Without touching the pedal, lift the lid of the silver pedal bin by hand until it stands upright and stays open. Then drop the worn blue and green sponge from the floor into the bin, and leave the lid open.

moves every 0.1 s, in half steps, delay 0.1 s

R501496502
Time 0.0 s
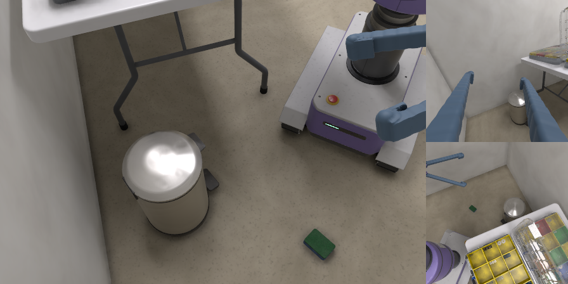C559 R554623349404529495504529596190e652488384

R501502502
R501514502e500518500
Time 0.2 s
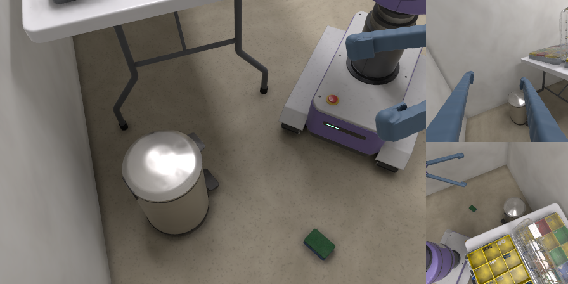C559 R554623350404529495504529596190e652488384

R500528500e500534500
R501542502e501546498
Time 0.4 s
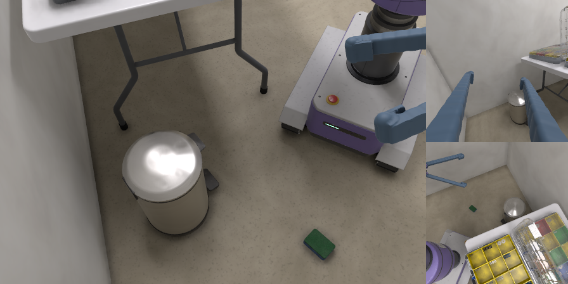C559 R554626350404529495504529596190e652489384

R501548502e502550493
R500544500e501548496
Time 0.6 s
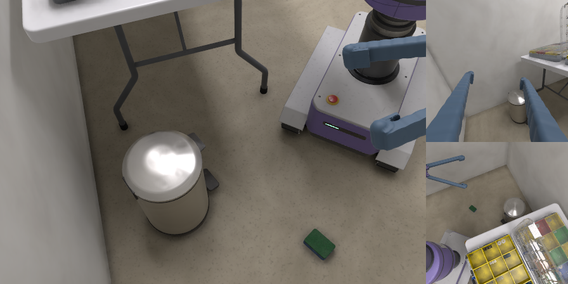C559 R554631350404529495504529596190e652494383

R500540500e499544498
R501536502e500540500
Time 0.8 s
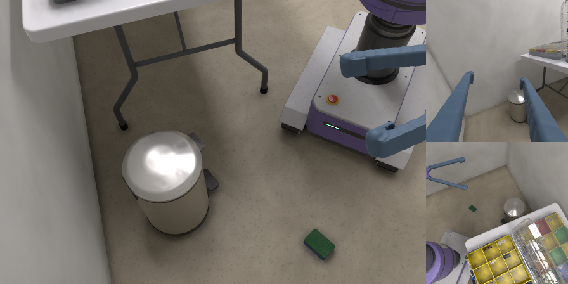C559 R554636349404529495504529596190e652500383

R501538502e500540500
R501536502e500540500
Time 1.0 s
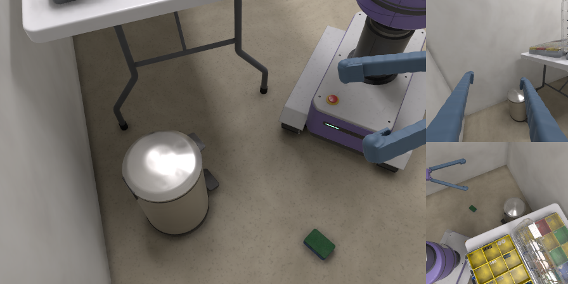C559 R554640349404529495504529596190e652504383

R501536502e501538502
R502534501e501538504
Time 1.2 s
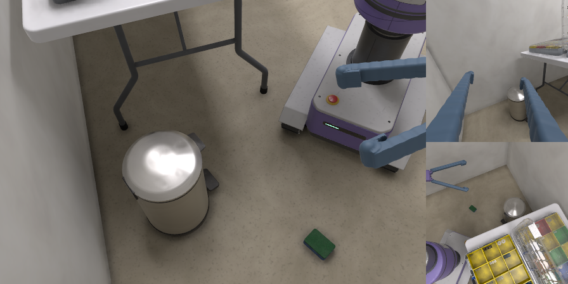C559 R554644350404529495504529596190e652508383

R501524502e500530508
R500508500
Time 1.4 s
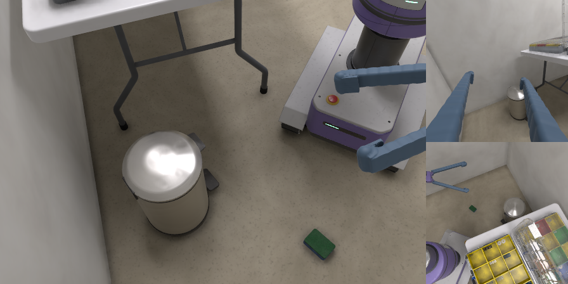C559 R555648350404529495504529596190e652512383

hold
hold
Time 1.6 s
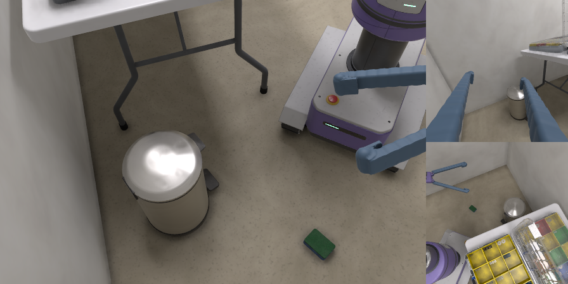C559 R554649349404529495504529596190e652514384

R501500502
hold
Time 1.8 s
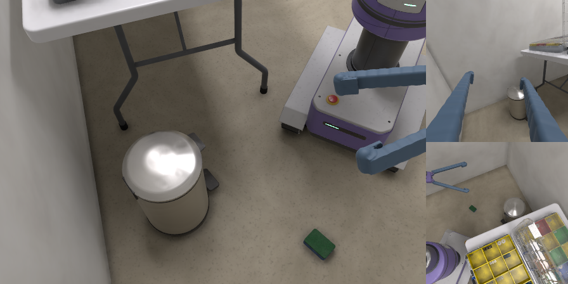C559 R554649349404529495504529596190e652514384

R501500504500500500485
R494516514501500498500
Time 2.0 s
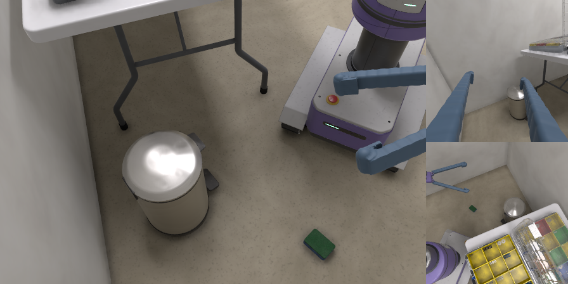C559 R554649350404529495504529596190e652514384

R483538528500498494466
R474558541502498491500
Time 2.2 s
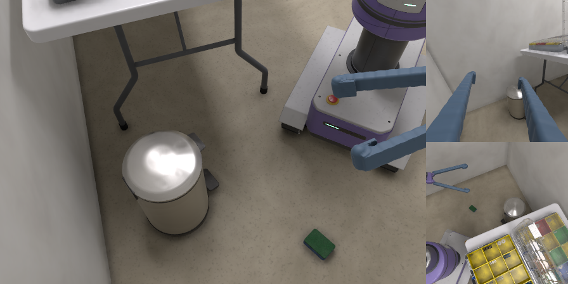C559 R554652351405530495504529596170e651515383

R470572550503498489466
R468580555505496488500
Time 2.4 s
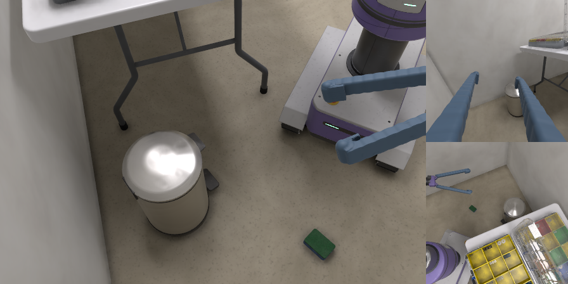C559 R550659356406533494504528596146e649516382

R464580558505498488466
R467580559504498486500
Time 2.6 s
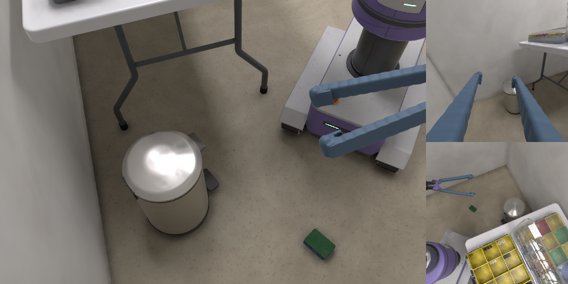C559 R547668362407537493503526596120e645520379

R466580557506498486466
R468580557507498488500
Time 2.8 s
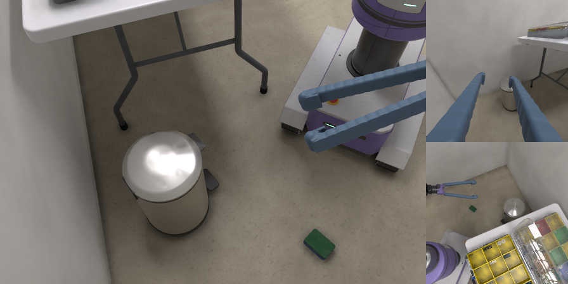C559 R543677368409541493504524597096e640524376

R468582557505498488465
R469582559505500488500
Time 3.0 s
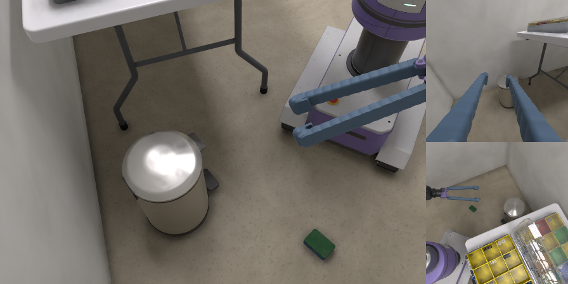C559 R539686374411545493504522598070e635529374

R469580559507500488466
R469580559507498490500
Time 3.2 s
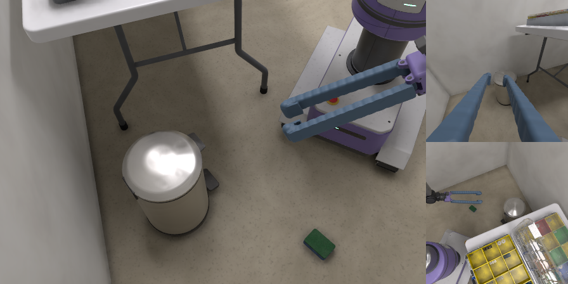C559 R536695380413548494504520598045e629535371

R468580557506496492465
R468580557507496494500
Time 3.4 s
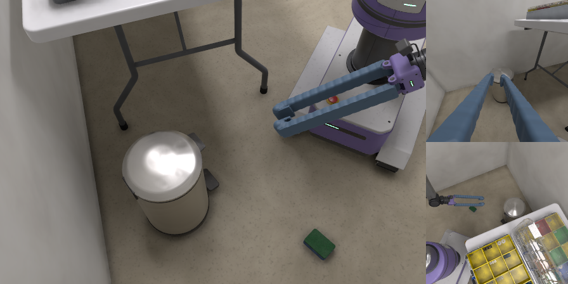C559 R532704386414551494504517598021e622542368

R468580557507496494500
R468580555507496494500
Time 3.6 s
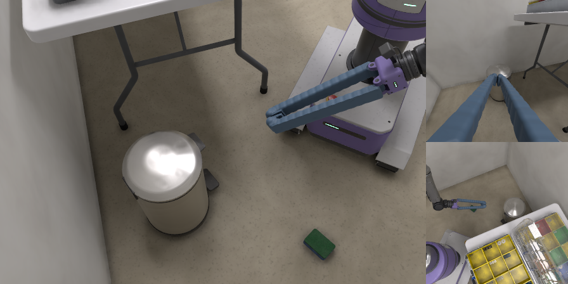C559 R529713392415553494502514599000e614552366

R467580553505496495500
R465580553505494496500
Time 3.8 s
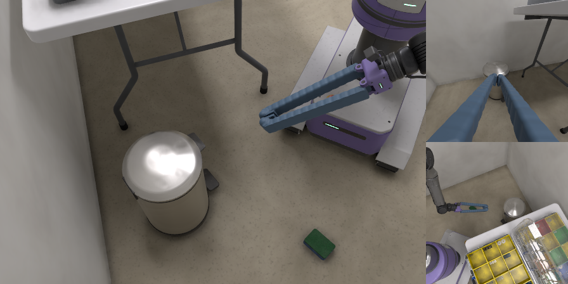C559 R525722398416555494501512599000e606561364

R463580552505492496500
R462582548506492498500
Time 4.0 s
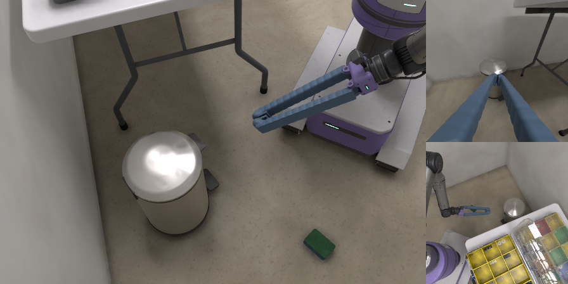C559 R522731403417556494499510600000e597572364

R459584547506492498500
R458584543504490499500
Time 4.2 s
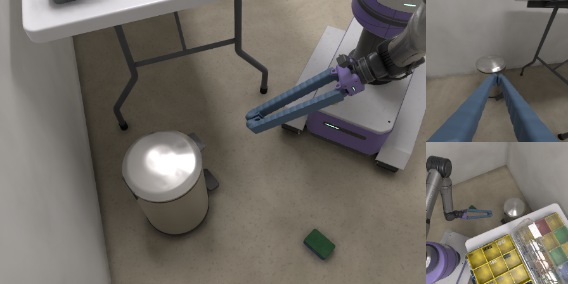C559 R517740408418556493497508600000e588583366

R453582540504490499500
R450580535504490499500
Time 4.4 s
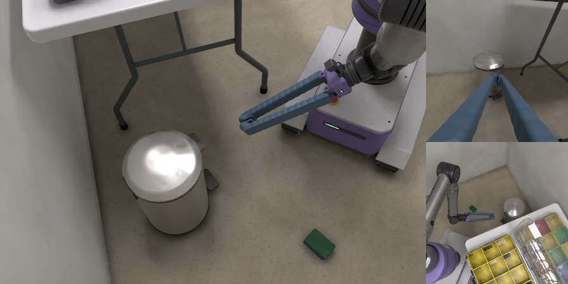C559 R512749413418556491494506600000e577595370

R448580529504488501500
R443578520504486501500
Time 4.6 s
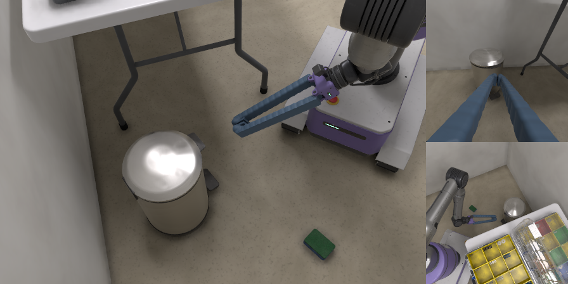C559 R507758416418556490490504599000e566605376

R444568507504486501500
R452550501502490501500
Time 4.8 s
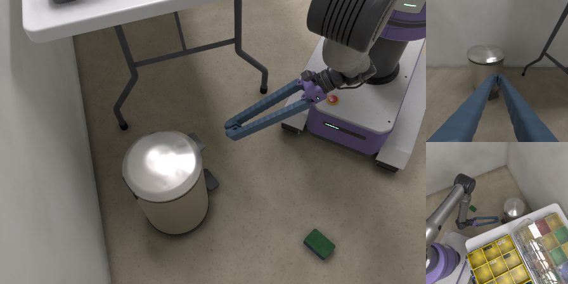C559 R500767418418556487486501599000e556614383

R465532495502492501500
R480514495
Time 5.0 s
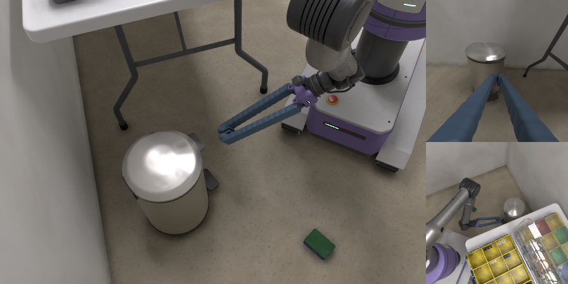C559 R496772418418555486483500599000e549620390

hold
hold
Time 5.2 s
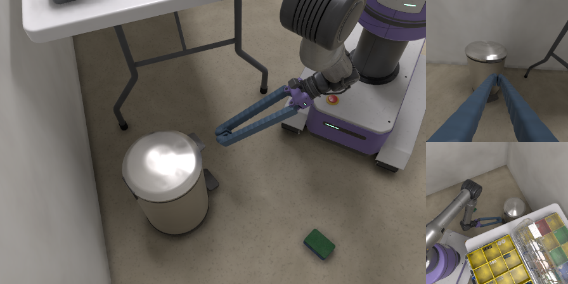C559 R494774417418555485482499598000e546621392

hold
hold
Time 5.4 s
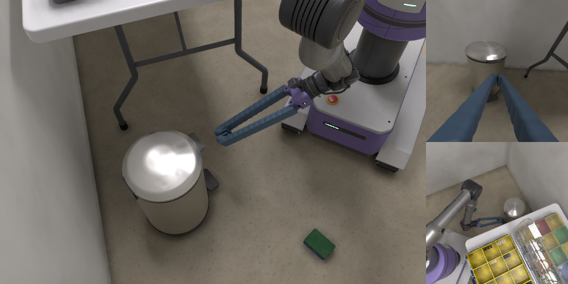C559 R494774417418555485481500598000e546621393

hold
R502494499
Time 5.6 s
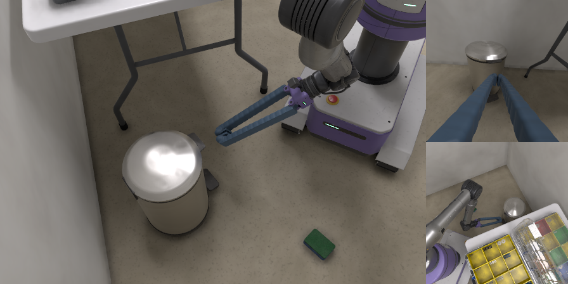C559 R494773417418556485481500598000e545621393

hold
hold
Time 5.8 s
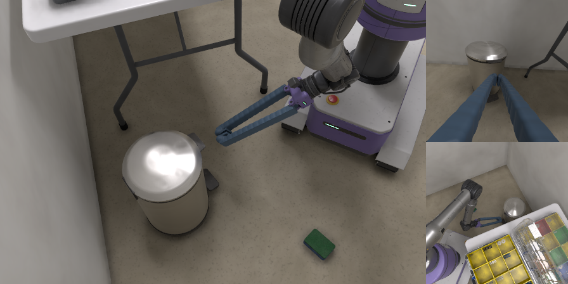C559 R494773417418556485481500598000e545621393

hold
R482506495
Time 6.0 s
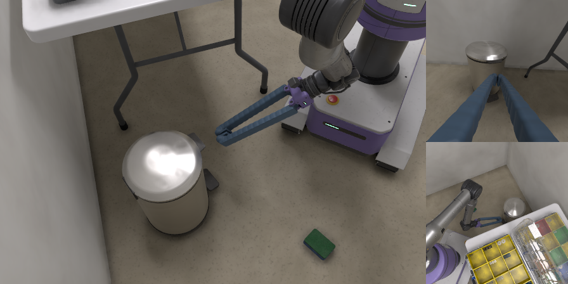C559 R494773417418556485481500598000e545621392

R463516487
R452516484
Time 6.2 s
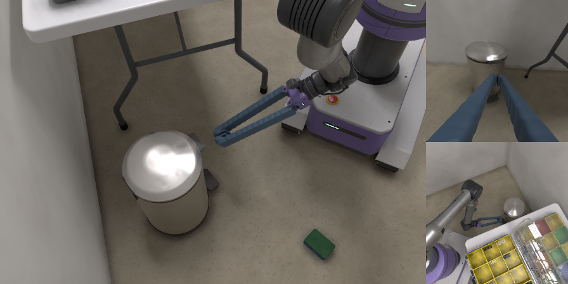C559 R491774416418555485481500598000e545621393

R451506482
R456494485
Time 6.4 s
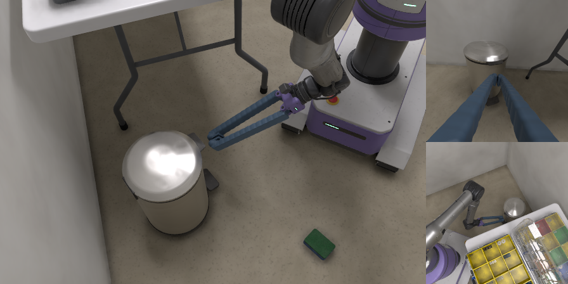C559 R486776415418555485482499598000e542621396

R468482488
R479472493
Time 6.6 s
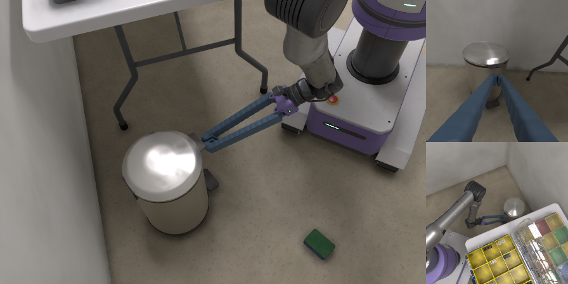C559 R482775413418555485482500598000e539619398

R486464496
R494460500
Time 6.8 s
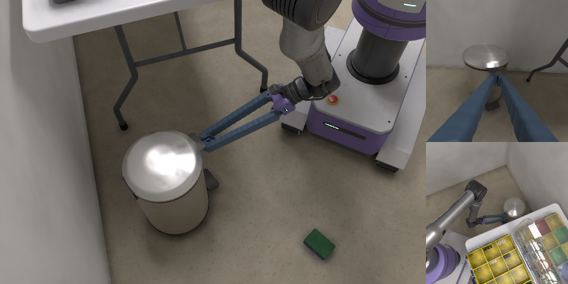C559 R480773412418556485481500598000e537615399

R498458501
R498454499
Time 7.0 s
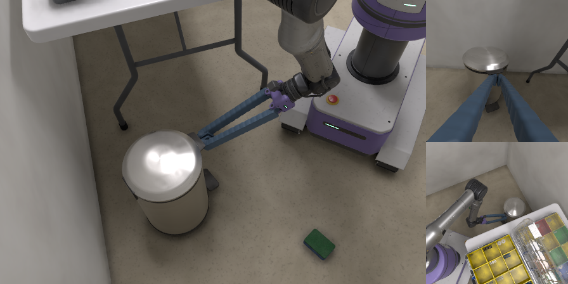C559 R479769412418556485481500598000e536611399

R495452497
R490444494
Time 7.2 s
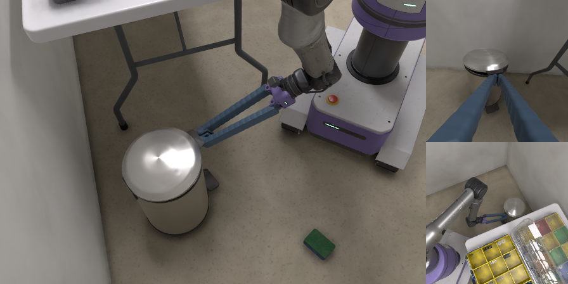C559 R479764412419556485481500598000e536606399

R485434490
R477422484
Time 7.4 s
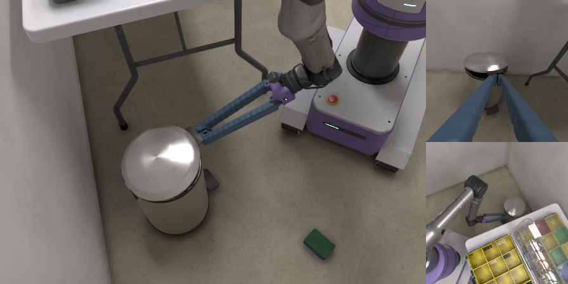C559 R478758411419556484481500598000e536601399

R469414478
R462410475
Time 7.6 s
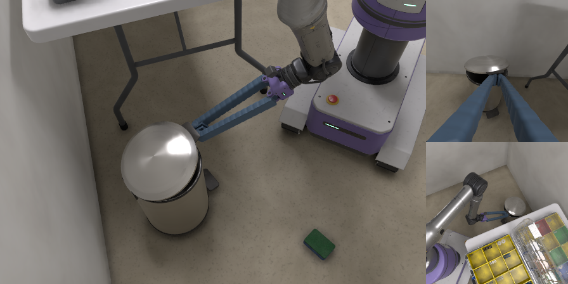C559 R476750409418556484481500598000e535592399

R457410473
R456412471499500502500
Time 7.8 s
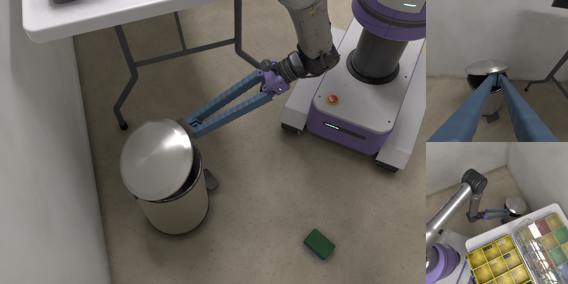C559 R471741407418556484481500598000e535581401

R453416467
R449420465499500502500
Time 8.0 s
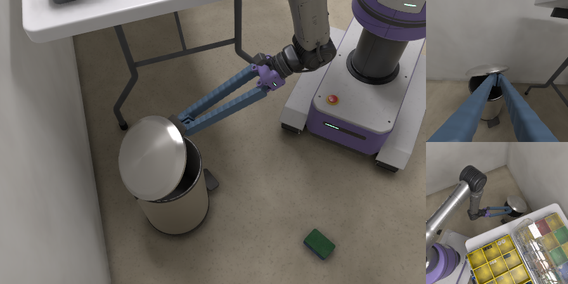C559 R467732403418555484481500598000e535571403

R446422461499500502500
R441428460499500504500
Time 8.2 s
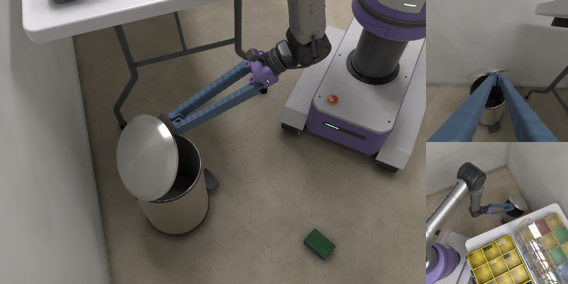C559 R461724399418555484481500598000e536561405

R439434459
R436442458499500502500
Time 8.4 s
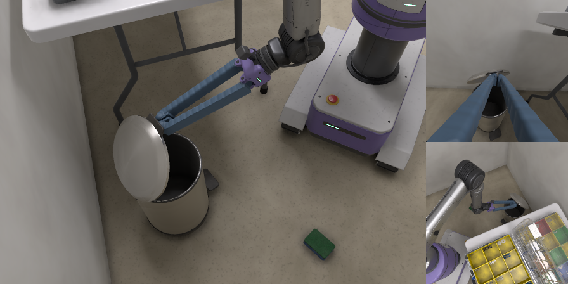C559 R455717395417554484481500598000e537554407

R436450456499500502500
R439460459
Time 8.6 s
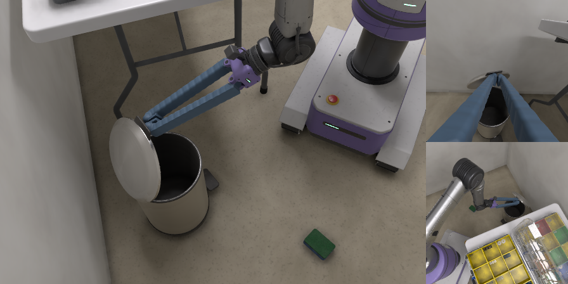C559 R448711390417553484481500598000e538548409

R446468463499498502500
R451474466499498502500
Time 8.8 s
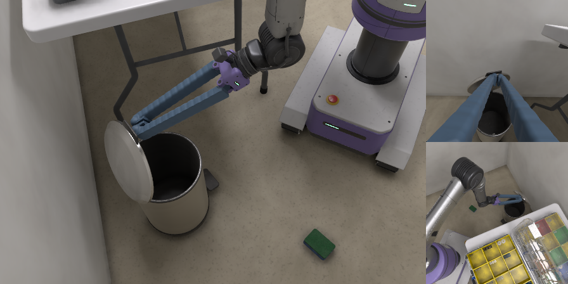C559 R441707386416553484482500598000e538545410

R456480469
R461486473
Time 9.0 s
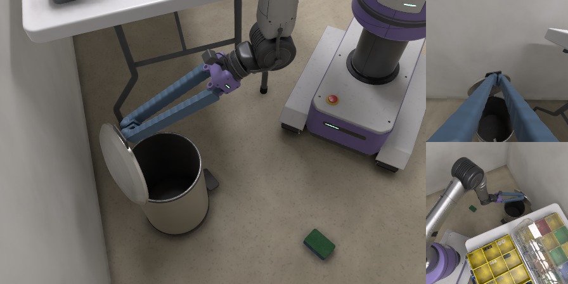C559 R436705382416552484481500598000e538544411

R464488477499500502500
R469490478
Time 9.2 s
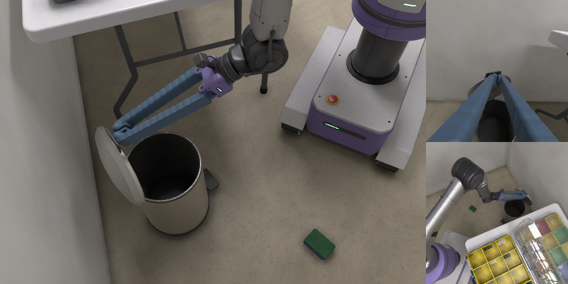C559 R432704379416552484481500598000e538543411

R471490479
R474490482
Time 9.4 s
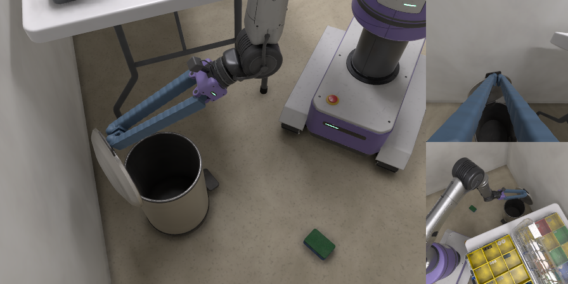C559 R429704377416551484481500598000e538544411

R477492486
R488496493
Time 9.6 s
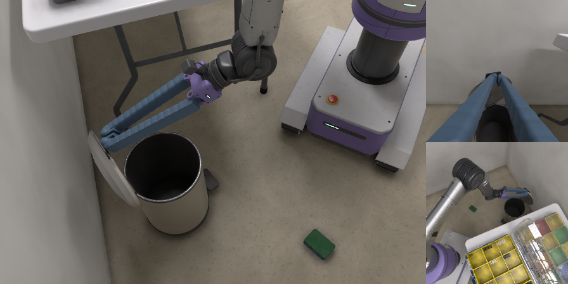C559 R426703375416551484481500598000e537545411

hold
hold
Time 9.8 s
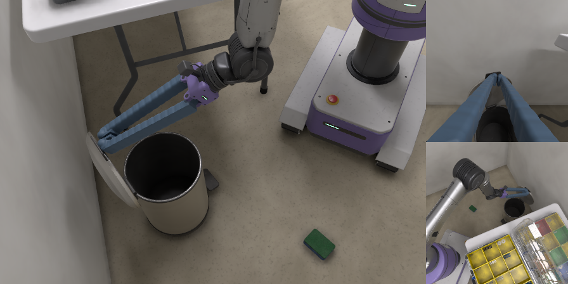C559 R425703374416551484481500598000e537545411

hold
hold
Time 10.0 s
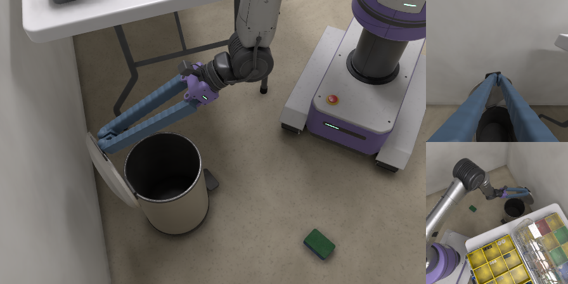C559 R425703374416551484481500598000e537545411

hold
R501496502
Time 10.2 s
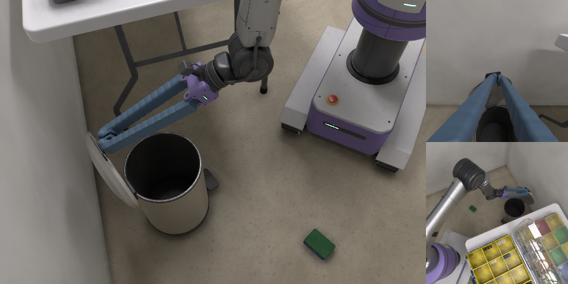C559 R425703374416551484481500598000e537545411

hold
hold
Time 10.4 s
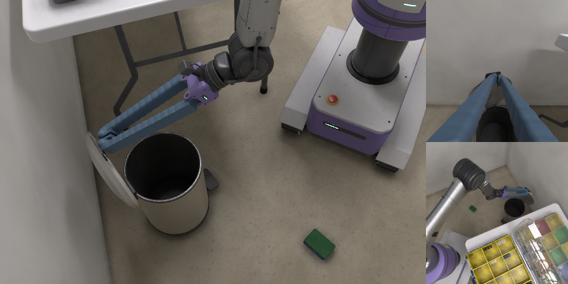C559 R425703374416551484481500598000e537545411

R522500512
R548506522501500498500
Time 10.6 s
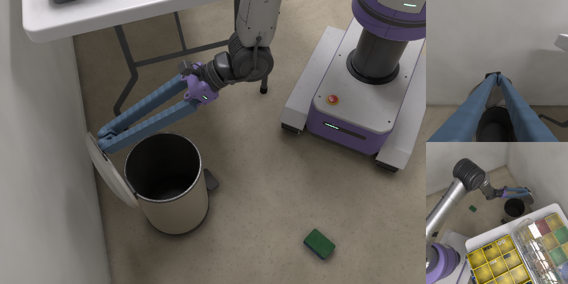C559 R425703375416551484481500598000e537545412

R574516521
R590526516501498496500
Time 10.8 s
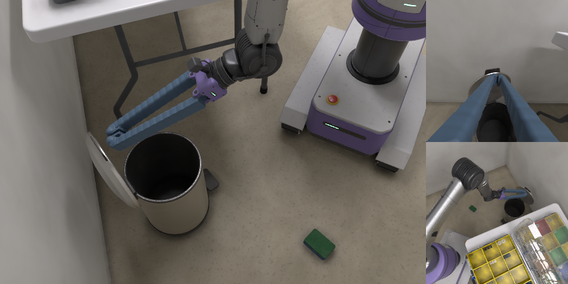C559 R431704377416552484481500598000e538544411

R601538511501496496500
R603542511501496496500
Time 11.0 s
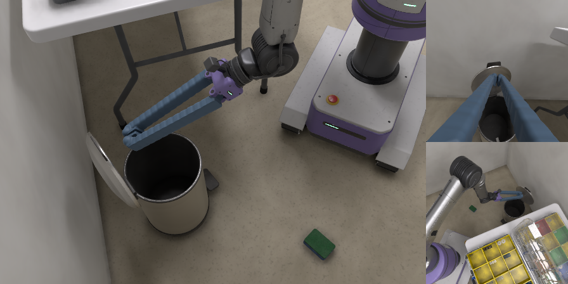C559 R442708379417553483480500598000e540544408

R601546503501496498500
R600546501501494498500
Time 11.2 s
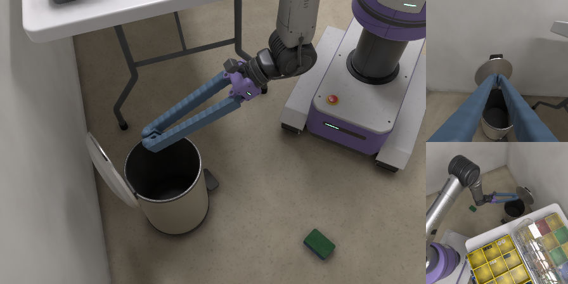C559 R453713379418554481478500598000e543547404

R599548499501494498500
R596548496499494498500
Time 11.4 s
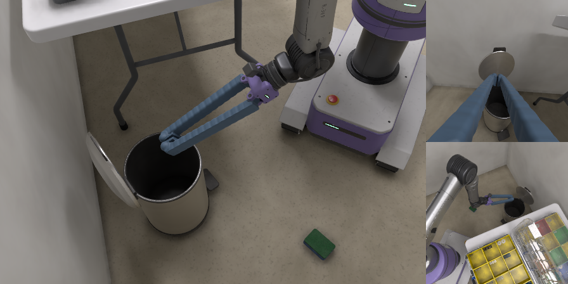C559 R463718379419555480475500597000e546551399

R598552493501494498500
R596554494501492498510
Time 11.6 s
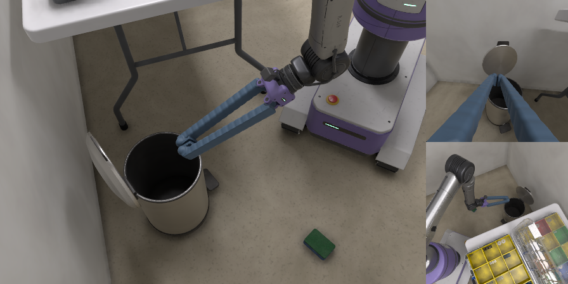C559 R474724379420555478473500596000e550556394

R596554494501492498507
R593554493499492496518
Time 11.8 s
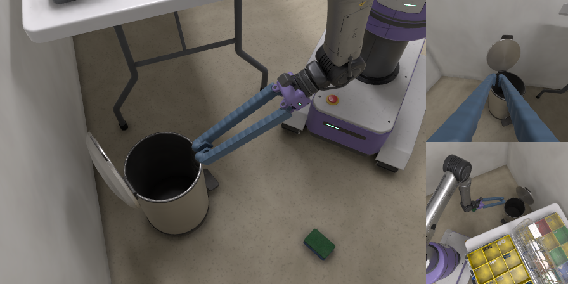C559 R484730378421556476470499596010e554563388

R595554490501492496500
R594556488501492498538
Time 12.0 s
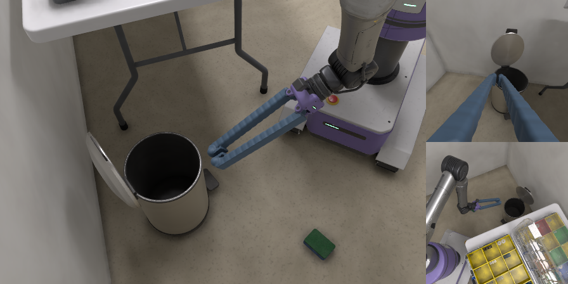C559 R494736377422557473468500595013e560570382

R594558488501492498500
R592558487499490498520
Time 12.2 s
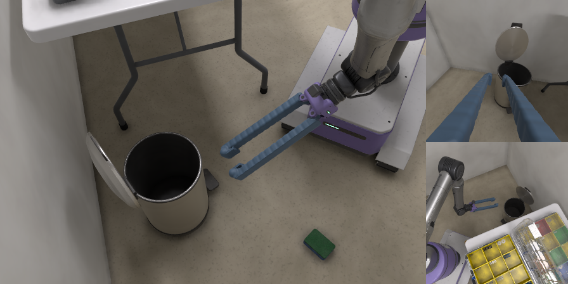C559 R504742375423557472465500594043e567577376

R592558487499490498500
R592560487501490498523
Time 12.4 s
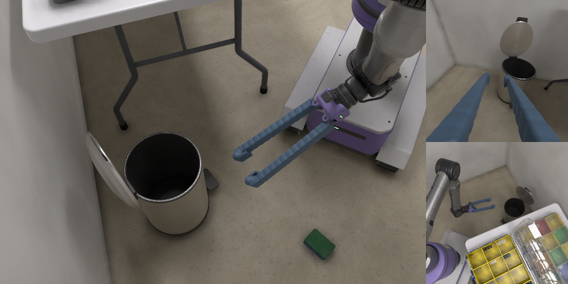C559 R514749374424558469462500592063e575586371

R589560485501490496500
R589562484501490496523
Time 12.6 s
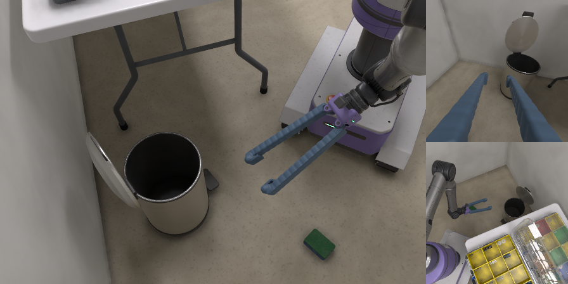C559 R524756373426558467459500591082e584594367

R587564484501490496500
R587564484501490498523
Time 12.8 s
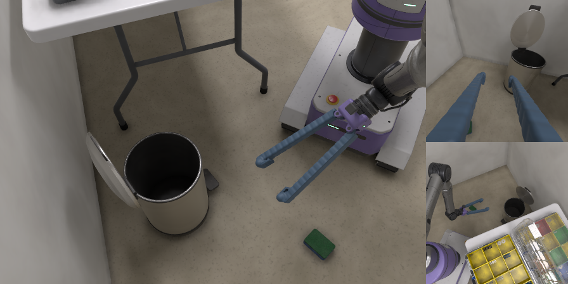C559 R533763371428559464456500590101e594601363

R586566482501490498500
R586568482501490496522
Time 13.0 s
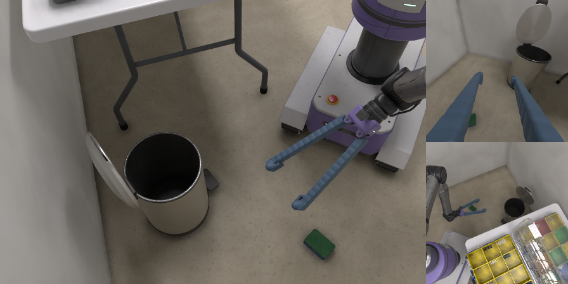C559 R542770369429559462453500588120e604609361

R582568481503488495500
R581570479503488495518
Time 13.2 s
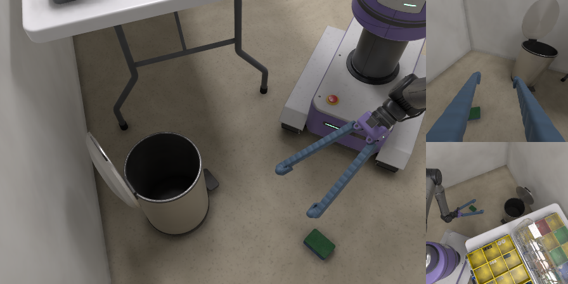C559 R551778367431560460450500586139e615617360

R580572480503488495500
R577574478502488493500
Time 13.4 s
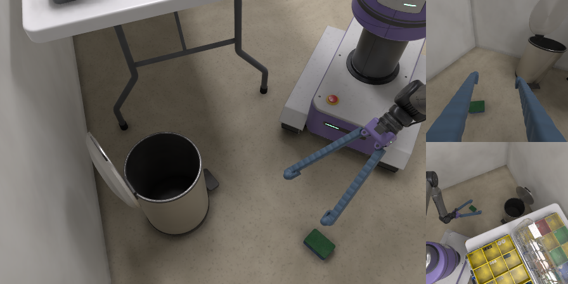C559 R560786365433561458446499584154e625623360

R574576475502488493500
R570580476502488493500
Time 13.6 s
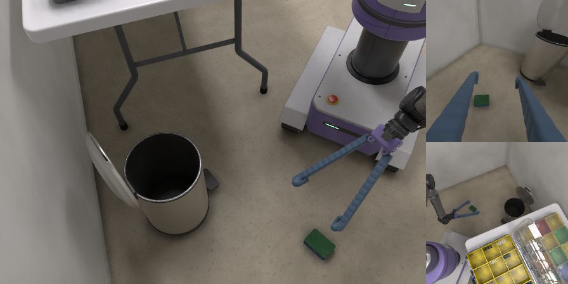C559 R568794362435562455443499582154e634630361

R566584475504486493500
R557586474504486493500
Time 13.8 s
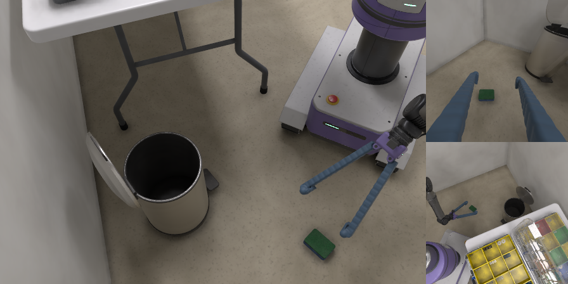C559 R576803360438563454440499580154e642637363

R544590473506486492500
R530586475506486490500
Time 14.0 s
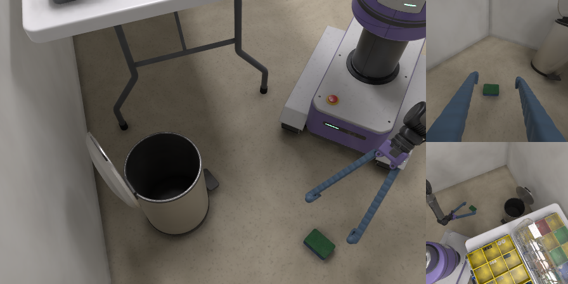C559 R581813356441565452436499577154e646643365

R515568479506488490500
R503546487504492493500
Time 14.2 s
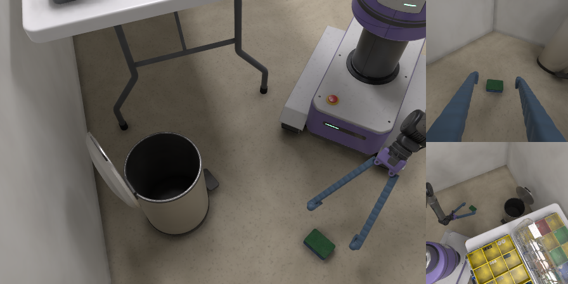C559 R584822354445567451433499574154e646649367

R498522492
R498506499501498496500
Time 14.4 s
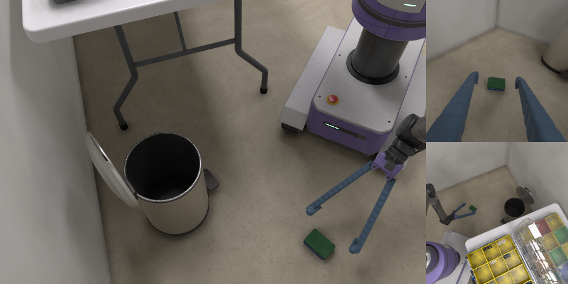C559 R584827353446568451432499573154e643652368

hold
hold
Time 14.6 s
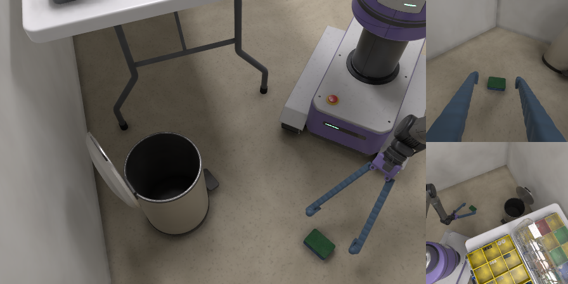C559 R584827352447569450431500572154e641653368

R495512497
R488532495500500500486
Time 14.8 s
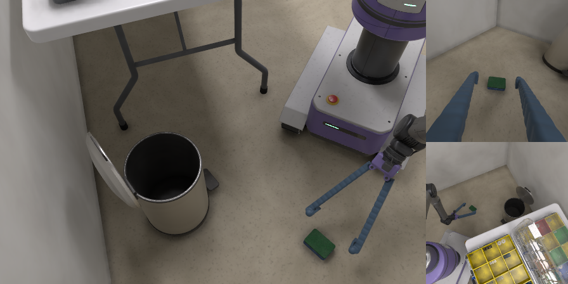C559 R584827352448569450431500572154e640652368

R483550492
R482556488500498500480
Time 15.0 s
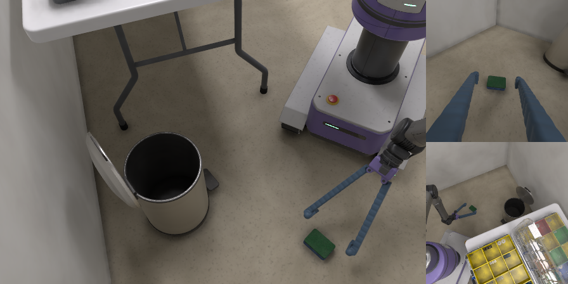C559 R582832352448569451431499573143e638655369

R482552488
R487542489
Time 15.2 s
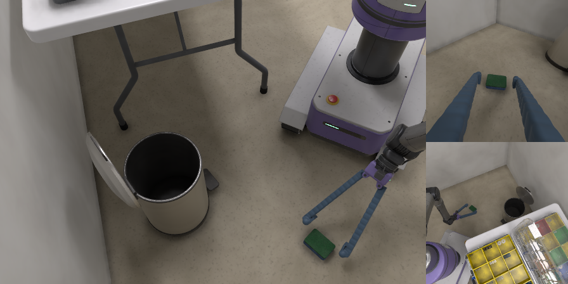C559 R580839350447569451431499572132e636660372

R491532490
R493522491
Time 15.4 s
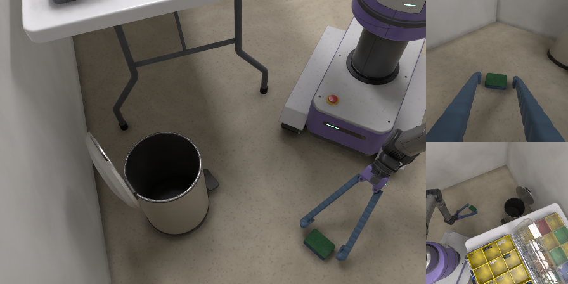C559 R579843349447569450431499572132e634665374

R495510497499500498500
hold
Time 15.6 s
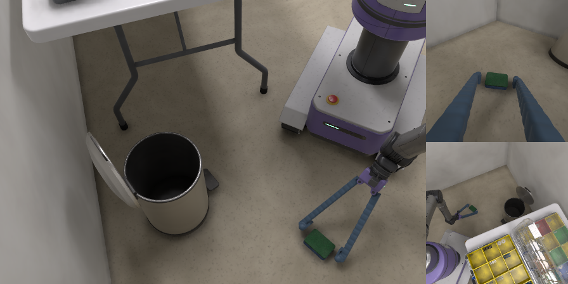C559 R578846349448569450431499572132e633667375

hold
R500496500500500500460
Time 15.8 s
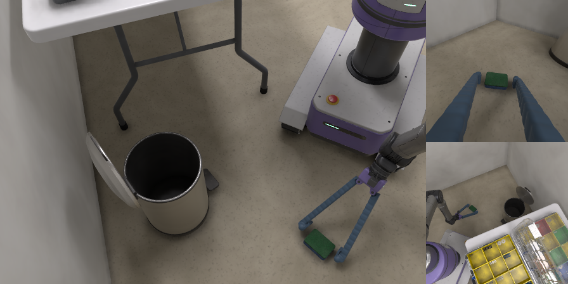C559 R578846349448569450431500572132e632667376

R500498500500500500460
R500498500500500500460
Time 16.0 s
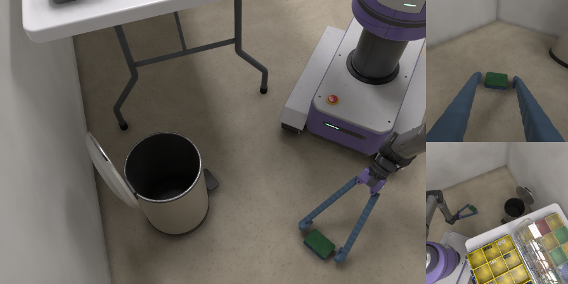C559 R578846349448570450431500572123e632667375

R500496500500500500460
R500496500500500500490
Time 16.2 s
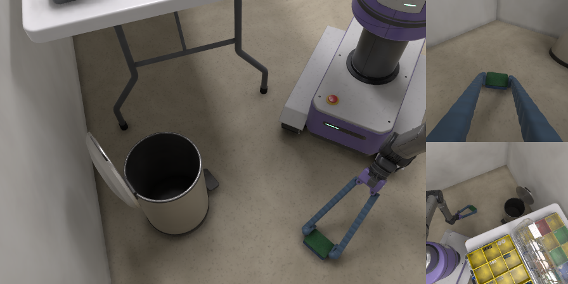C559 R578846349448570450431500572087e632667376

R500498500500500500490
R500498500500500500490
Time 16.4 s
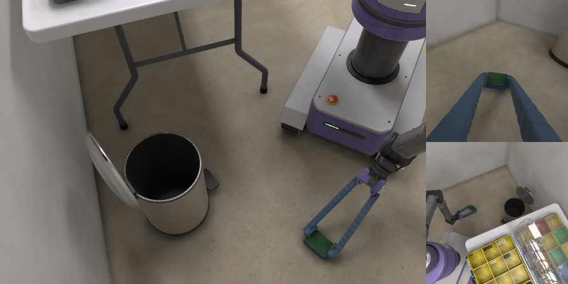C559 R578846349448570451431500572082e632667375

R500498500498500501490
R500498500500500500490
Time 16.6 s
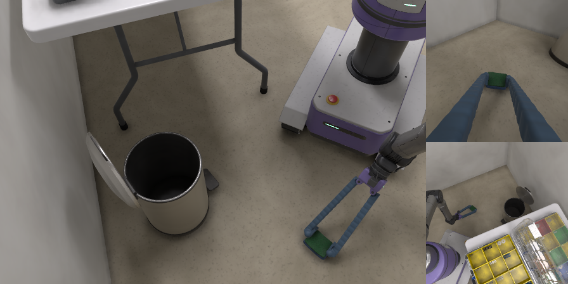C559 R578845348448570450431500572073e632667375

R500498500500500500500
R499498498500500500491
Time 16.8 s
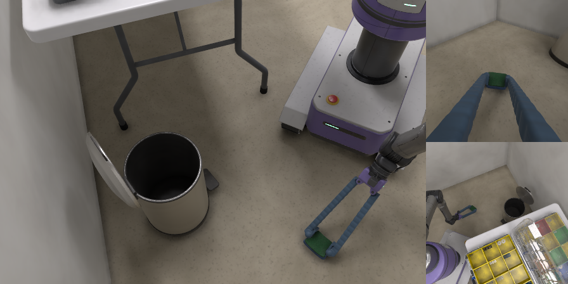C559 R578845348448569450431500572062e632667376

hold
hold
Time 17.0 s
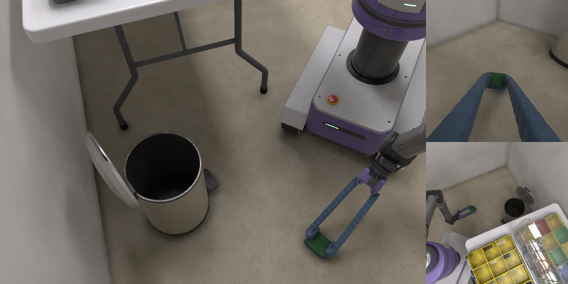C559 R578845348448569450431500572058e632667375

hold
R492478502499502502500
R483454505497506503500
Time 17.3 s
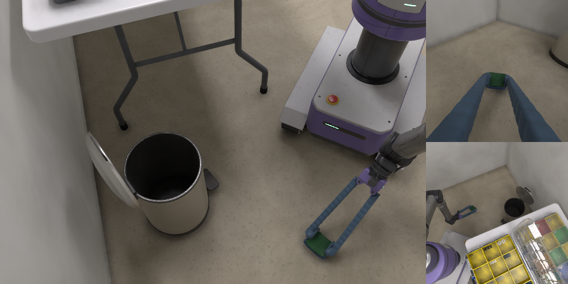C559 R578845348448569450431500572058e632667375

R469430509495508504500
R458414512495510505500
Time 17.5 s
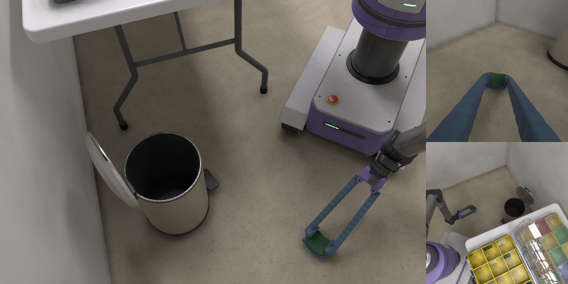C559 R576841349446568450432500573058e632664374

R449406512495510505500
R446406513497510505500
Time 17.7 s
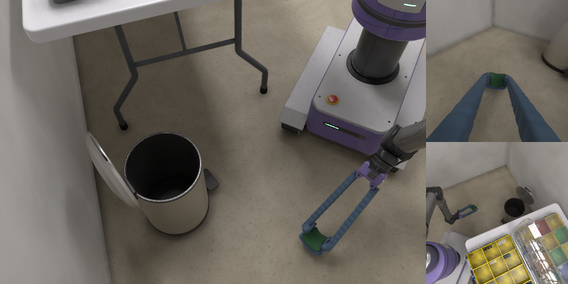C559 R572832350444567451434501575058e629658371

R444408516497510505500
R442406516498510507500
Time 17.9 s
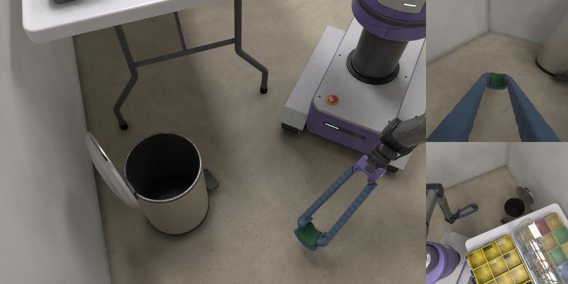C559 R566823352442566452437501577058e624650368

R438410517498510507500
R436410518498512507500
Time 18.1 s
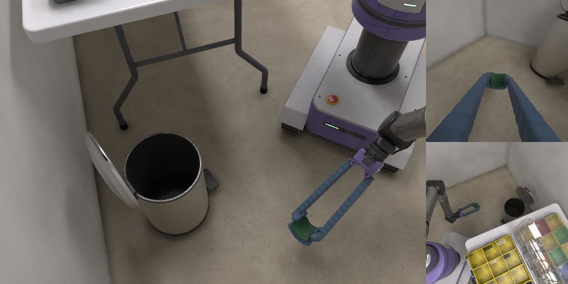C559 R560813353440565453439501579058e619643366

R437412520497512505500
R435412518497510505500
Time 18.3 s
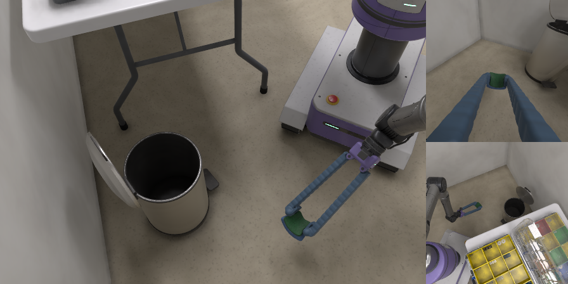C559 R554804355438564455442501581058e613635364

R433414519500510506500
R433414519500510506500
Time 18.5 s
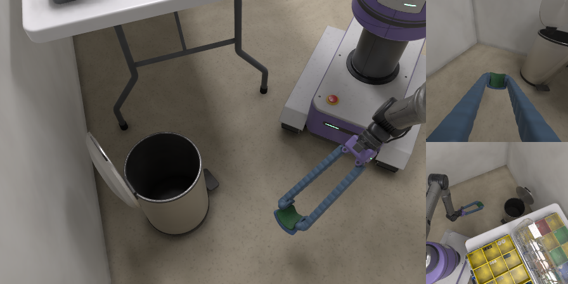C559 R547795357436563457445501583058e606628364

R433416521497510505500
R429418522497512505500
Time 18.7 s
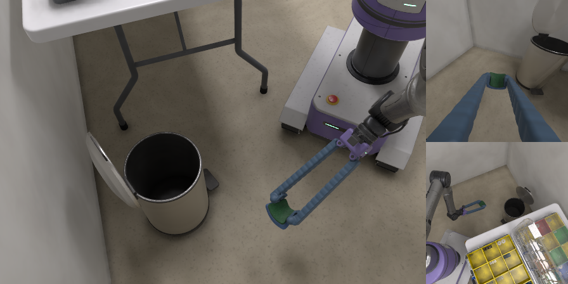C559 R540786359434562459447500585058e599620364

R427422522497512505500
R425422523499512504500
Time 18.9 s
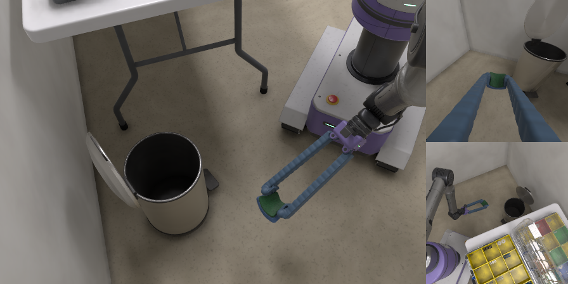C559 R532777362432562460450501587058e591612365

R426424525499510504500
R426426525499510504500
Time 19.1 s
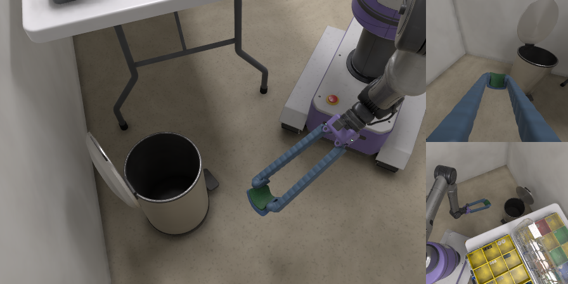C559 R524769364430561463454501589058e584604367

R420430526499512504500
R418432527499512504500
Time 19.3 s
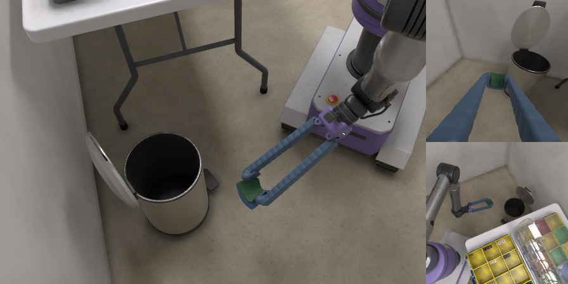C559 R516761367428560465457500590058e577596370

R417436529499512504500
R414440528497512505500
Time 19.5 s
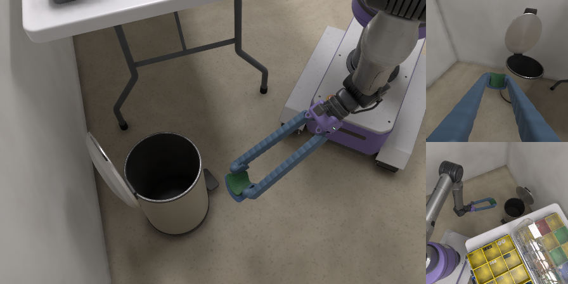C559 R507754370426559468460500592058e570589374

R411448531499514504500
R408456534499514504500
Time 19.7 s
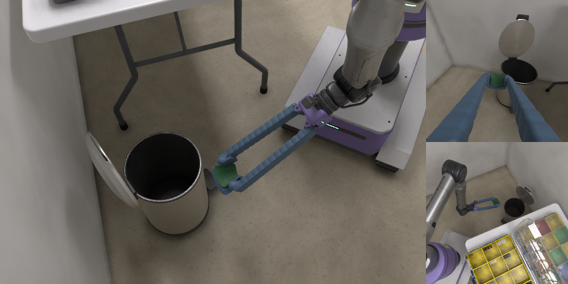C559 R498748373424558471464500593058e563583378

R403466533499514504500
R402480536499512504500
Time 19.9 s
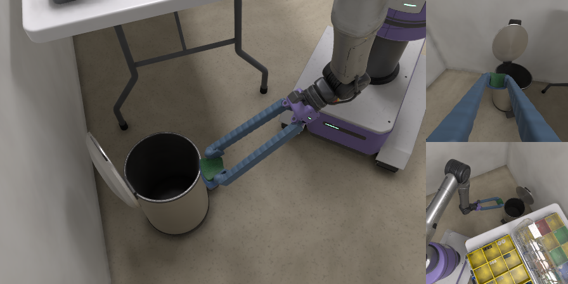C559 R488744376422557474469500595058e557578383

R402494536499512504500
R402512536499512502500
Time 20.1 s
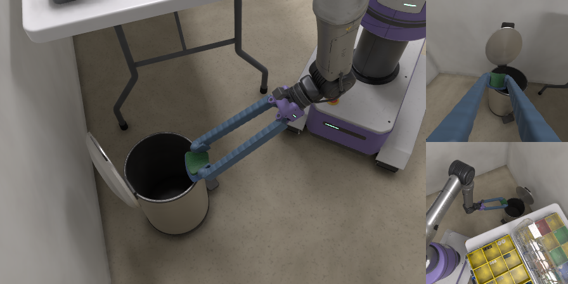C559 R478742380421557478473500596058e550576388

R411534531501510502500
R417552529501508502500
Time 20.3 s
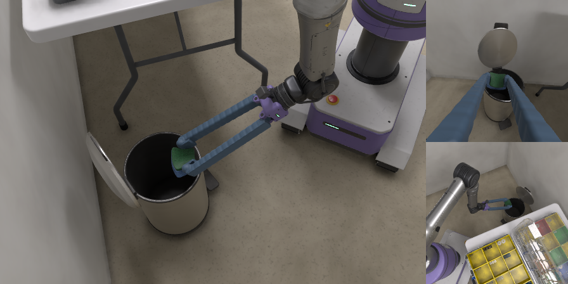C559 R467743384419556481477500597058e543577393

R430566524
R443570518498502501500
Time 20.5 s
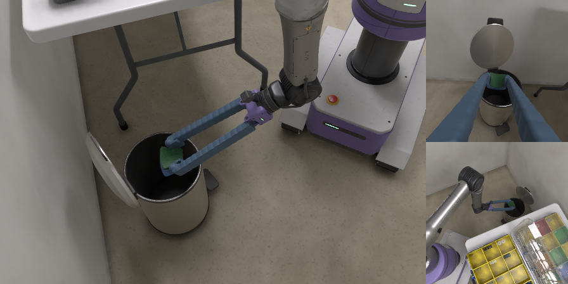C559 R458749387418556484481500598058e538582397

R460560511
R475544507
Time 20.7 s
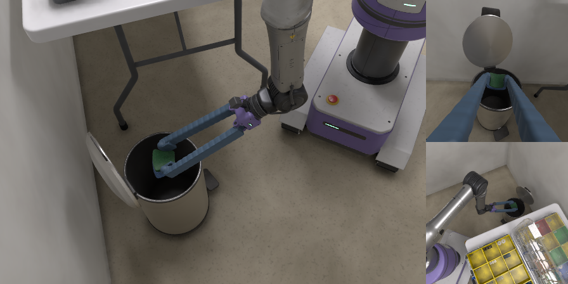C559 R451757389418555485482500598058e534590401

R491522505
hold
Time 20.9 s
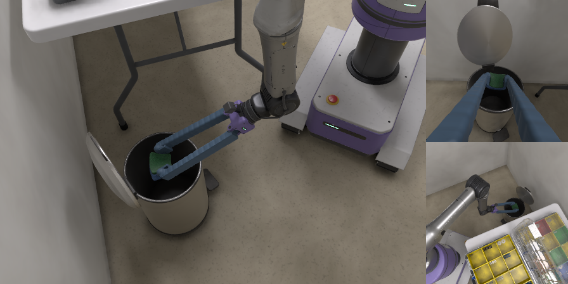C559 R448762389418555485482500598058e532596403

hold
hold
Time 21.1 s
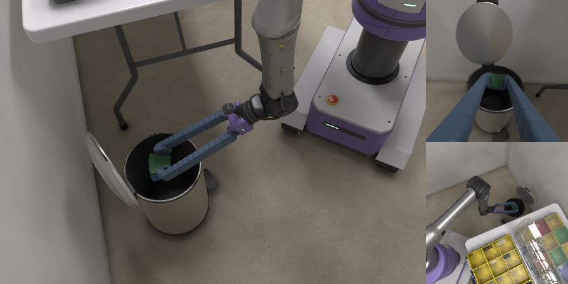C559 R448763390418555485482500598058e531597403

R500498500500500500540
R500496500500500500540
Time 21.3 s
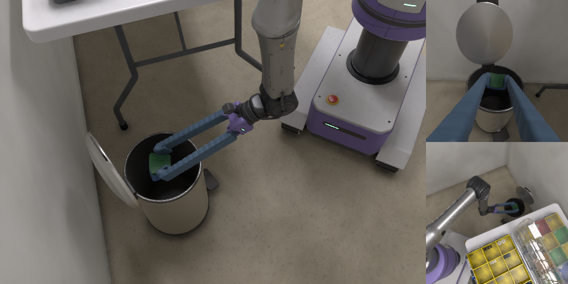C559 R448763390418555484481500598058e531597403

R500496500500500500540
R501496502500500500540
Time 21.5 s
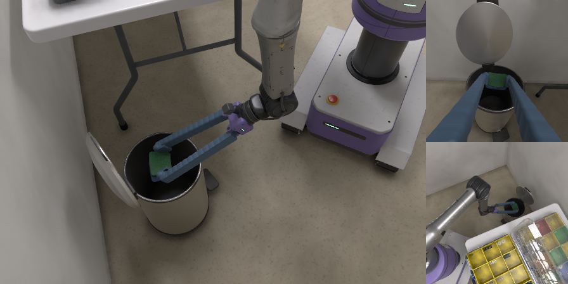C559 R448763390418555485482500598083e531597403

R501498502500500500531
hold
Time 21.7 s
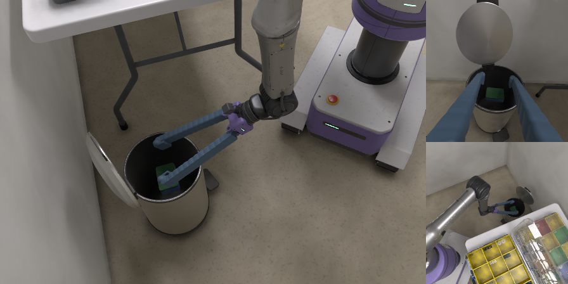C559 R448763390418555485482500598113e531596403

R502492499
R502472501
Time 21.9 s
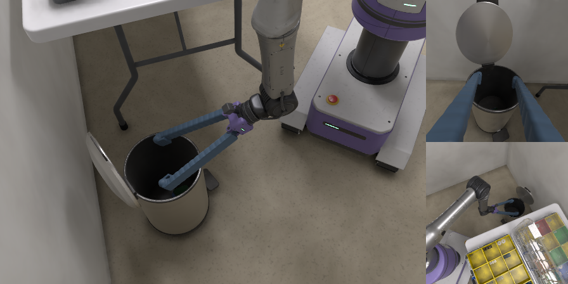C559 R448763390418555485481500598129e531597403

R507448504
R517424510
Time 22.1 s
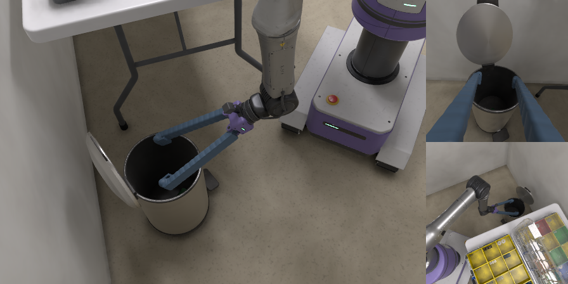C559 R448761390418555484481500598129e531595403

R529412515
R542410524
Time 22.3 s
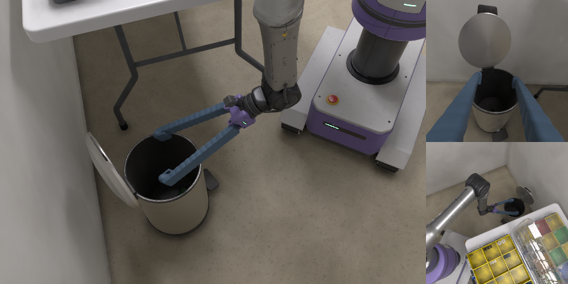C559 R450754391418555484481500598129e532587403

R552420529
R564430534
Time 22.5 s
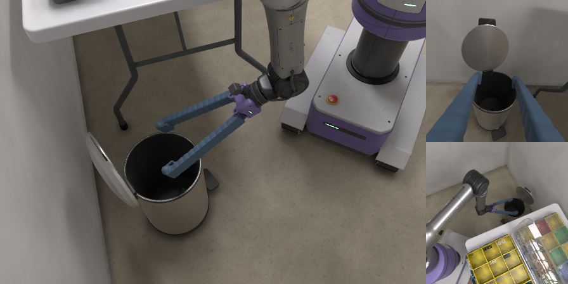C559 R454745393418556484481500598129e533578403

R564440534
R554454529
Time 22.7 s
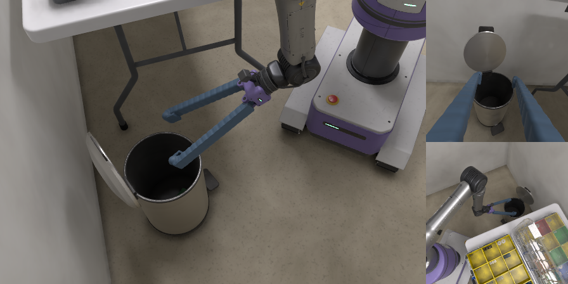C559 R461737396419556484481501598129e535571402

R539470522
R522486512
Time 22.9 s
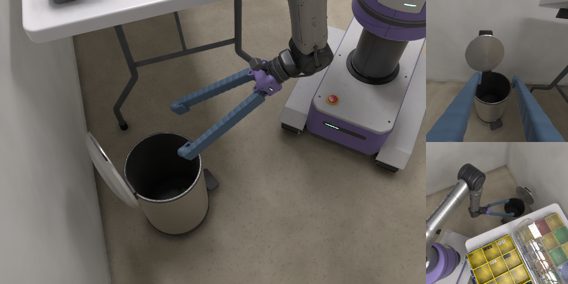C559 R467732399419556484481501598129e537567401

hold
R500498500
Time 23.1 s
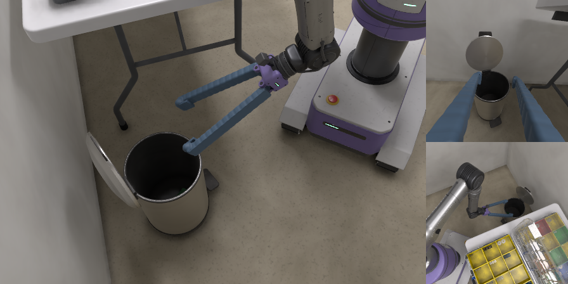C559 R470730401418556484481500598129e539566400

hold
hold
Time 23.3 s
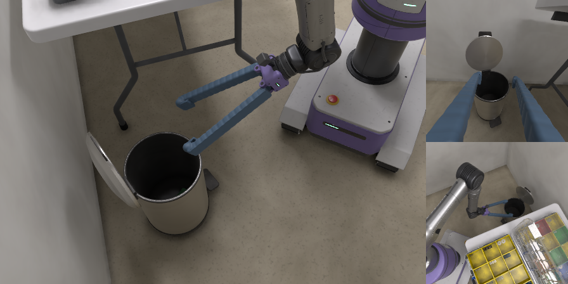C559 R470731401418555484481500598129e539567400

hold
hold
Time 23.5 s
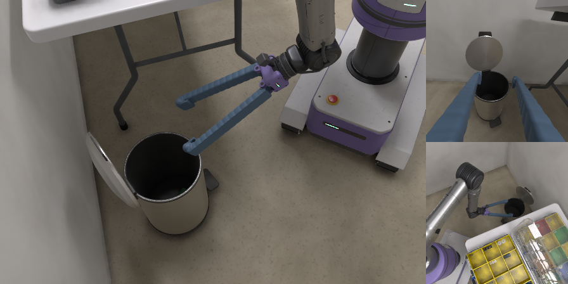C559 R470731401418555485481500598129e539567400

hold
hold
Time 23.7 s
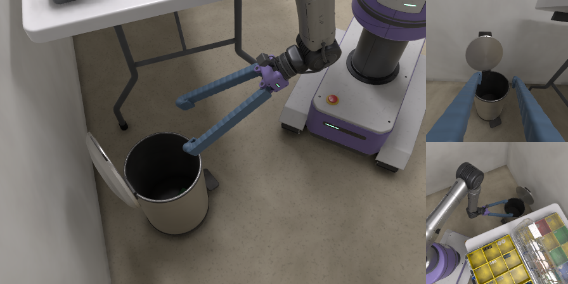C559 R470731401418555485481500598129e539567400

hold
hold
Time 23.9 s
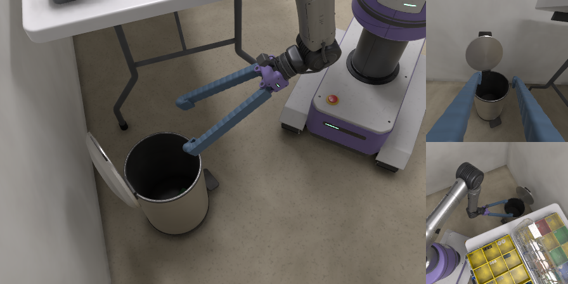C559 R470731401418555485481500598129e539567400

hold
hold
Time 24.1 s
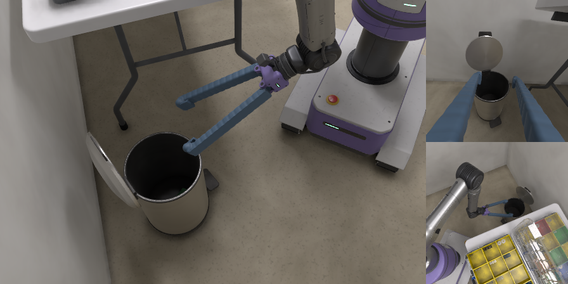C559 R470731401418555485481500598129e539567400

done
